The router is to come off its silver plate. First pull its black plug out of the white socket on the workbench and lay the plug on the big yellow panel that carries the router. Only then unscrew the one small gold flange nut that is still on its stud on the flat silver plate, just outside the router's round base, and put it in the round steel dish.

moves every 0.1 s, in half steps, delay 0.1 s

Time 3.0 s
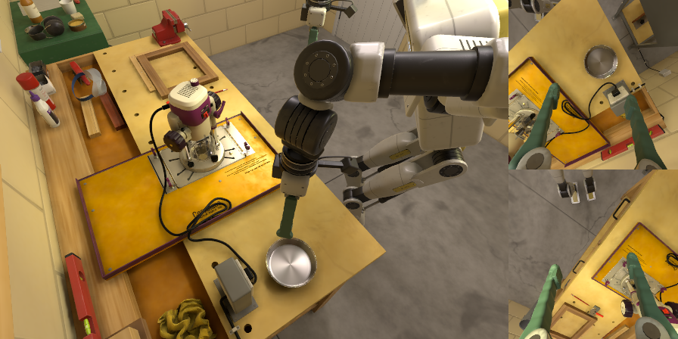C553 R545627456500600500476500403124e584534519 L519639325500600500476500403124e590543311

hold
R500496500 L500496500
R500490500e504490498 L500490500e501498494
R500480500e506480499 L500480500e501492490
R500472498e506470497 L500472500500500502500e501482490
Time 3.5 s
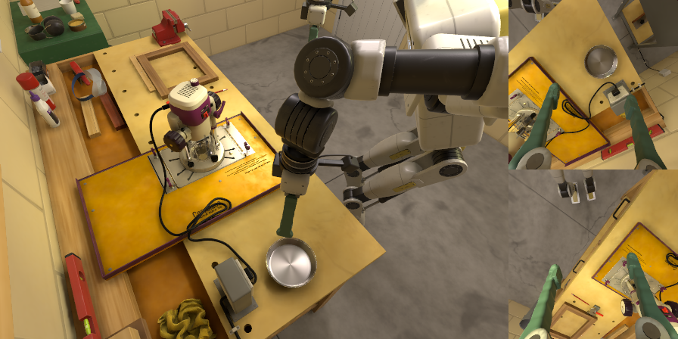C553 R545625456500600500476500403124e585533519 L519638325500600500476500403124e590542311

R502466500500500502500e509464495 L500466500e501472492
R502460500e509460495 L500460500e501466494
R502454500e507460495 L502456500e500460496
R500452500e505462494 L500450500e502456498
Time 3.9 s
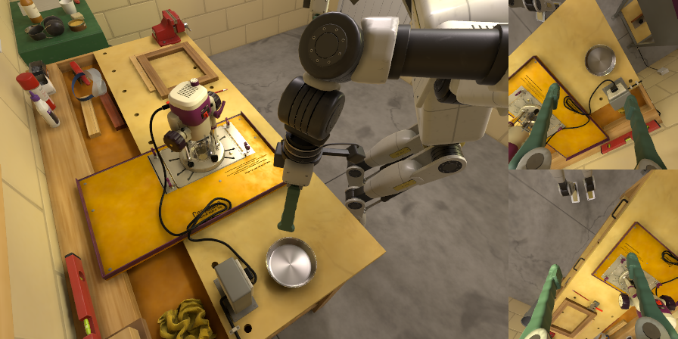C553 R545617456499600500476500403124e587526518 L519630325499600500476500403124e590537309

R500450500e503466494 L500448500e504454500
R502444500502500502500e507466495 L500450500e504454500
R506426499503500508500e527446491 L500452500500500500500e506452501
R514410497503500512500e550426487 L500454500e504452502
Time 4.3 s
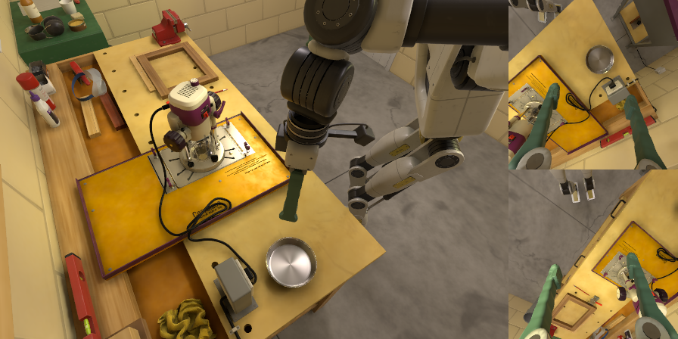C553 R545605456498600501476500403124e588518517 L519618325499600500476500403124e591527309

R519404494503500514500e560420484 L502460498e504454504
R521414494503500514500e558428484 L502468500e502458504
R517430496503500512500e554438483 L500478500e499464506
R510450497503500508500e542456486 L498486500e497476506
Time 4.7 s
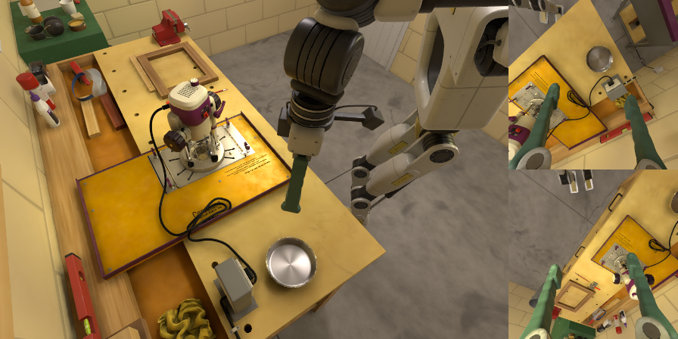C553 R549585455487599503476500403124e600502514 L520610325499600500476500403124e591517310

R506472499502500504500e525476492 L498498500500500498500
L498504500500500498500
hold
L498496502
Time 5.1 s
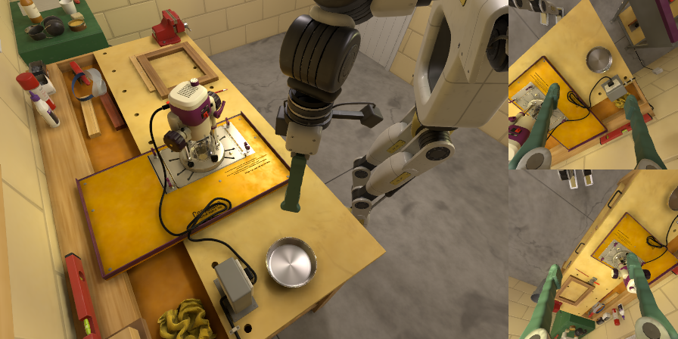C553 R550581454484599504476500403124e606496512 L519610325501600500476500403124e589514311

hold
L502496500
hold
L501500494
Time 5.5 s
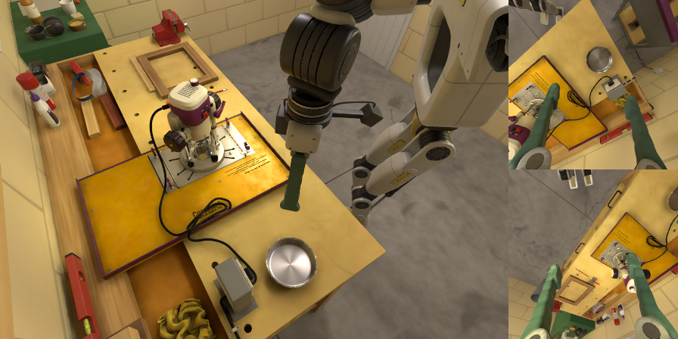C553 R551580454484599504476500403124e606496512 L519609325500600500476500403124e590514312

L497506486498498502500
L496510476497494506500
L497516466497492508500
L499522454495490510500e521516476
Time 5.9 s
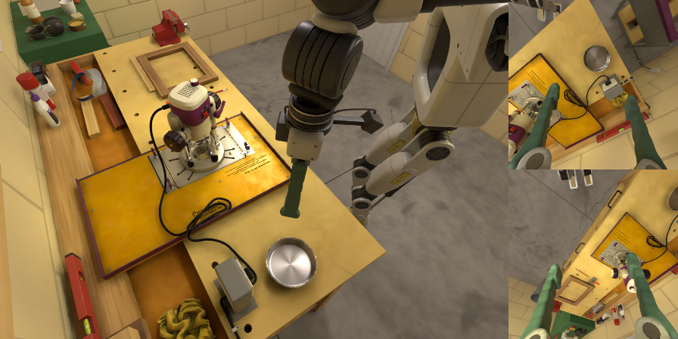C553 R550580455484599504476500403124e606496512 L519611322498600499479498402124e591515310

L498528443495486512500e523518474
L498534439495484514500e527524469
L496542435493484513500e530530465
L499550434492482515500e528536465
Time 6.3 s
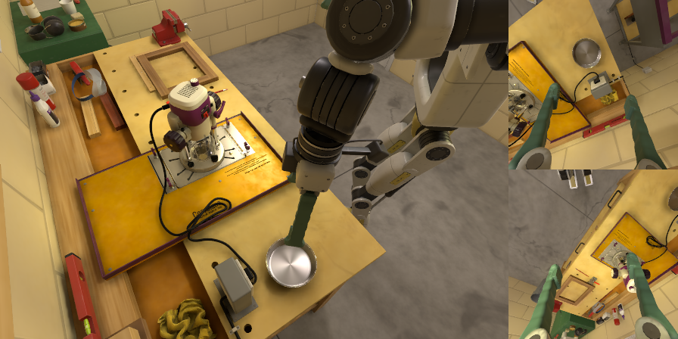C553 R551580454484599504476500403124e606496512 L518618310490599495489493401124e595519304

L499556432492480517500e532542461
L500562436494480518500e532548461
L500568442494478518500e530552463
L501576450494478518500e526560464
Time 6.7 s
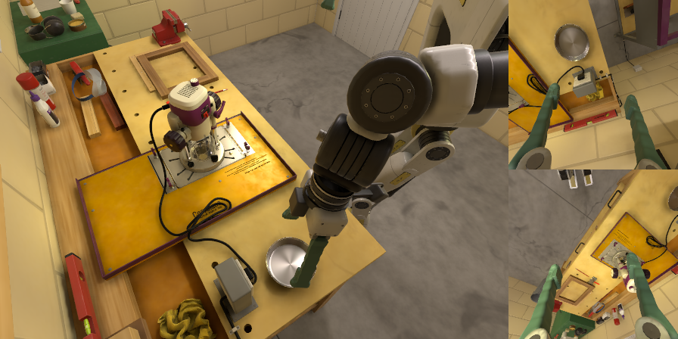C553 R551580454484599504476500403124e606495512 L518631296480597488505489401124e602528296

L498578462494478519500e524564466
L497582474494480519500e519568470
L496582483494480519500e513570475
L494582495496480520500e508568481
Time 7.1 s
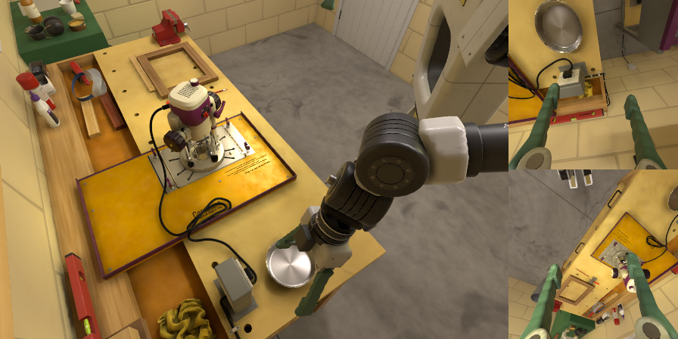C553 R551580454484599504476500403124e606495512 L518648288469593480522487403124e606542289

L491578509498482520500e506568484
L488572519498484518500e501568488
L487568529498484518500e493568493
L486562535498486518500e488562499
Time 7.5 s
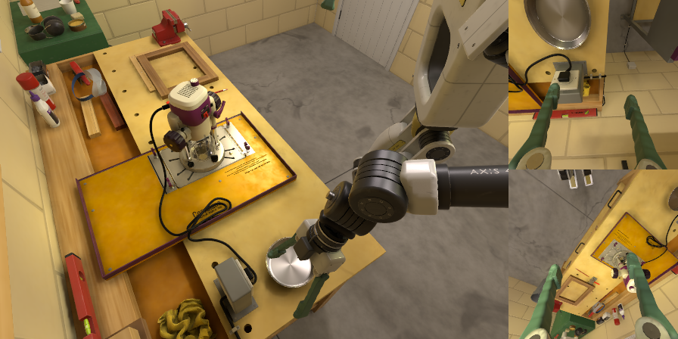C553 R551580454484599504476500403124e606496512 L516664290460588474536489407124e607557285

L486556539500488516500e486558499
L486548543500490516500
L483538545500490516500
L488530543499490514500
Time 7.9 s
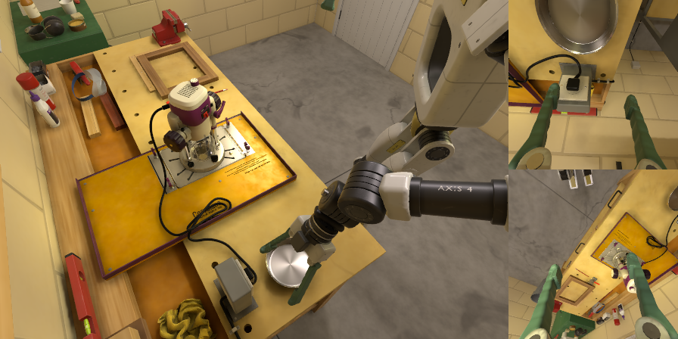C553 R551580454484599504476500403124e606496512 L512676299452583470545494411124e604570285

L490526541499492512500e483536506
L490520537501494510500e481526508
L489512533501496510500e483520508
L489506527499498508500e489514505
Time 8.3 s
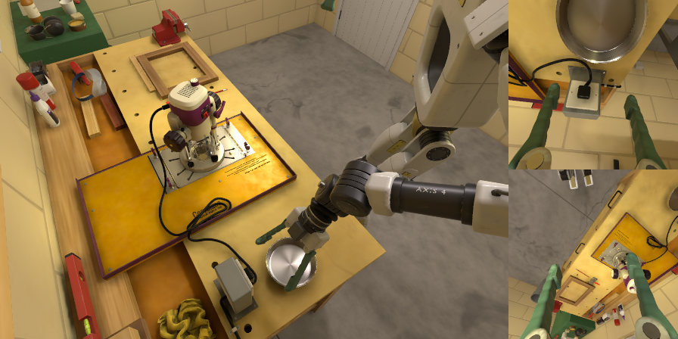C553 R551580454484599504476500403124e605496512 L510681307447579468551498414124e600578287

L498510518500498504500
R500500500 L497502510
L500502504
L500502502
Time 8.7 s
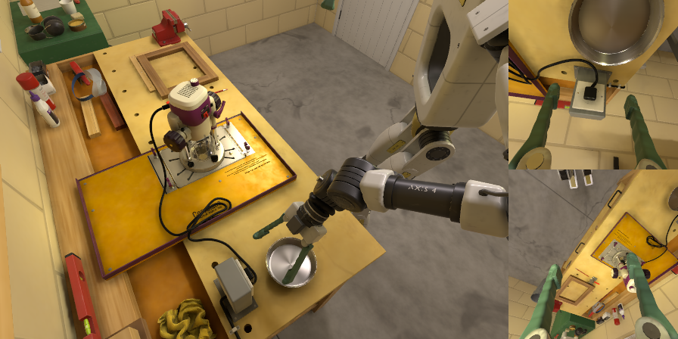C553 R551580454484599504476500403124e606496512 L509682310445577467552500415124e598581288

hold
hold
L492508495500500502473
L481518490500500502460
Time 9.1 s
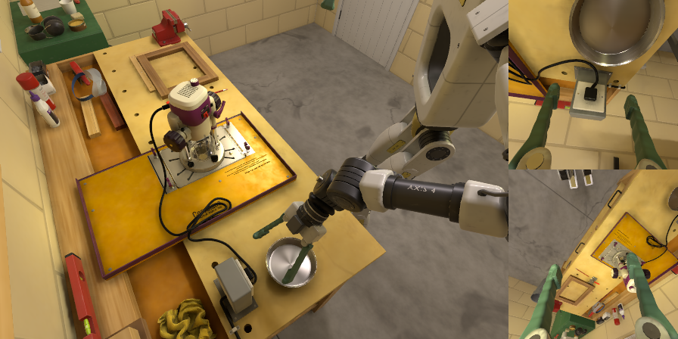C553 R551580454484599504476500403124e606496512 L509682310445577467552500414124e598581288

L472530483500500500460
L464534478500500500460
L462538480500500500460
L464536480500500502460
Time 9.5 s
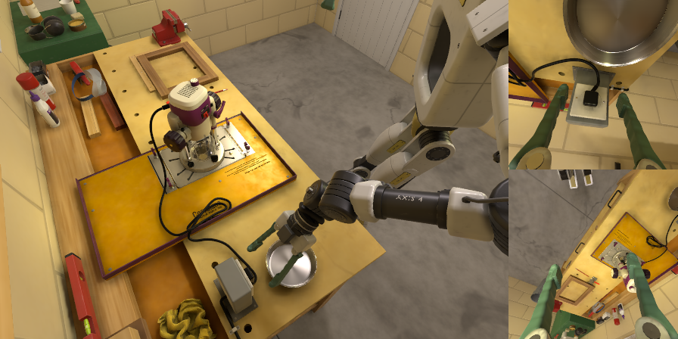C553 R551580454484599504476500403124e606496512 L503689307445577466552500415086e596585290

L471528485500500502470
L479520488
L489512493
L494506495
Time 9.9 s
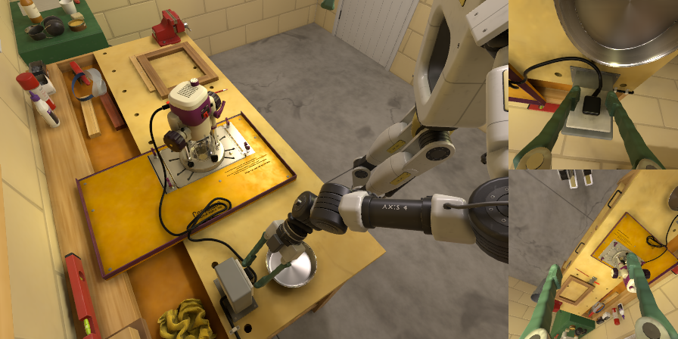C553 R551580454484599504476500403124e606496512 L497694303445576466552500415049e593591292

hold
hold
L500500500500500500460
L500500500500500500460
L500500500500500500460
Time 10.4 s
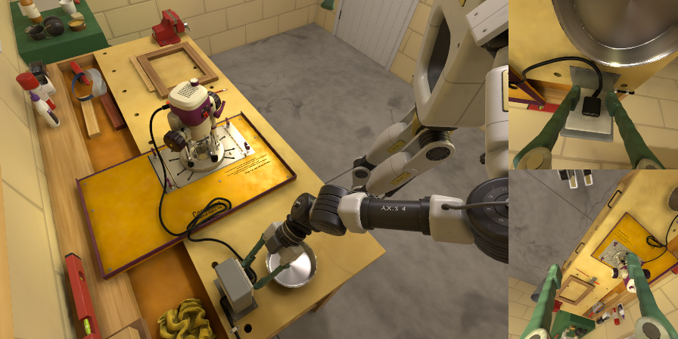C553 R551580454484599504476500403124e606496512 L496695303445576466552500415049e593591292

L500500500500500500460
L500500500500500500466
hold
hold
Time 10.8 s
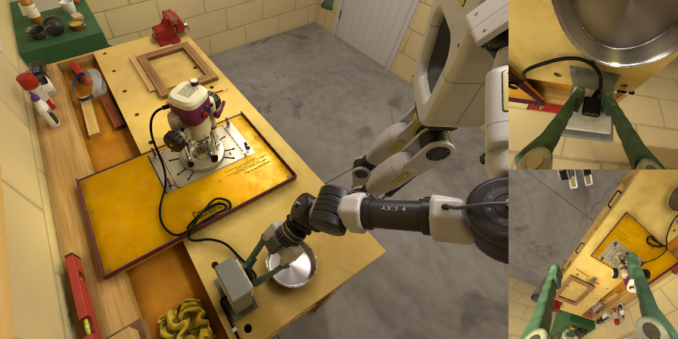C553 R551580454484599504476500403124e606496512 L496695303445576466552500415032e593591292

hold
hold
hold
L506500503
L511500507
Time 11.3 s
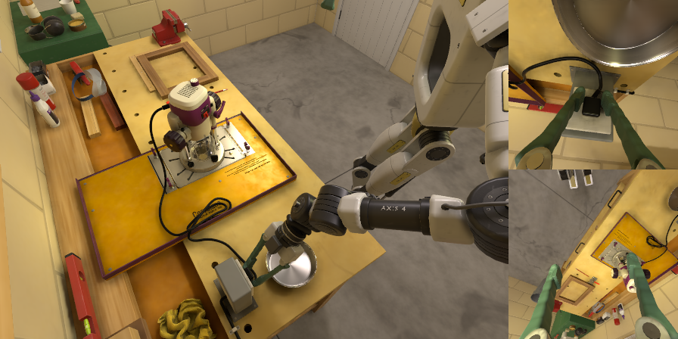C553 R551580454484599504476500403124e606496512 L496695303445576466552500415032e593591292

L523500514
L536500522
L547500529
L557500534
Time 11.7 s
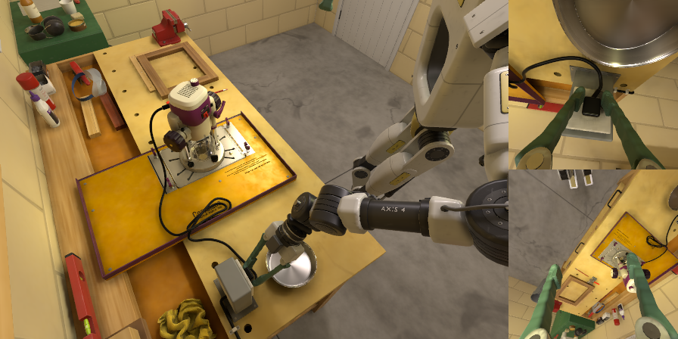C553 R549581454484599504476500403124e606496512 L497695303444575466553500415032e594591292

L553500531502502496500
L521496510
L504504502
hold
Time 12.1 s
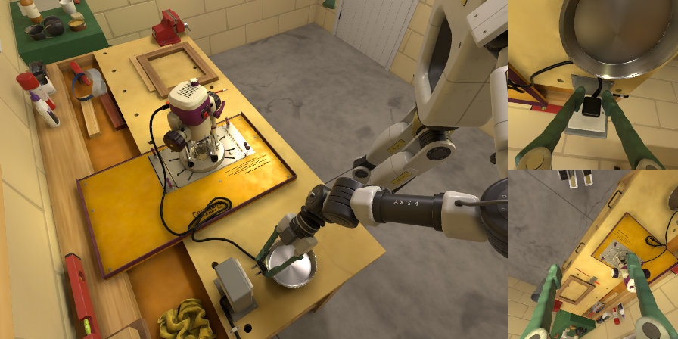C553 R552580455484599504476500403124e606495512 L505694309444576466552500415032e596589291

L498500500
hold
hold
hold
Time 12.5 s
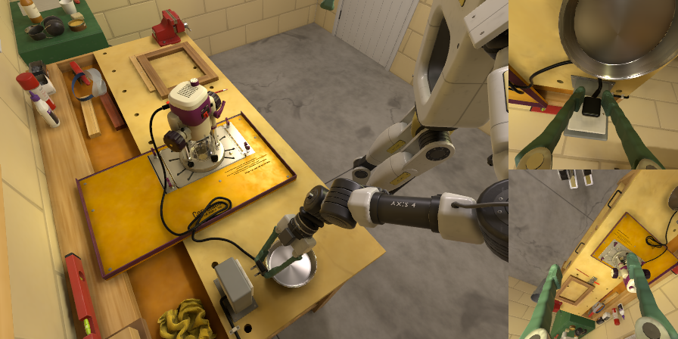C553 R551580454484599504476500403124e606496512 L505695309445576467552500415032e595589291

hold
L498492500500502498500
L498474504
L499448508500504496500
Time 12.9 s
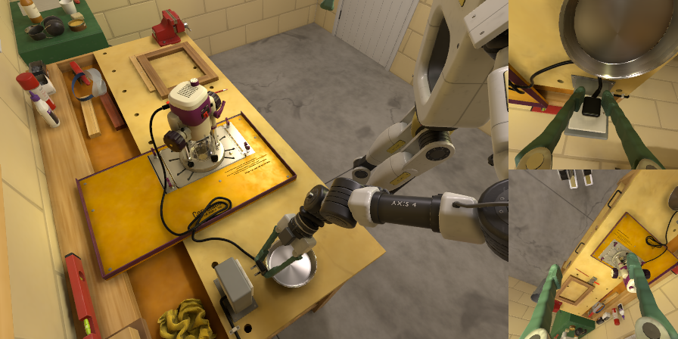C553 R550580454484599504476500403124e606496512 L505693309445577467551500414032e596589291

L501432512501508494500
L500424516501510492500
L504426522499510490500
L514440540499512488500
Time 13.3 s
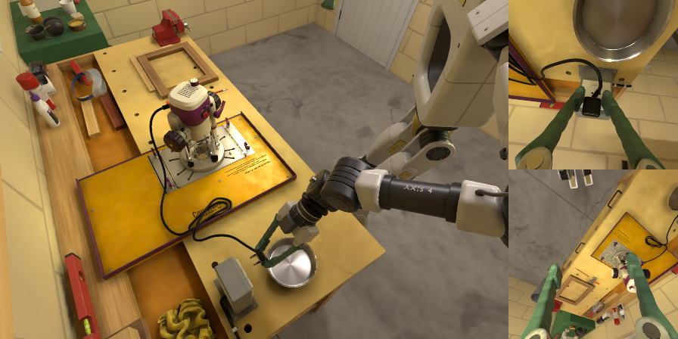C553 R551580454484599504476500403124e606496512 L505679312446579471546498411032e597582289

L526460557500514484500
L541480572498516482500
L550494583498518482500
L553500590498520482500e462526520
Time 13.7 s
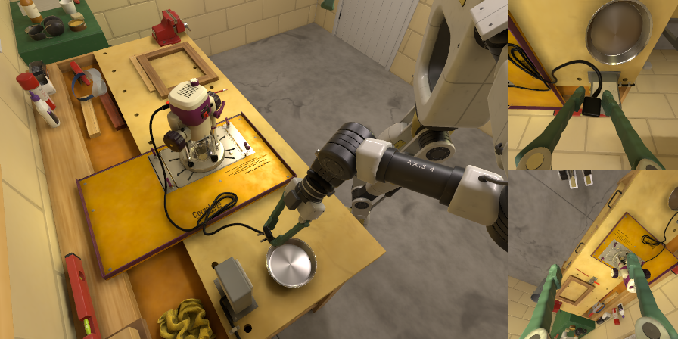C553 R551580454484599504476500403124e606496512 L510672322451584475537494407032e595581290

L551502588498520482500e455526526
L539506572500518484500e457524530
L529512555499514486500e461516526
L523514549499512488500e459502524
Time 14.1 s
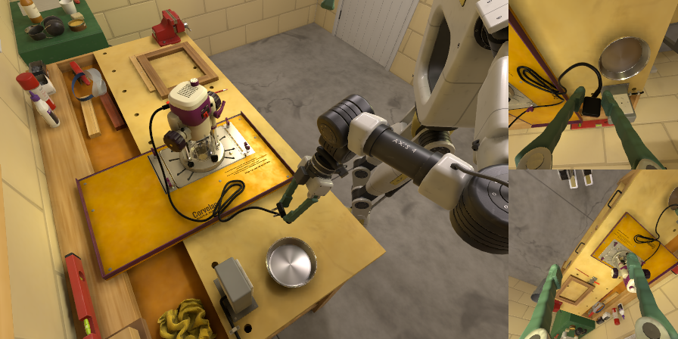C553 R551580454484599504476500403124e606496512 L521672339458589480523489403032e587587294

L521518550497512488500e451490527
L522534561496516483500e437494542
L523550571494522479500e428502557
L523562575492524475500e421510568
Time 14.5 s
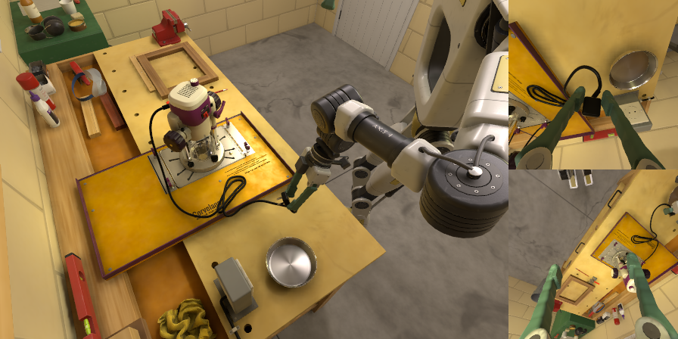C553 R551580454484599504476500403124e606495512 L526678352466592482510484402032e576586301

L516564576492524477500e420506578
L506556577492522479500e419496588
L496542580494520483500e422484597
L486528583495516485500e425474603
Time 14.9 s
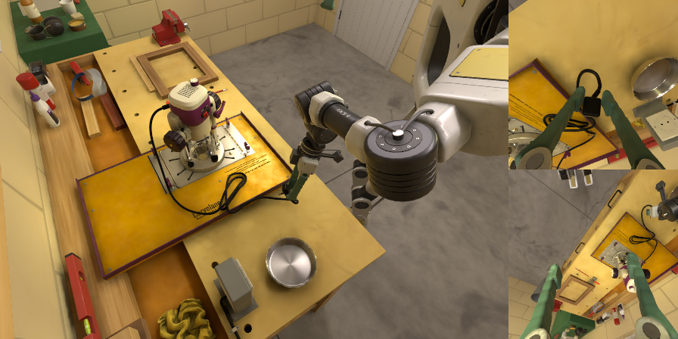C553 R550580454484599504476500403124e606495512 L528691368478596480491478403032e559587318

L475516586497512490500e431464610
L467508587497510492500e441466611
L463504587497508494500e451470610
L463504583498508496500e464484599
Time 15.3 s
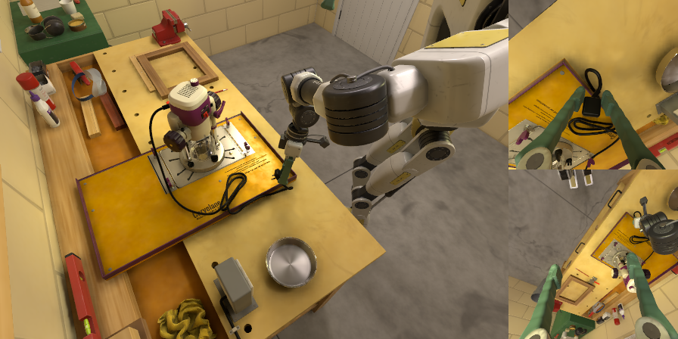C553 R551580454484599504476500403124e606496512 L523694386484596478481475405032e544581341

L464504581500506496500
L464504579502504498500
L464502579
L462502581
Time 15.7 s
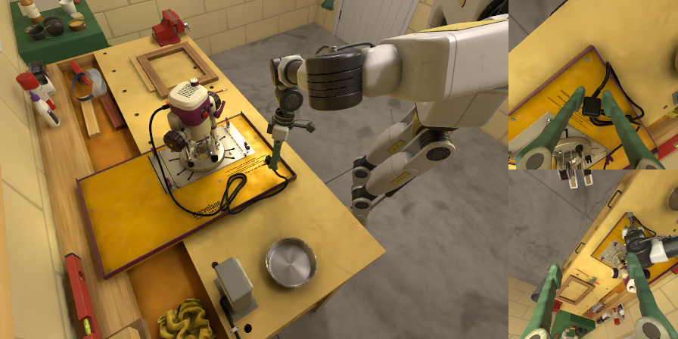C553 R551580454484599504476500403124e606496512 L516695402487596475477473407032e538580362

L464504579
L467510567
L475514548
L484522522
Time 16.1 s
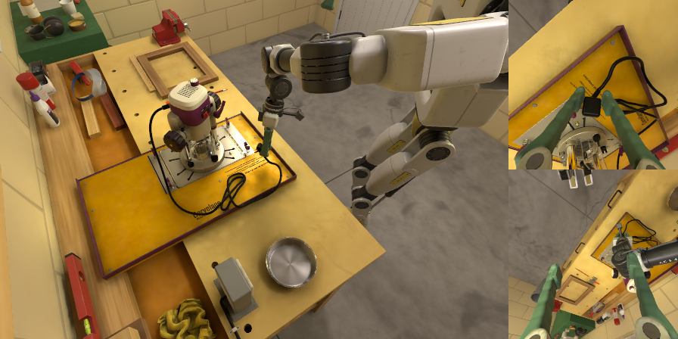C553 R551580455484599504476500403124e606496512 L509696416486596476477473407032e537582377

L490526503e502510502
L493528489
L495524487
L499520488
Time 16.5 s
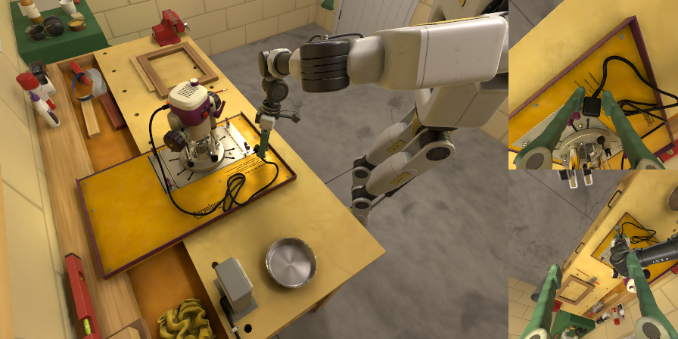C553 R551580454484599504476500403124e606496512 L506700417486596477477474406032e537584380

L501514492
L501508494
hold
hold
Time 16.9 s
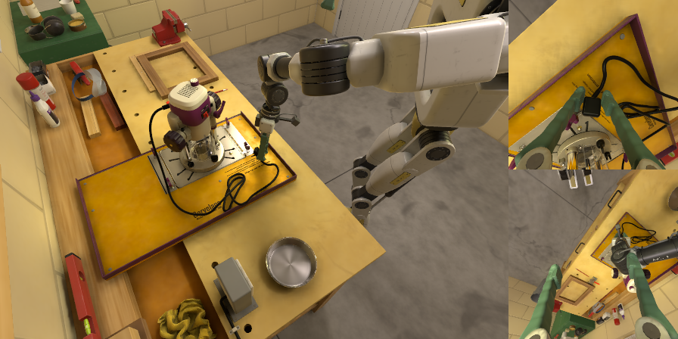C553 R551580455484599504476500403124e606496512 L506702416486596477477474406032e537586379

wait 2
L500504496502500500540
L500504496502500502540
L500502496500500502539
hold
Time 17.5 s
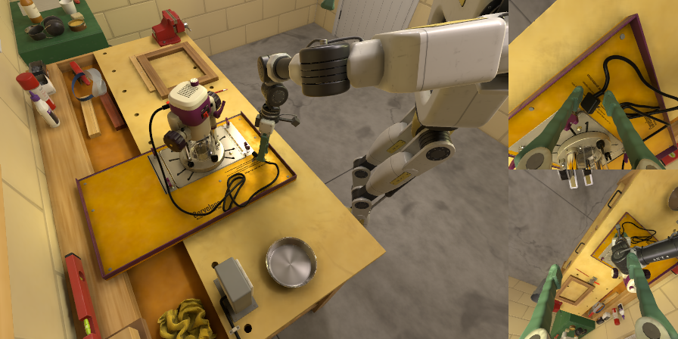C553 R551580455484599504476500403124e606496512 L506703416485596477477474406044e537586379

hold
hold
hold
L502494502
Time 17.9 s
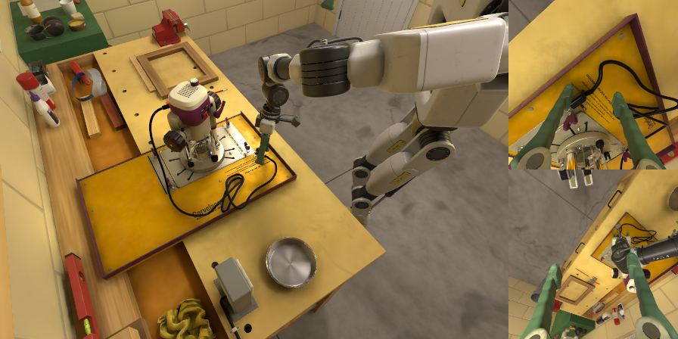C553 R551580454484599504476500403124e606496512 L506703416485596477477474406075e537586379

L504484504
L503466506502500500500
L503450508506502501500
L499440506512508501500
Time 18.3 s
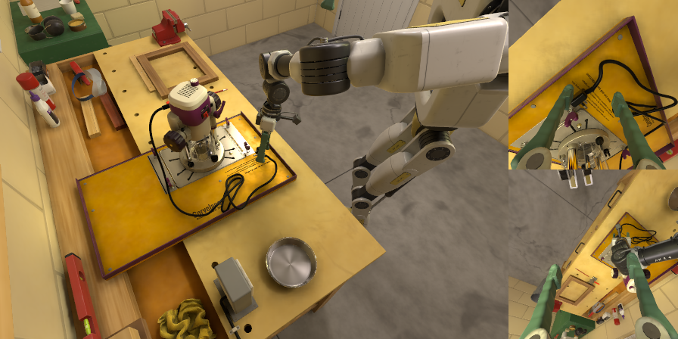C553 R551580454484599504476500403124e606496512 L507700416485596477477474406075e537584378

L494438499518512502500
L488440495524516500500e507456406
L483442492530518501500e517460393
L485450492528518503500e520470404
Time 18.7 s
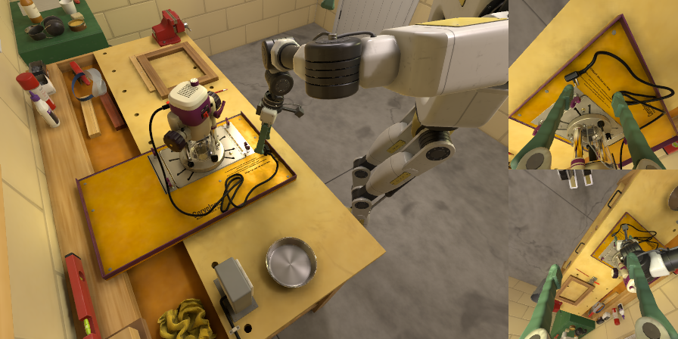C553 R551580455484599504476500403124e606496512 L506686417482598491469486406075e537575363

L489462493520514502500
L494480497512508501500
L496490502
L500498502
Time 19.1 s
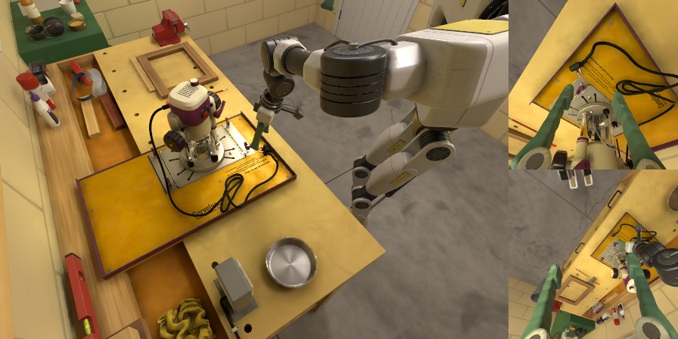C553 R551580454484599504476500403124e606496512 L503678415480598508460499408075e541570348

L500500500500500498500
hold
hold
L498502500500500500488
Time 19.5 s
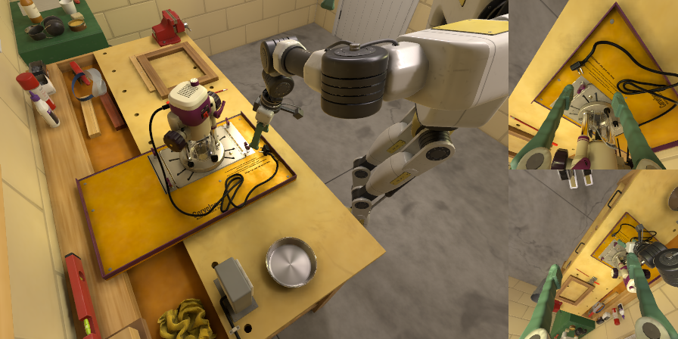C553 R551580454484599504476500403124e606496512 L503677416481598508460500408075e541570347

L494506501500506502500
L488510503500512502476
L479520504500522502500
L471528507500530502474
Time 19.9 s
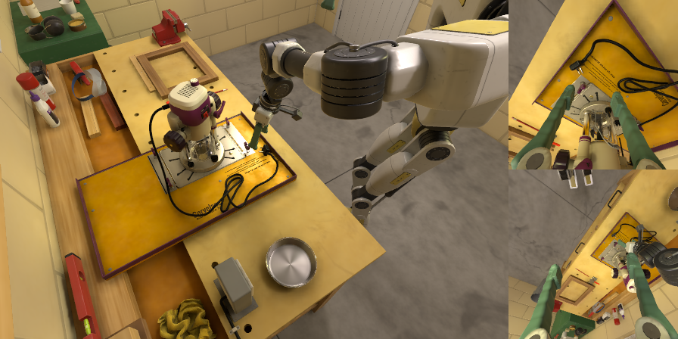C553 R551580454484599504476500403124e606496512 L502678416481598509456500410065e541571347

L467532509498536502500
L465532511498538504488
L463534508500538504500
L463534508500538504485
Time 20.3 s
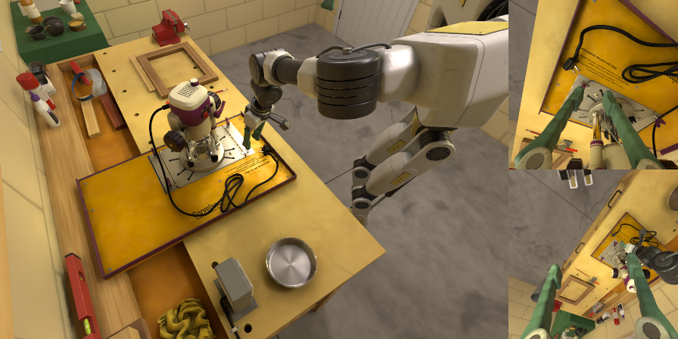C553 R551580454484599504476500403124e606496512 L495685418482598513435498424032e540574351

L463534508500538504500e493510527
L463534508500536504500
L465534511500530504500
L467536513500524502500
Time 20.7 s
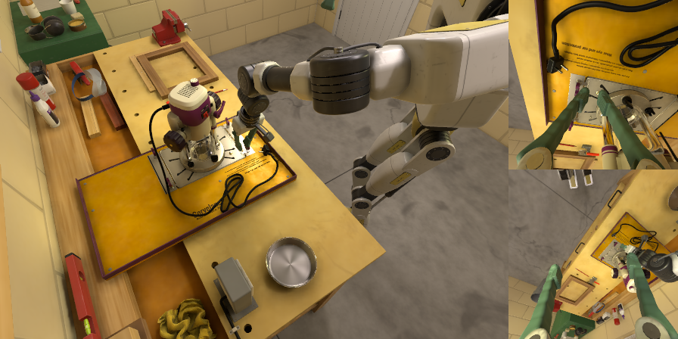C553 R551580454484599504476500403124e606496512 L487692419484597517417496445017e539577357

L468538515500514502500
L468538515500506502500
L477534512
L481524510
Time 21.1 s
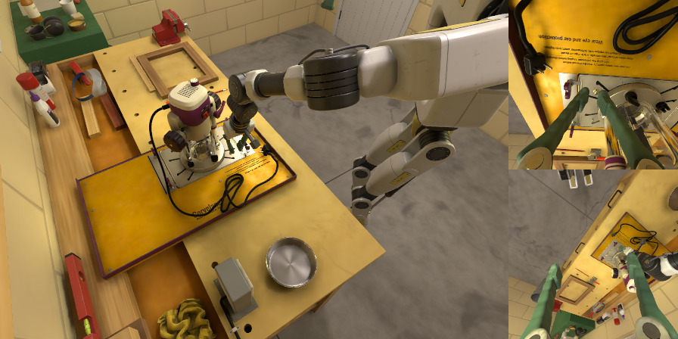C553 R551580454484599504476500403124e606496512 L481699422486597519411496455017e538583366

L489514507
L496506504
hold
hold
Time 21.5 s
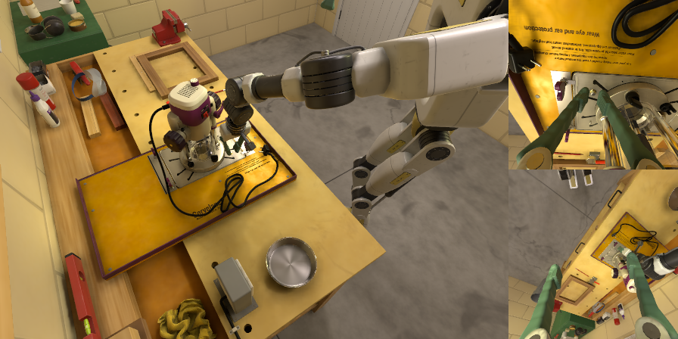C553 R551580454484599504476500403124e606496512 L477704424485597519411495455017e538587370

hold
hold
L498504502498500498500
L496510504498500496500
L493516507497500494500
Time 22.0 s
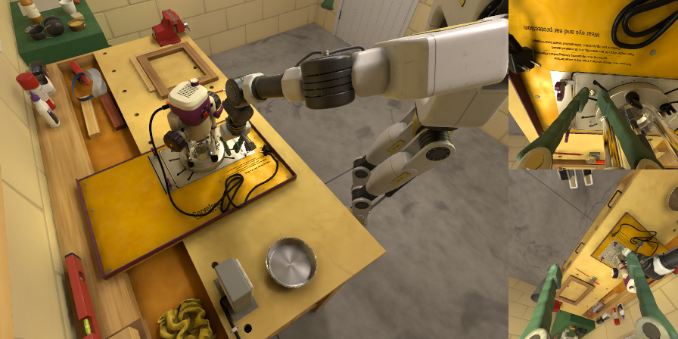C553 R551580454484599504476500403124e606496512 L477704424486597518411495455017e538587371

L491520507495500493500
L493518507497500494500
L498516504496500496500
L500514502498500496500
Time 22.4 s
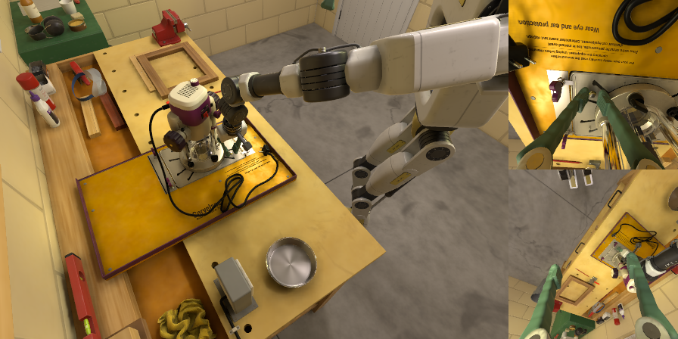C553 R551580454484599504476500403124e606496512 L476707425490598516410498455017e538591381

L500510500498500498500
L500506498
L500504500
hold
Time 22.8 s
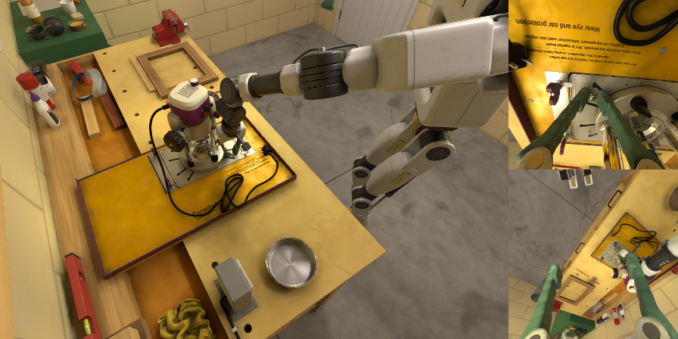C553 R551580454484599504476500403124e606496512 L476710426492599515411500455017e539593385

hold
L500502500500500500483
hold
hold
hold
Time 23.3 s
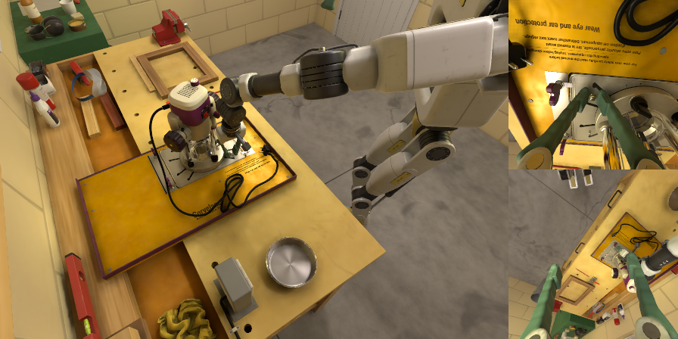C553 R551580454484599504476500403124e606496512 L476710426492599515411500455012e539594385

hold
hold
hold
hold
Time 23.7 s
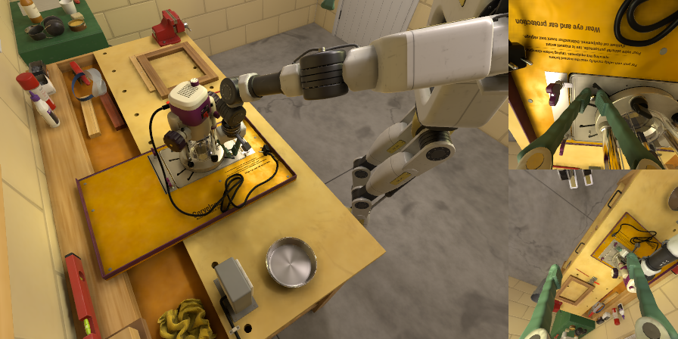C553 R551580454484599504476500403124e606496512 L476710426492599515411500455009e539594385

L500500500498478498500
L500500502496452498500
L500500502496428498500
L500500502498412498500
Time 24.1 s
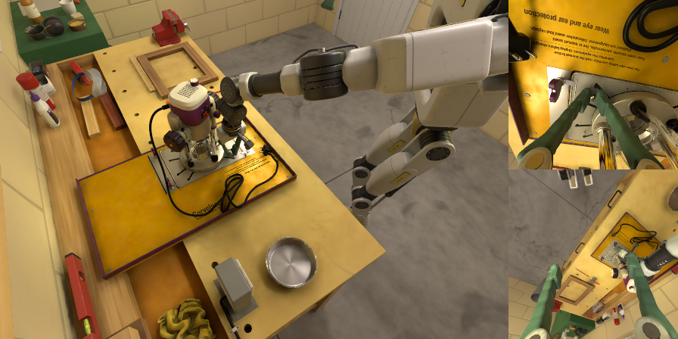C553 R551580454484599504476500403124e606496512 L476710426491599512419500441009e540594386

L500500502500404498500e505512513
L500500502502402500500
L498500502504402502500
L498500502506406503500
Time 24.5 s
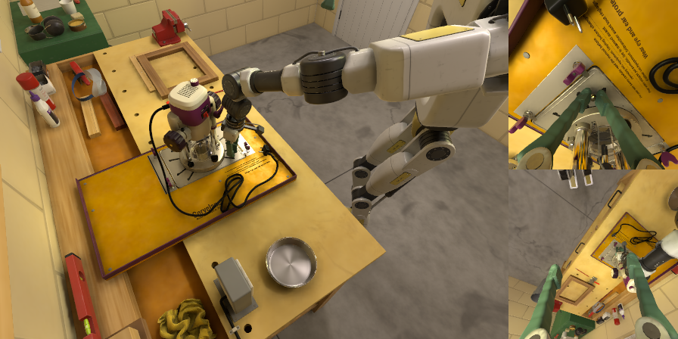C553 R551580454484599504476500403124e606496512 L477710426486599503474499404009e540597388

L498498502508420503500
L498498500508438501500
L498498500506464501500
hold
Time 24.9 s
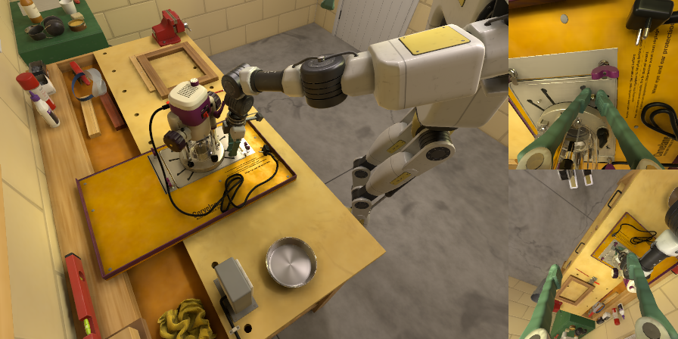C553 R551580455484599504476500403124e606496512 L477710427484599498527503404009e542601390

hold
L498498498502500500510
L498498498502500500508
hold
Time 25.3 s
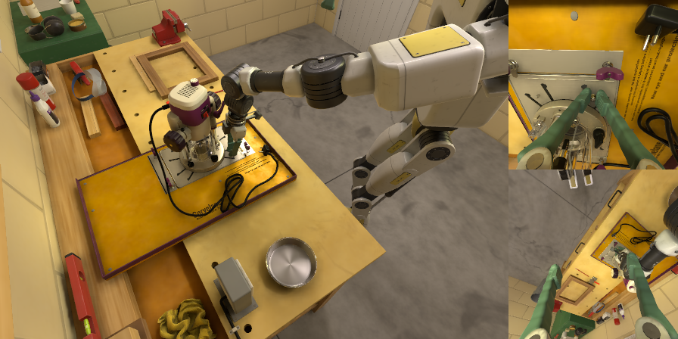C553 R551580455484599504476500403124e606496512 L477710427484599499537505407009e542601390

hold
L502502502500504500500
L502500502496524500500e498490504
L500498502492548499500
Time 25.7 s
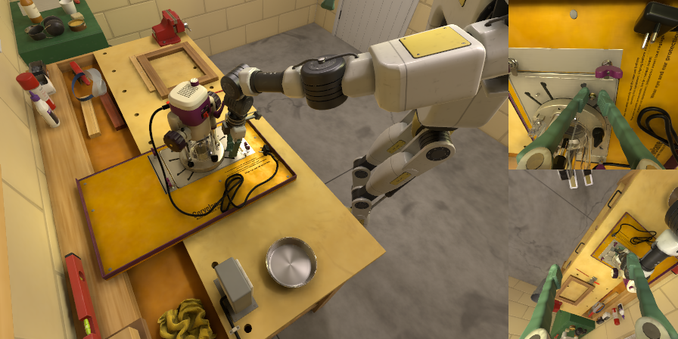C553 R551580454484599504476500403124e606496512 L476710426484599499537505407017e542601389

L500498500492572499500
L502502496494588495500
L499500494498594496500
L498500498500596498500
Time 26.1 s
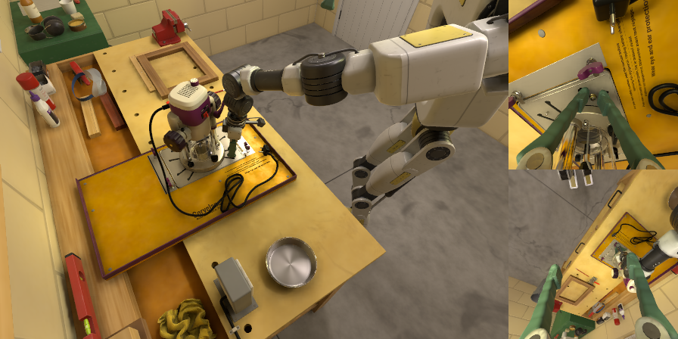C553 R551580455484599504476500403124e606496512 L477710427485599501498500400017e541598389

L500502498500596500500e493478489
L498500500502594502500
L498500498502580502500
L498502498504562502483
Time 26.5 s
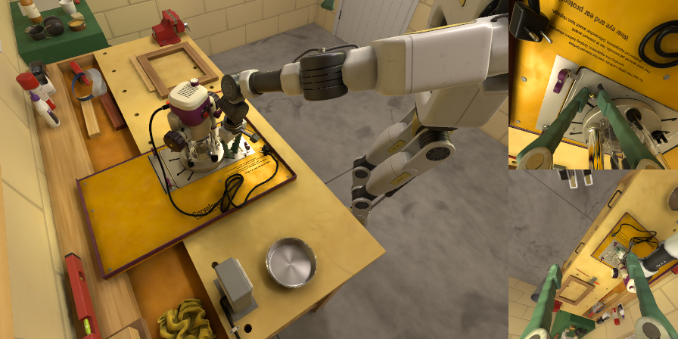C553 R551580454484599504476500403124e606496512 L476710426490599511427500431017e540594386

L498500500502536502500
hold
hold
L500500500
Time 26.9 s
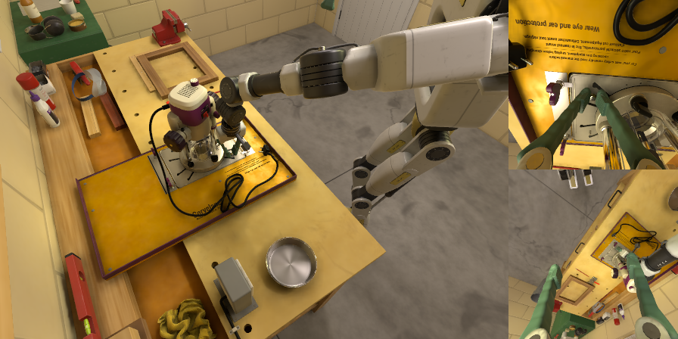C553 R551580454484599504476500403124e606496512 L476710426493599514410500456011e539594386

hold
L500500500500496500500
L500500500500472498500
L502500500498442498500
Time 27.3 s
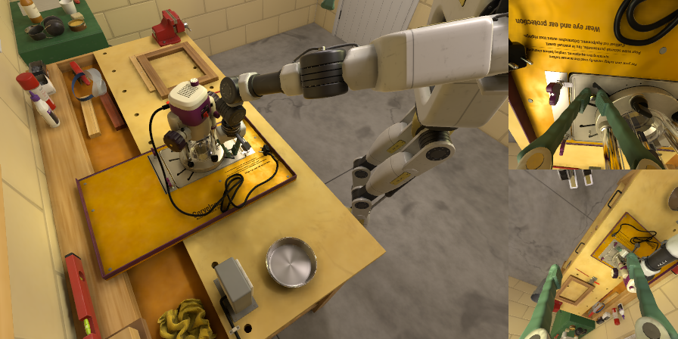C553 R551580454484599504476500403124e606496512 L476710426492599514411500455010e539594386

L502500502496414498500
L502500502498396496500
L500500504502390498500e506516517
L500500502502390502500
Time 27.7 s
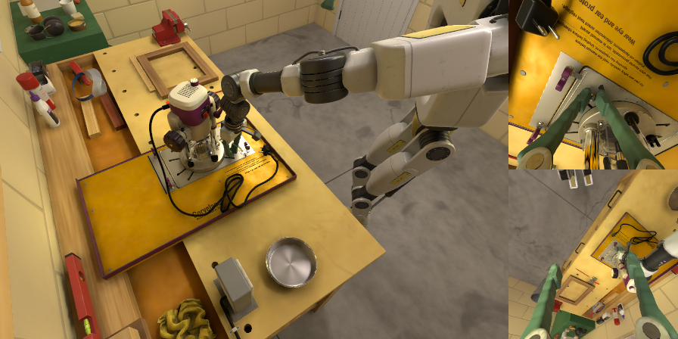C553 R551580454484599504476500403124e606496512 L476710426488599508441499419010e540597387

L500500502506390503500
L498500504512390503500
L498498502516404502500
L498500502514424501510e509522495
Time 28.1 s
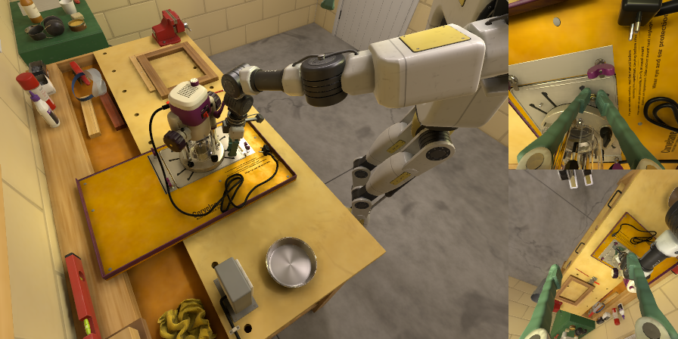C553 R551580455484599504476500403124e606496512 L476710427485599499519502402010e542601390

L500500498508456499507
L500500498504484498500
L500502502502498500500
L500502502500504500500
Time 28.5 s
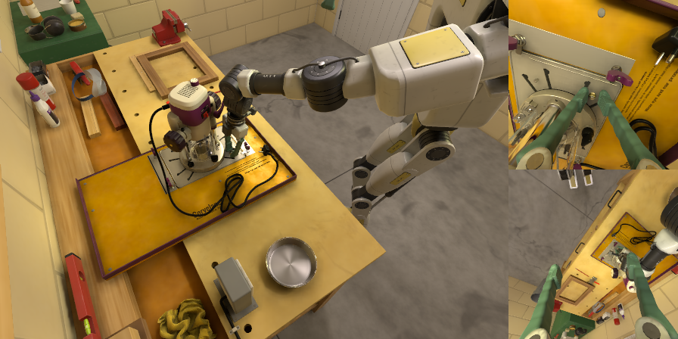C553 R551580454484599504476500403124e606496512 L476710427485599499561509421019e543603390

L500500500496526500500
L500498500490554501500
L500498498488582501500
L500500498488602499500
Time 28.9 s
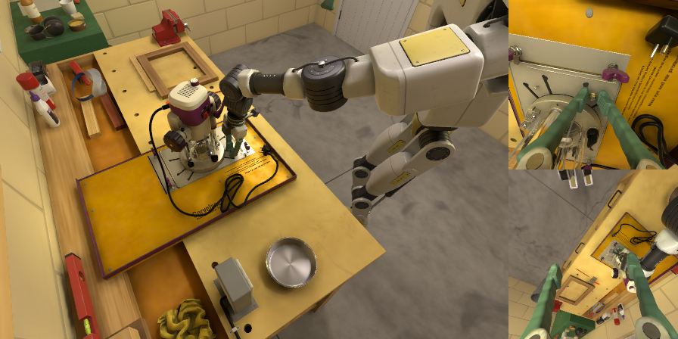C553 R551580454484599504476500403124e606496512 L476710427485599499551507414017e543603390

L500500498490608497500
L500500498494606497500
L498500498498606498500
L498500496502608498500
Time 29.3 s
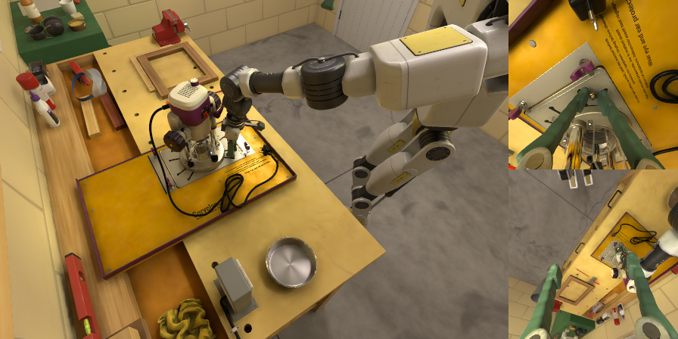C553 R551580454484599504476500403124e606496512 L476710426486599504471499404017e541600388

L498500498502598500500e493482493
L498500498504582504483
L502504500504554502500
L498500500502524500500
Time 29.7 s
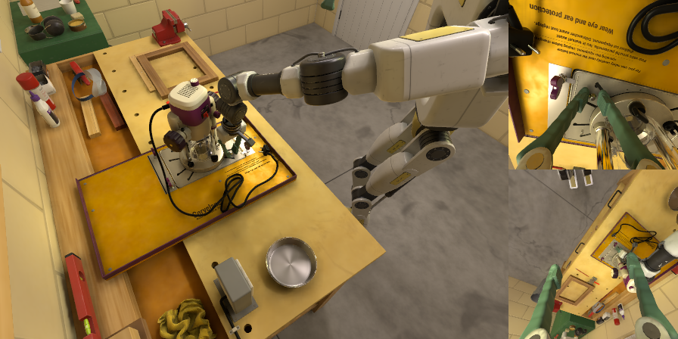C553 R551580454484599504476500403124e606496512 L476710426492599513416500446017e540597386

L500500500500506500500
hold
L500500500
hold
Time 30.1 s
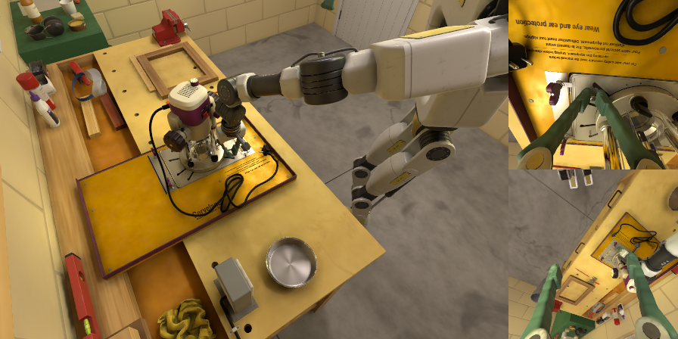C553 R551580454484599504476500403124e606496512 L476710426493599515410500456009e540596386

L500500500498482500500
L502500500496454498500
L502502502496426498500
L502502502498406498500
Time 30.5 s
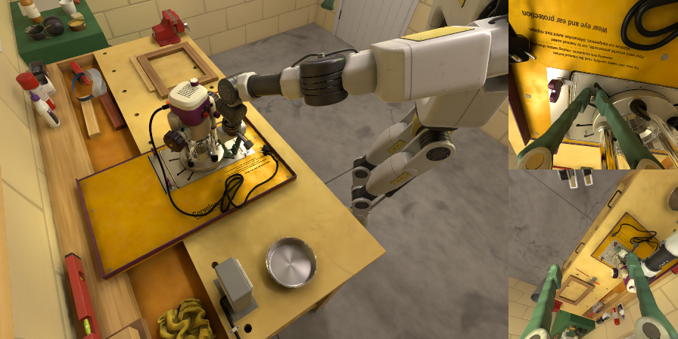C553 R551580454484599504476500403124e606496512 L476710426491599512418500443009e540597386

L502500502500396498500e509514515
L500500502502394500500
L500500504504394502500
L500500502510390503500
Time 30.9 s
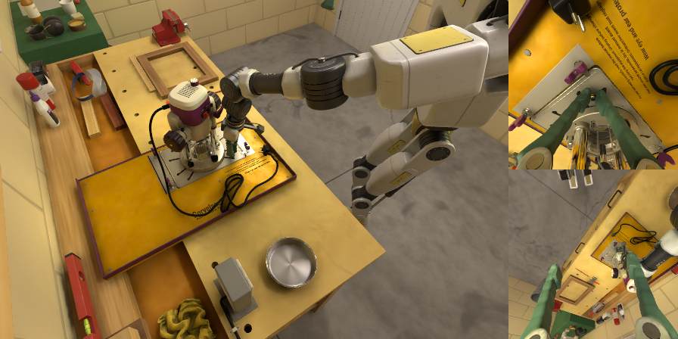C553 R551580454484599504476500403124e606495512 L476710426486599503477500403009e542600388

L498500502514394501500
L498500502514412499500
L498500500512436501510
L498500500506468501508
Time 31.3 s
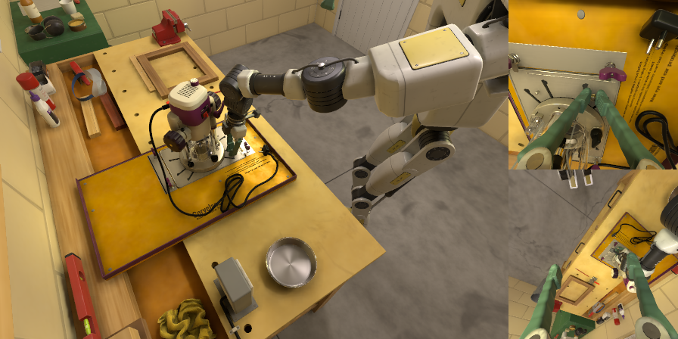C553 R551580454484599504476500403124e606496512 L476710427485599499549506413009e543604390

hold
L500500502502500500500
L502500500500510500500
L502500498494536499500
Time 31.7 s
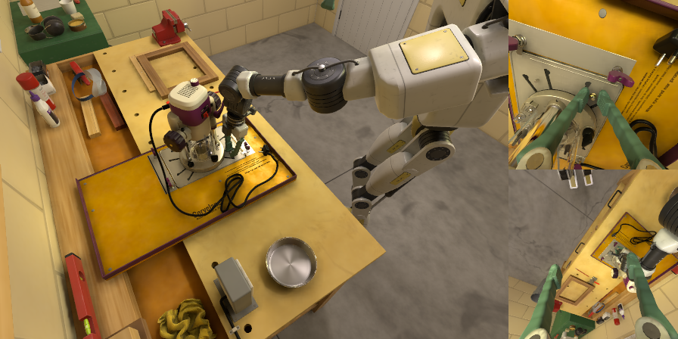C553 R551580454484599504476500403124e606496512 L476710427485599499561509421017e543605390

L500498498490566501500
L500498500488592501500
L500500498488606499500e492478497
L500502496492608497500
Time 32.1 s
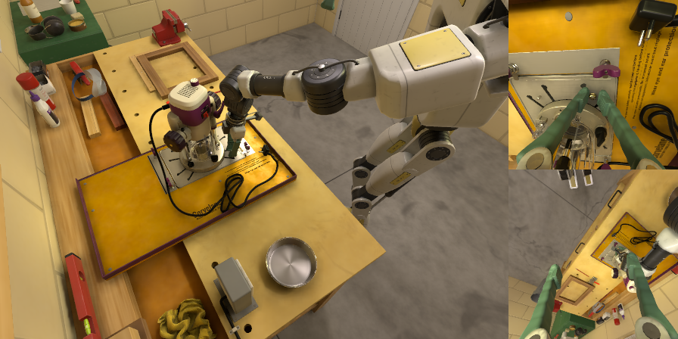C553 R551580454484599504476500403124e606496512 L476709427484599499532505405017e543603388

L498498496496606496500
L500502496498606498500
L496498500502606502500
L498502498502592502500e493486491
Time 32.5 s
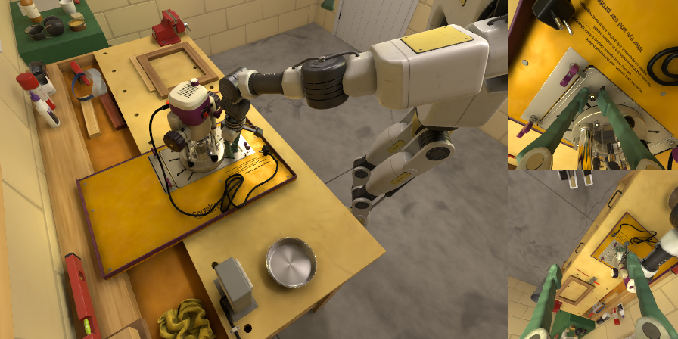C553 R551580454484599504476500403124e606496512 L476710426488599507446500416017e541599387

L498502500504572502483
L500502500502542500500
hold
L500500502500502500500
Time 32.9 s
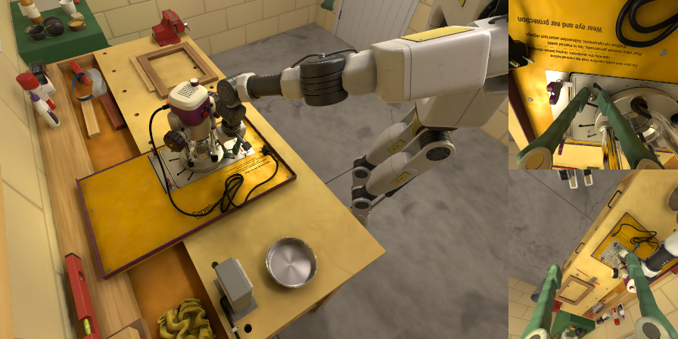C553 R551580454484599504476500403124e606496512 L476710425493599514411500455016e540597387

hold
hold
hold
hold
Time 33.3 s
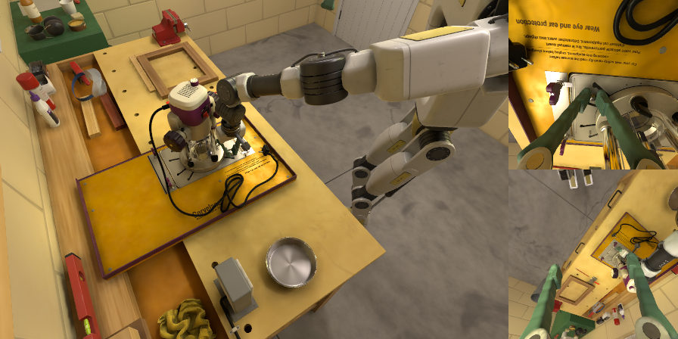C553 R551580454484599504476500403124e606496512 L476710426493599514410500456010e540597387

L500500500500496500500
L500500500498472500500
L502500500498444498500
L502500502498416498500
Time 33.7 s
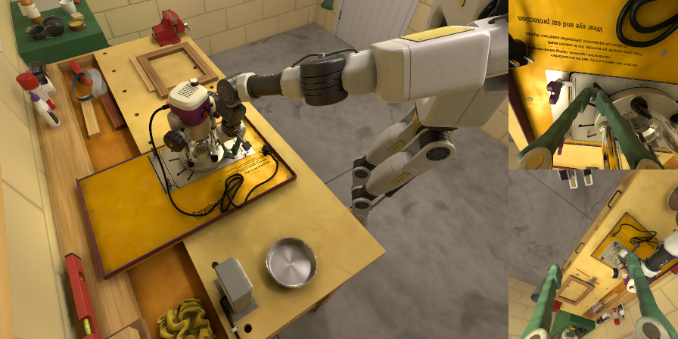C553 R551580454484599504476500403124e606496512 L476710426492599513414500449010e540598386

L502500502498400498500
L502500502500394500500
L500500502502394502500e506512519
L500500502506394501500
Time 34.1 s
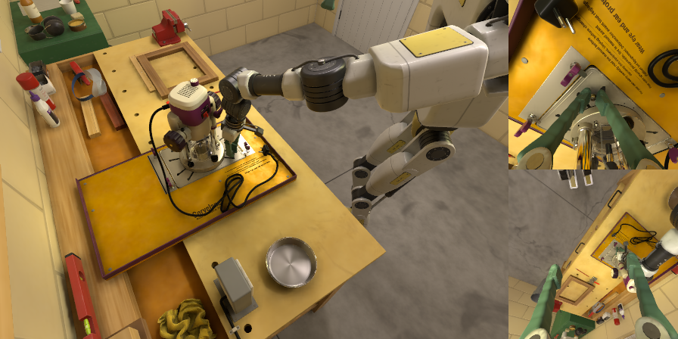C553 R551580454484599504476500403124e606496512 L476710426486599504466499406010e542601386

L500500504512390501500
L498500502514400501500
L498500500514420501500
L498500500510450501500
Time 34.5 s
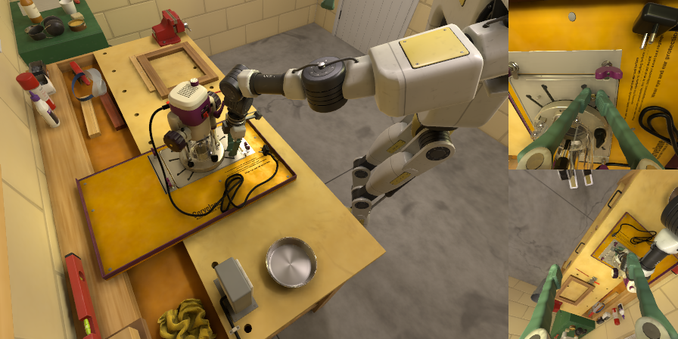C553 R551580455484599504476500403124e606496512 L476710427485599499542505409009e543604390

L498500498504478500500
hold
hold
L500500498500502500510
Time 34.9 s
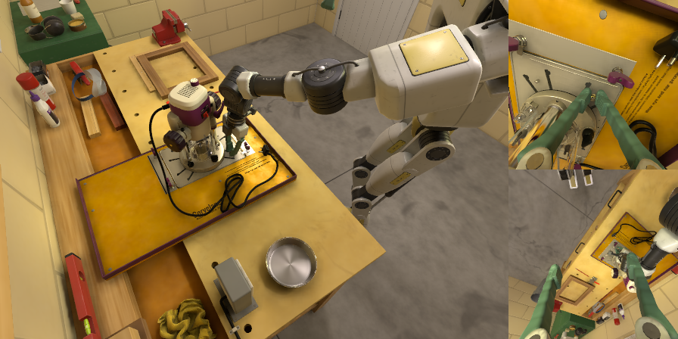C553 R551580454484599504476500403124e606496512 L476710427485599499562509422009e544605390

L500500498500502500508
hold
hold
L500500502500510500500
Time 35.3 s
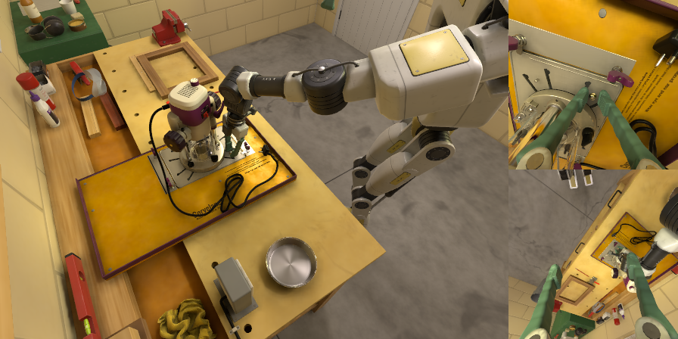C553 R551580454484599504476500403124e606496512 L476710427484599499561509422019e543605389

L500500500496534500500
L500498500490562499500
L500498498486588499500e492480501
L500500500488604499500
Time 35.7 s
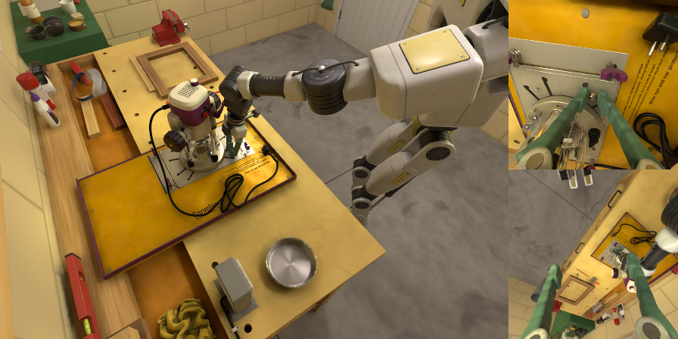C553 R551580454484599504476500403124e606496512 L476710427484599499547507412017e543604389

L500502496492608497500
L500500498498606496500
L498498496500606498500
L498500496500606502500
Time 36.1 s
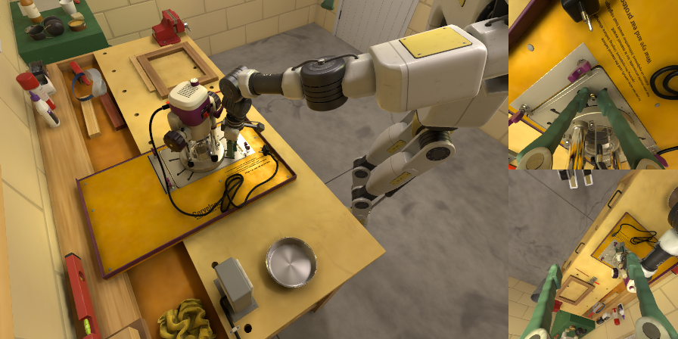C553 R551580455484599504476500403124e606496512 L476710426486599503475500403017e541600387

L498502498502594502500
L498502500504576502483
L498500502504546502500
hold
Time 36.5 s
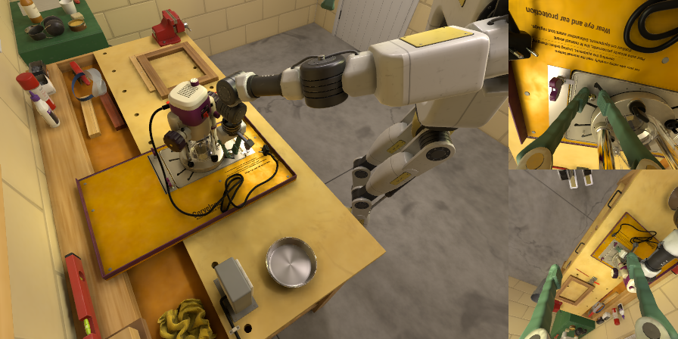C553 R551580454484599504476500403124e606496512 L476710426492599512417500444017e541598386

L500500500
hold
hold
L500500500500496500500
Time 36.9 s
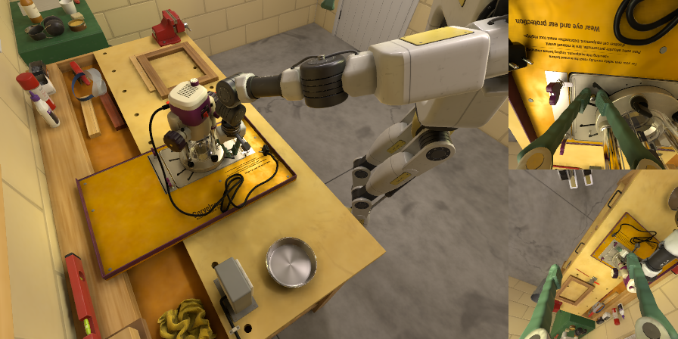C553 R551580454484599504476500403124e606496512 L476710426493599515410500456010e541598386

L500500500498468498500e500496502
L502500500496434498500
L502500502496410498500
L502500502498398498500
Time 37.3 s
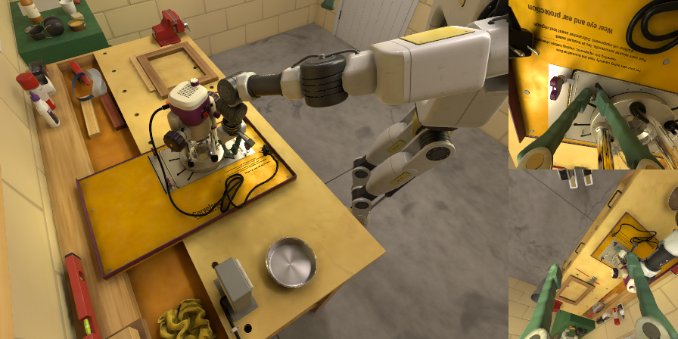C553 R551580454484599504476500403124e606496512 L476710426491599512419500442010e541598386

L500500502502394500500
L500500502502394502500
L500500502506392503500
L500500504512388501500e507512511
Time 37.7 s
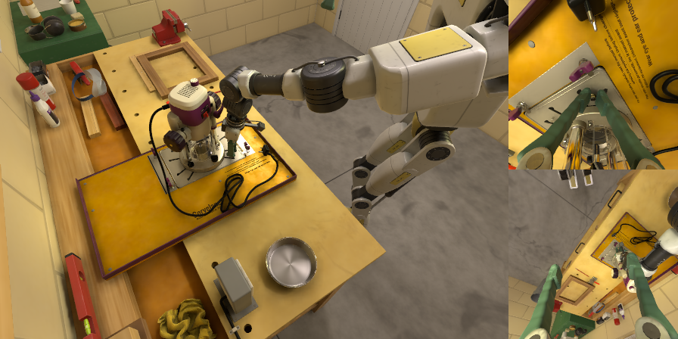C553 R551580454484599504476500403124e606496512 L476710426485599501489499401010e542602388

L498500502518394502500
L498500502518406502510
L498500500514434499508
hold
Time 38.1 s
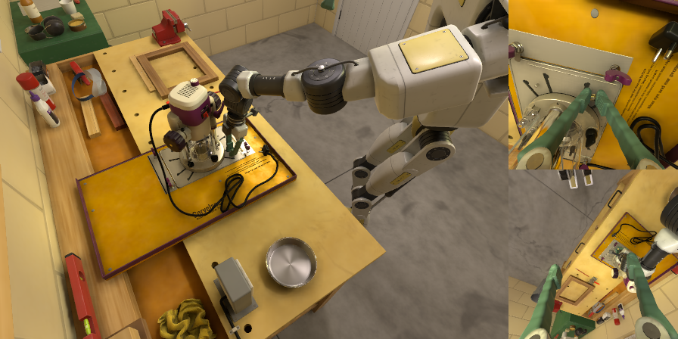C553 R551580455484599504476500403124e606496512 L476710427484599499561509421010e543605389

L500502500502494500500
hold
L502500500496522500500
L502500500490556501500
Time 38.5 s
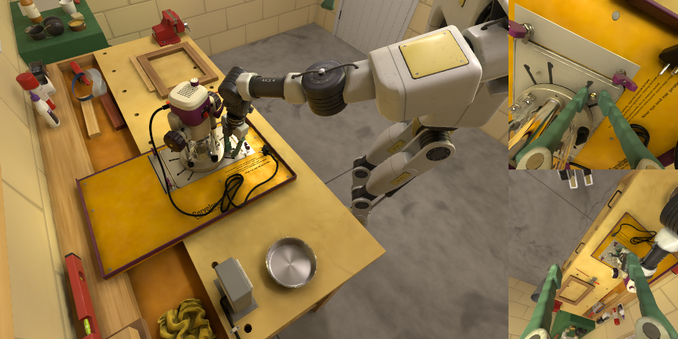C553 R551580454484599504476500403124e606496512 L476710427485599500571511431020e543606389

L500498500486586501500
L500498498484604500500
L498498498486608499500
L500502496492604497500
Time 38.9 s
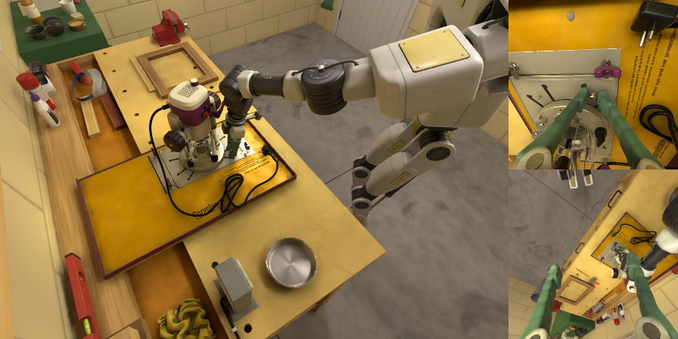C553 R551580454484599504476500403124e606496512 L476709427484599499523503403017e542604388

L498500498498602496500
L498500496500604498500
L498500498500602500500
L498500498502596502500
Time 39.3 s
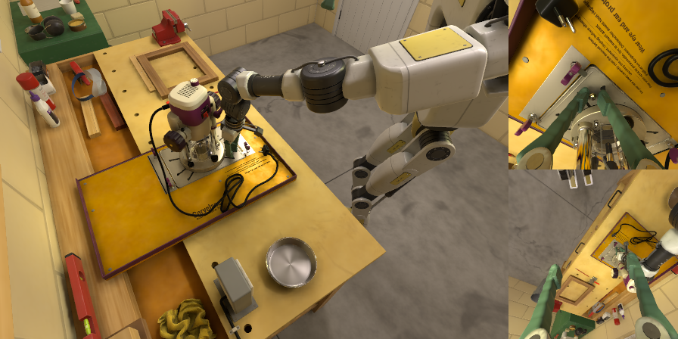C553 R551580454484599504476500403124e606496512 L476710426488599507449500414017e541601386

L500502500504582502483
L500502500504548502500
hold
L498500500500502500500
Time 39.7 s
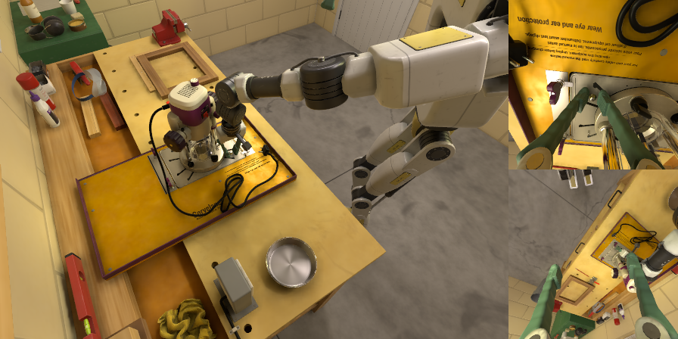C553 R551580454484599504476500403124e606496512 L476710426493599515411500455017e541599386

L500500500
hold
hold
hold
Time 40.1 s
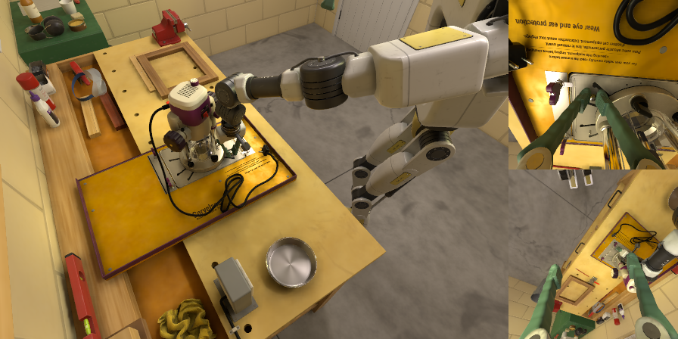C553 R551580454484599504476500403124e606496512 L476710426493599515410500456010e541599387

L500500500500492500500
L500500500498462498500
L502500500496428498500e504504504
L502500502496408498500
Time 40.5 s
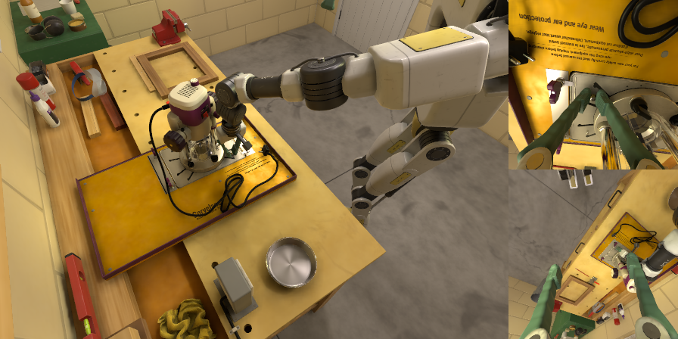C553 R551580454484599504476500403124e606496512 L476710426492599513416500446010e541600386

L502500502498400498500
L500500502502398500500
L500500502502398502500
L500500502506396503500
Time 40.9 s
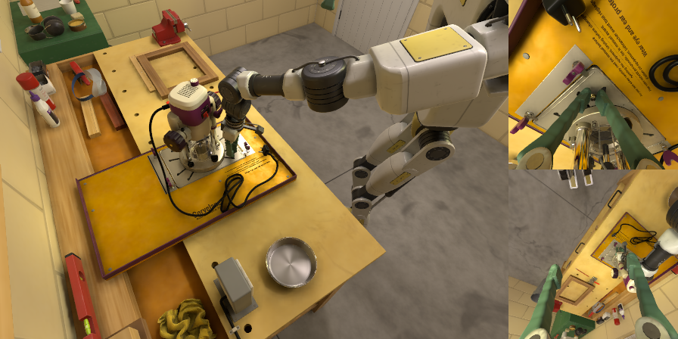C553 R551580454484599504476500403124e606496512 L476710426487599505463499407010e542602388

L500498504512390503500
L498498502516394502500
L498498502518406500510e500508496
L498500500514436499507
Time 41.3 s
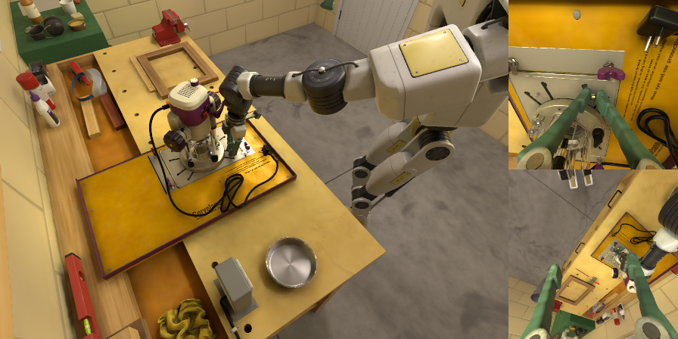C553 R550580455484599504476500403124e606496512 L476710427485599498548506412010e544606390

L500500500508470501500
hold
hold
L500500500496524500500
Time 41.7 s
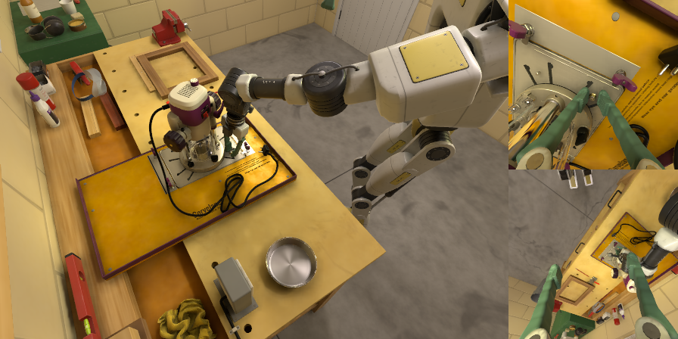C553 R551580454484599504476500403124e606496512 L476710427485599500571511431017e544606389

L500498500490556501500
L500498500484586500500
L502500496482604500500
L502500498488608499500
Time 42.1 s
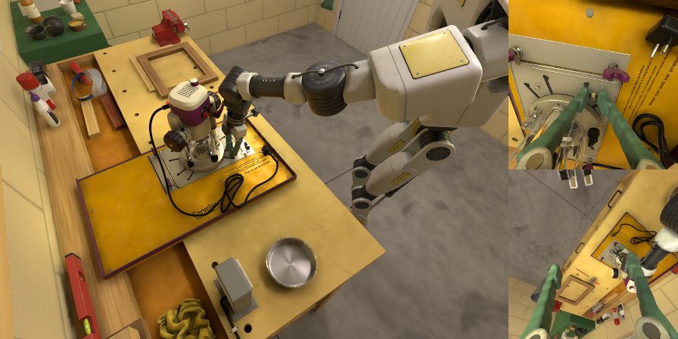C553 R551580454484599504476500403124e606496512 L476709427484599499542506409017e543605389

L500500496494604495500e491478489
L498500496498602496500
L498500498500602498500
L498502498500602500500
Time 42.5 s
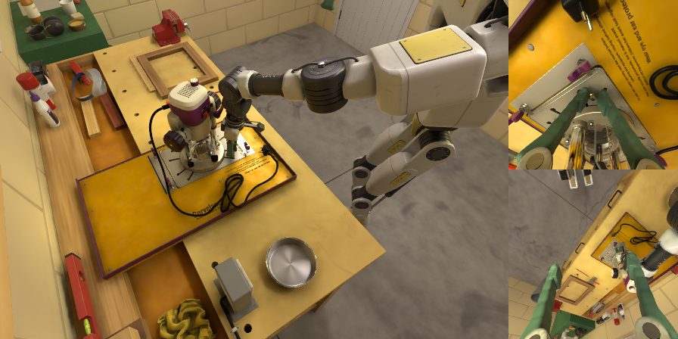C553 R551580454484599504476500403124e606496512 L476710426486599503475500403017e542601387

L498500498502596502500
L498500500504582504483
L498502498504548502500
L500500500
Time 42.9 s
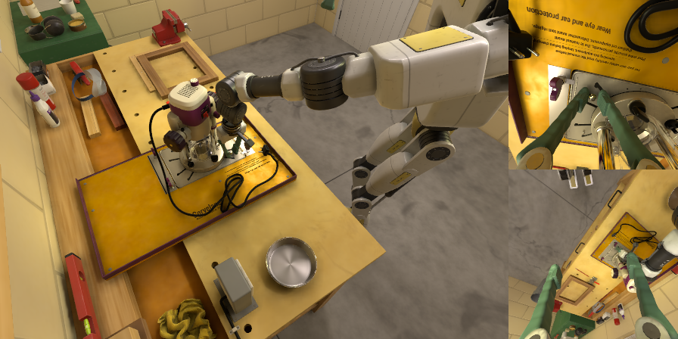C553 R551580454484599504476500403124e606496512 L476710426492599513414500449017e541599386

L500500502500502500500
hold
hold
hold
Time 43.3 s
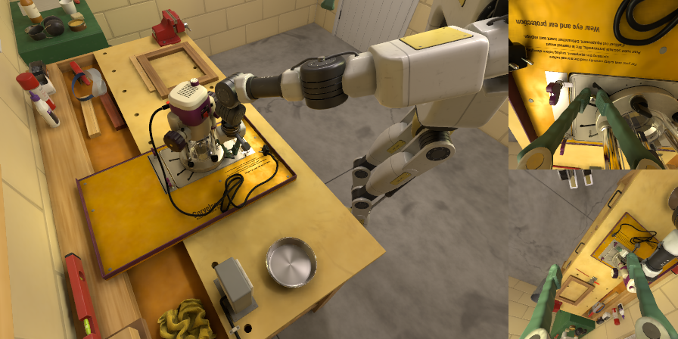C553 R551580454484599504476500403124e606496512 L476710426493599515410500456011e541599387

hold
L500500500500492500500
L500500502498462498500
L500500502496430498500
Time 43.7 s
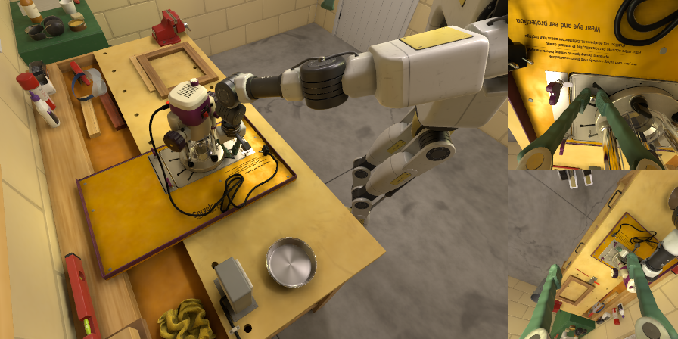C553 R551580454484599504476500403124e606496512 L476710426493599515411500454010e541599386

L500500502496408498500
L500500502498398498500e505508509
L500500504502396500500
L500500504502396504500
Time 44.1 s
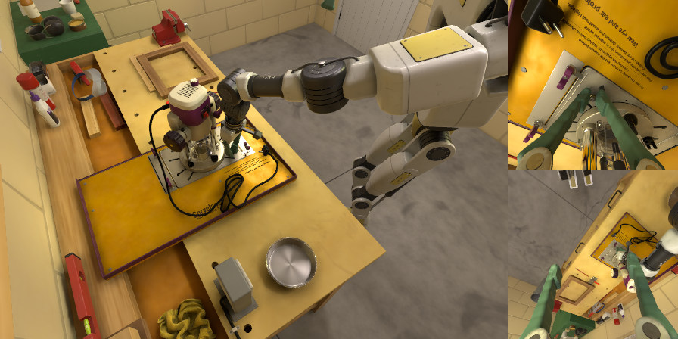C553 R551580454484599504476500403124e606496512 L476710426488599507446500416010e542601387

L498498502506394503500
L498498502512390501500
L498496502516394502500
L498492502518404502500e505506494
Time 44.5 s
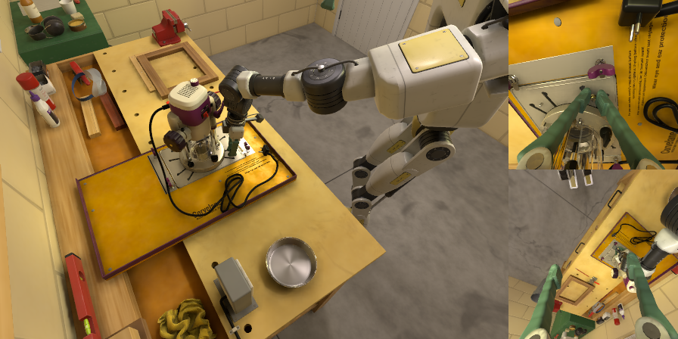C553 R551580454484599504476500403124e606496512 L476710427485599499530503405010e543605390

L498492500514434499500e501502492
L500492498506470501500e499500494
L500492498
hold
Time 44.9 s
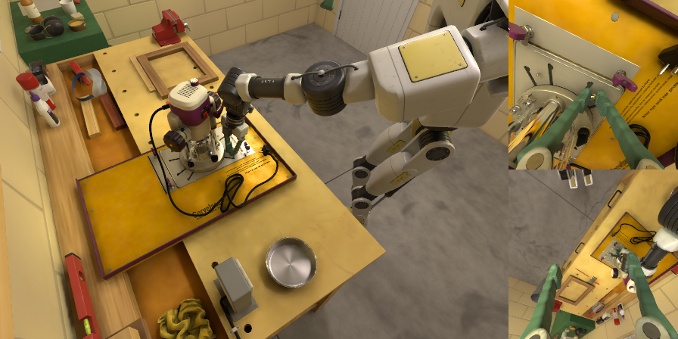C553 R550580454484599504476500403124e606496512 L476710427485599500571510431009e544606389

L500492498500502500510
L500492498500502500508
hold
hold
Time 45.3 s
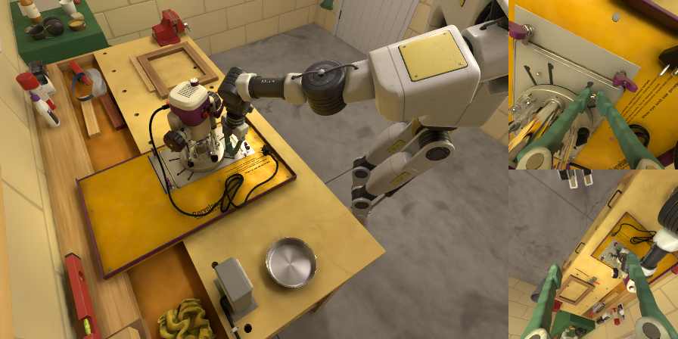C553 R550580454484599504476500403124e606495512 L476709427485599499571510431010e544606390

hold
L500504500496522500500
L500506500490556501500
L500504500486586501500
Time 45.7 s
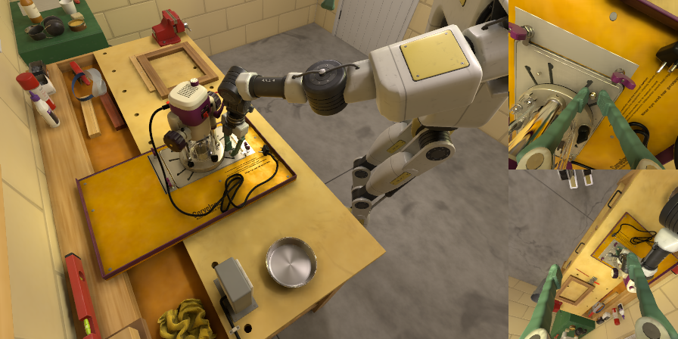C553 R551580454484599504476500403124e606496512 L476709427485599499567509426017e544605390

L500502496484604500500
L500500498488608499500
L500500498494604497500
L498500498498602496500
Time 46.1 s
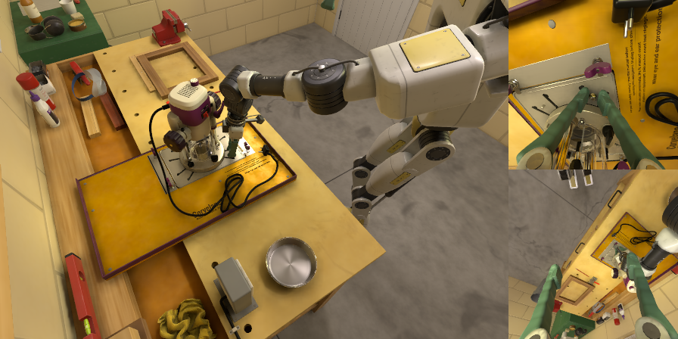C553 R551580454484599504476500403124e606496512 L476710427484599500503501400017e543604388

L498500496498602498500
L498498498500602500500e492478497
L498500498502596502500
L498500500504582502483
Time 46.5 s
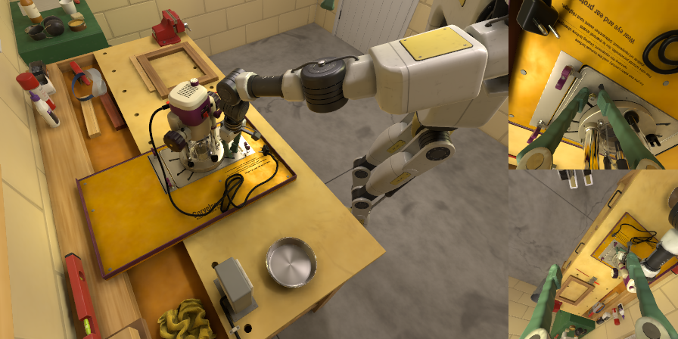C553 R550580454484599504476500403124e606496512 L476710426490599509434500425017e541600387

L500502500504548502500
hold
hold
hold
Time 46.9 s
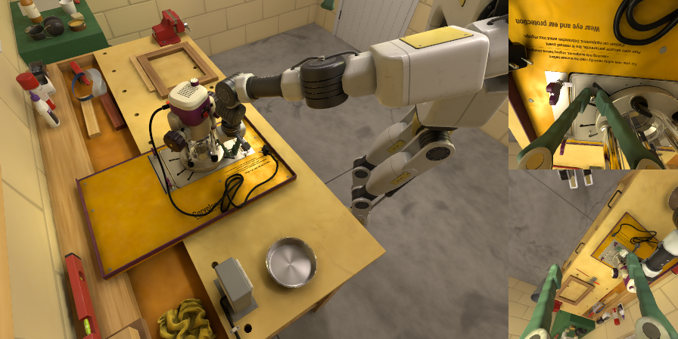C553 R551580454484599504476500403124e606496512 L476710426493599515410500456010e541599387

L500498500500500500500
L500498500500492500500
L500500502498462498500
L500500502496430498500
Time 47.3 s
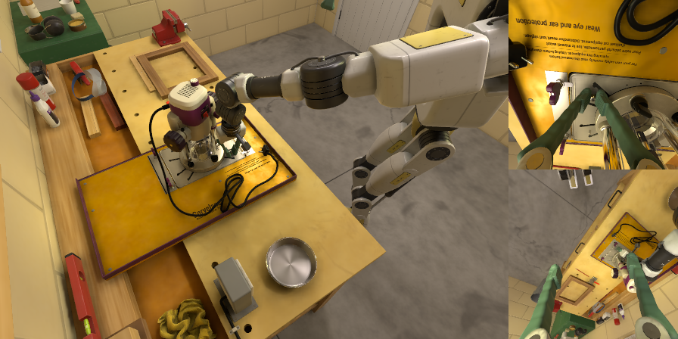C553 R550580455484599504476500403124e606496512 L476710426493599515411500454009e541599386

L502500502496408498500
L502500502498398498500
L500500502500396500500
L500500502502398504500e505510509
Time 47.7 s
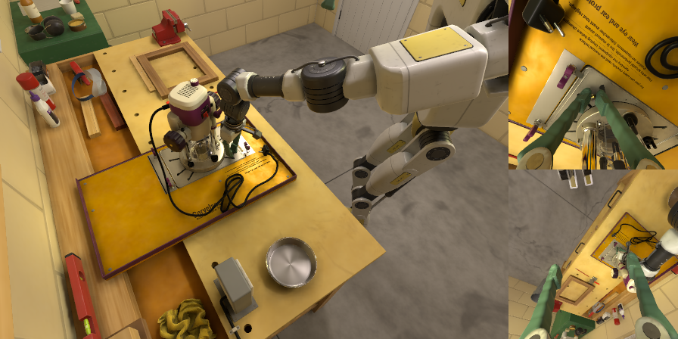C553 R551580454484599504476500403124e606496512 L476710426488599506455500411009e542602387

L500498502506396505500
L500498502512392503500
L500500502514394499500
L498496502516406500500
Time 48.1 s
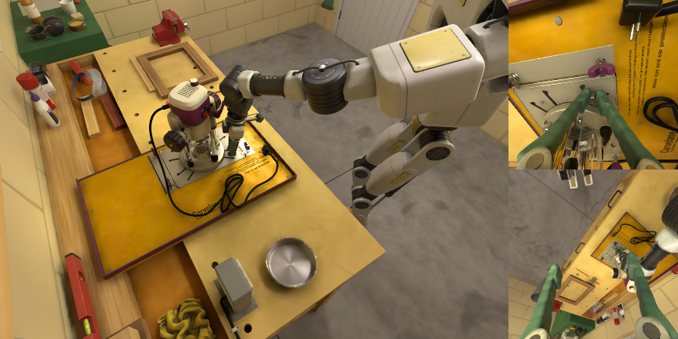C553 R551580454484599504476500403124e606495512 L476709427484599499530504405009e543605389

L498494502512434499500
L500496500506470501500
L500498500
hold
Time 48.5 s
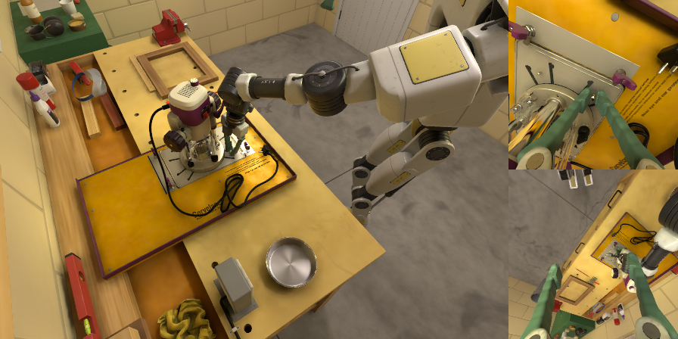C553 R551580454484599504476500403124e606496512 L476709427485599500571511431009e544606389

hold
hold
L500496500
L502490500502500500500
L506482501504500504500
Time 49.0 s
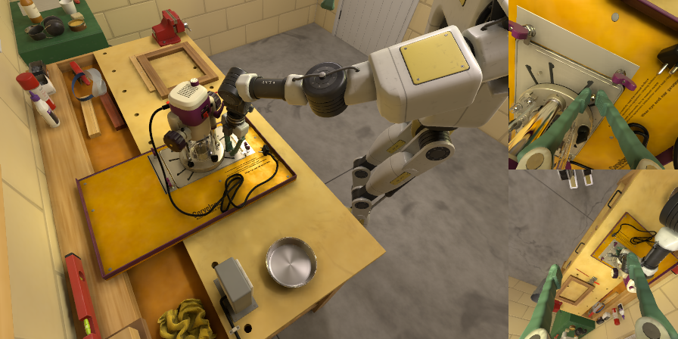C553 R551580454484599504476500403124e606496512 L476708427485599500571511430009e544606388

L514474499505504509500e503522426
L523466494505508509500e509526412
L529456487505514509500e509516414
L540446480502522504500e506498420
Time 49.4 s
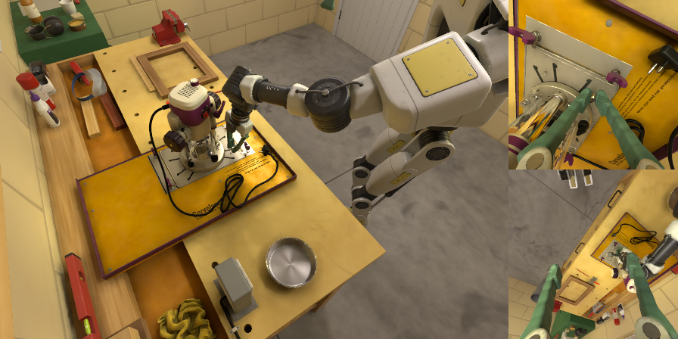C553 R551580455484599504476500403124e606496512 L478704427480598502569515429009e545610375

L551438477498530498500
L557436474495536493500e498470441
L555438469495538493500e492450441
L553448457495538493500e492438437
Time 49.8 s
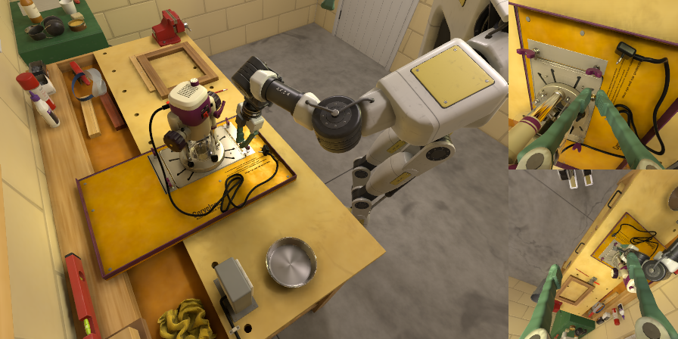C553 R551580454484599504476500403124e606496512 L489690422478597507552517417009e546608359

L548464441493536491500e499436432
L542484422495536491500e508436422
L538502405495534491500e517438415
L537512395495534493500e527450414
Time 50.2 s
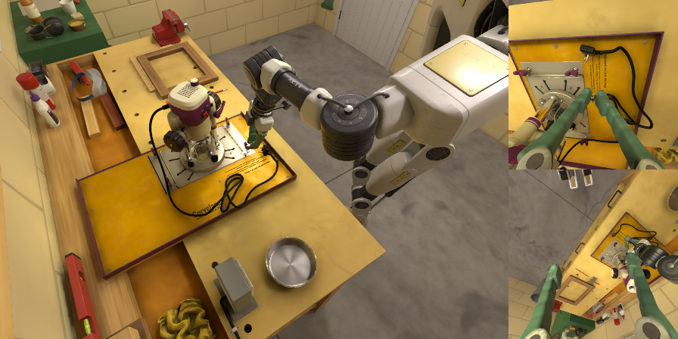C553 R551580454484599504476500403124e606496512 L498682412483598507532512406009e546595343

L533514393495534493500e537470417
L533514393496534496500e544482422
L533516393494532495500
L533514393494532495500
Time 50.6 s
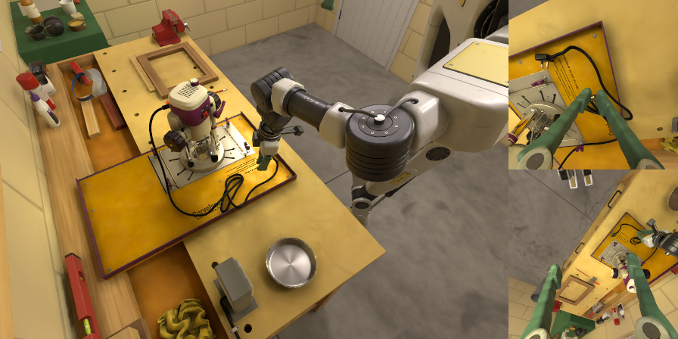C553 R551580454484599504476500403124e606496512 L506685387489599507505508400009e553587325

L533516393495532493500
L533514393494532495500
L533514393494532495500
L533514393494534495500
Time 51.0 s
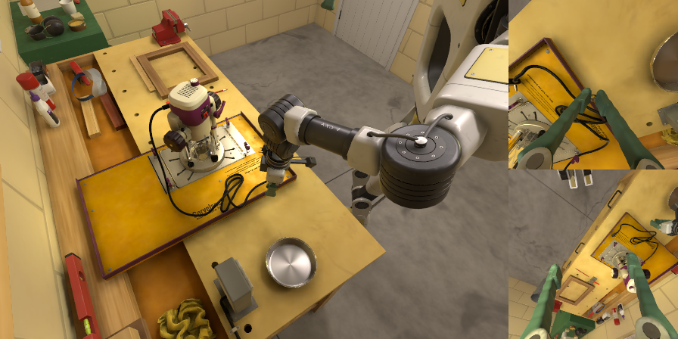C553 R551580454484599504476500403124e606496512 L513688364494600505481504402009e564585312

L531514393494534495500
L531514395494532497500
L530514401494530497500
L527512412494526497500
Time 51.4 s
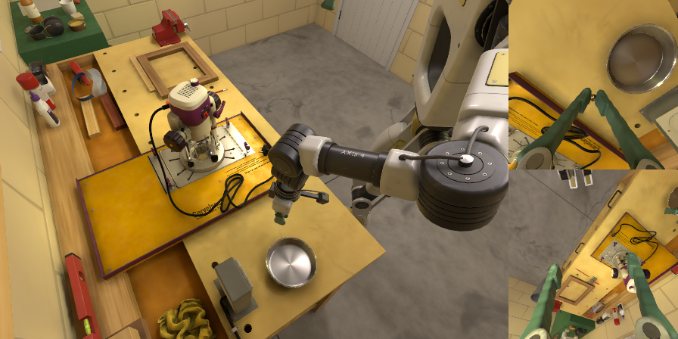C553 R551580454484599504476500403124e606495512 L520691342498600503458501409009e575583302

L521508434496520498500
L512504461498512498500
L504502484498506500500
L500502496
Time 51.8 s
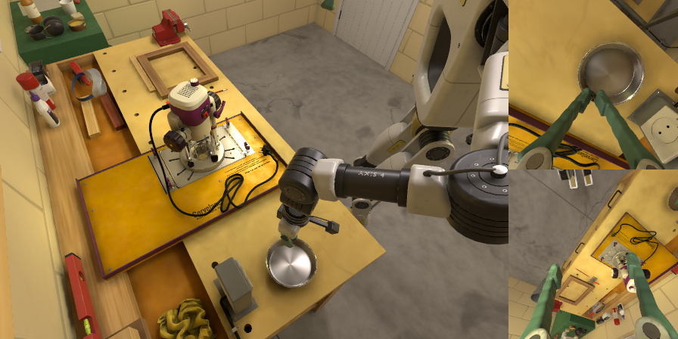C553 R551580454484599504476500403124e606495512 L525693327500600501445500417009e581581297

hold
L500500500
hold
L501504494
L504510484
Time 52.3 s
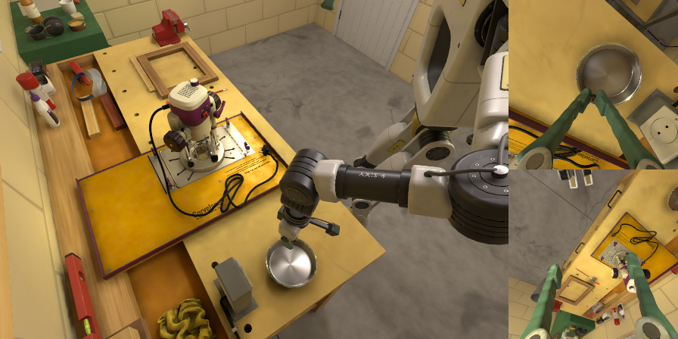C553 R551580454484599504476500403124e606495512 L525693327499600500444500417009e581581297

L507522473
L508534457
L509542453
L508542463
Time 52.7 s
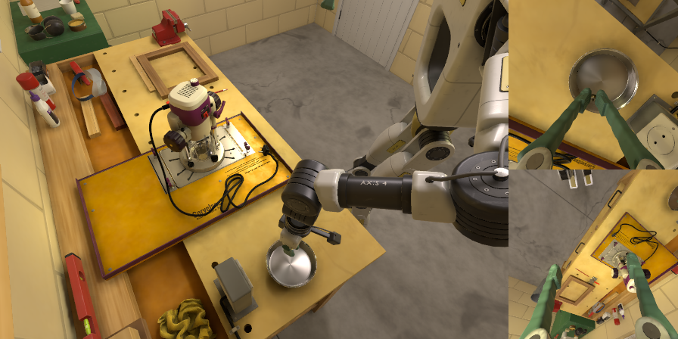C553 R551580455484599504476500403124e606495512 L526698321500600500444500417009e583582296

L504538478
L501534492500500500500
L500528500
L500522502
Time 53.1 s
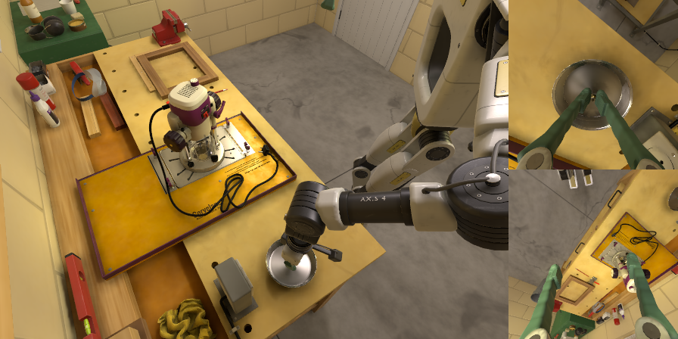C553 R551580454484599504476500403124e606495512 L527706315500600500444500417009e583585296

L500516500
L500510500
hold
hold
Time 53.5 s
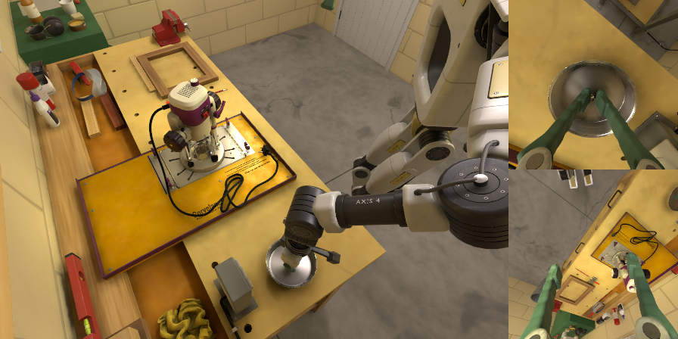C553 R551580454484599504476500403124e606495512 L527710315500600500444500417009e582587297

hold
L500502500500500500515
hold
hold
hold
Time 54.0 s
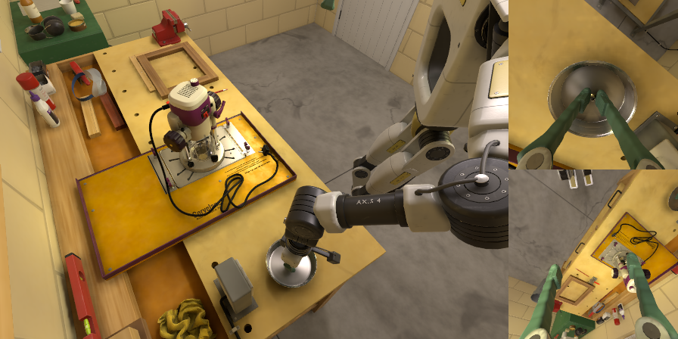C553 R551580455484599504476500403124e606496512 L527710315500600500444500417014e582587297

L500500502
L500492502
L500480502500500500515
L500456500
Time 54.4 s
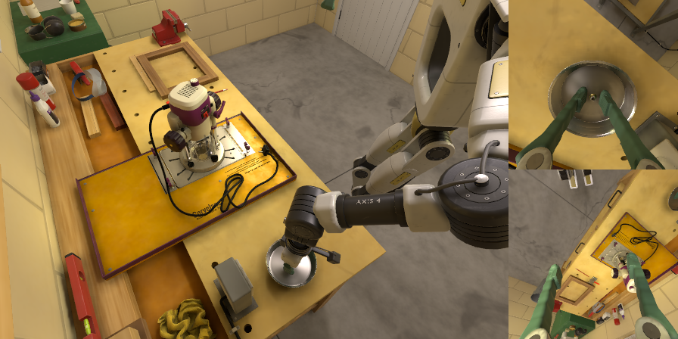C553 R551580454484599504476500403124e606496512 L527710315500600500444500417024e582586297

L500432498500500500524
L500412498
L500400500500500500513
L500400502
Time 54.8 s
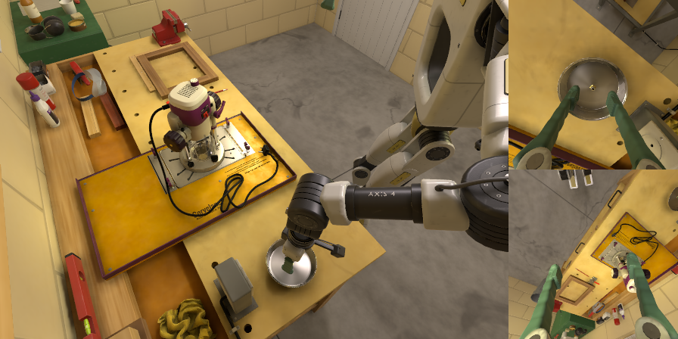C553 R551580454484599504476500403124e606495512 L527696315499600500444500417055e586581294

L500408500500500498500
L500434500
L500462500
L500484500
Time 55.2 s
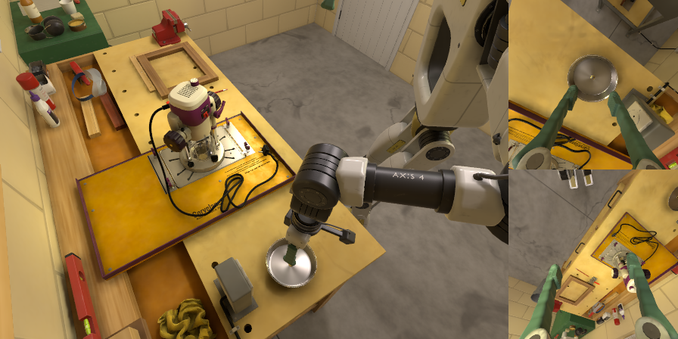C553 R551580454484599504476500403124e606495512 L527678315499600500444499417059e590576291

hold
L500500500
hold
hold
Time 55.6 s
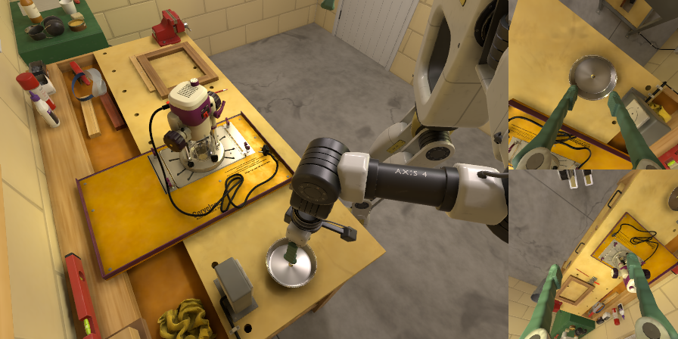C553 R551580454484599504476500403124e606496512 L527675315499600500444500417059e590575291

hold
hold
hold
hold
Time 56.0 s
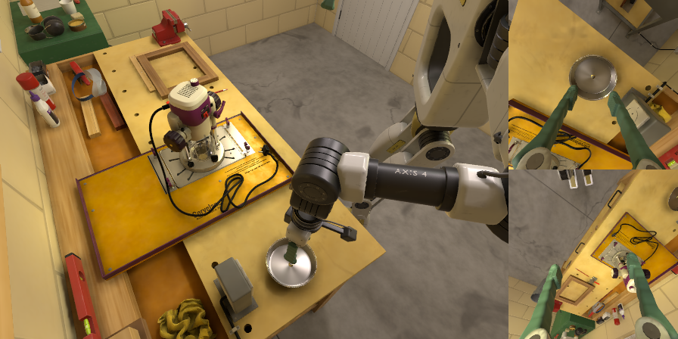C553 R551580454484599504476500403124e606495512 L527675316500600500444500417059e590575291

hold
hold
hold
hold
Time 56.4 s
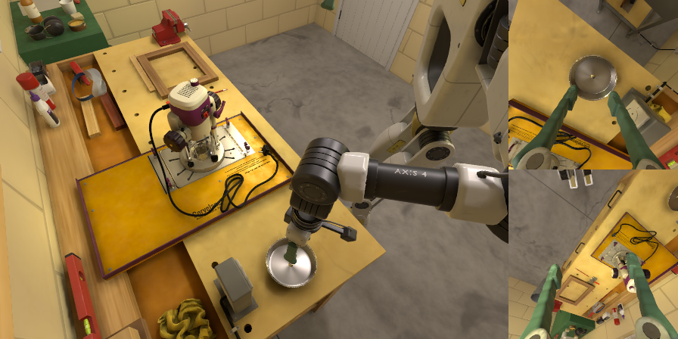C553 R551580454484599504476500403124e606495512 L527675315500600500444500417059e590575291

done
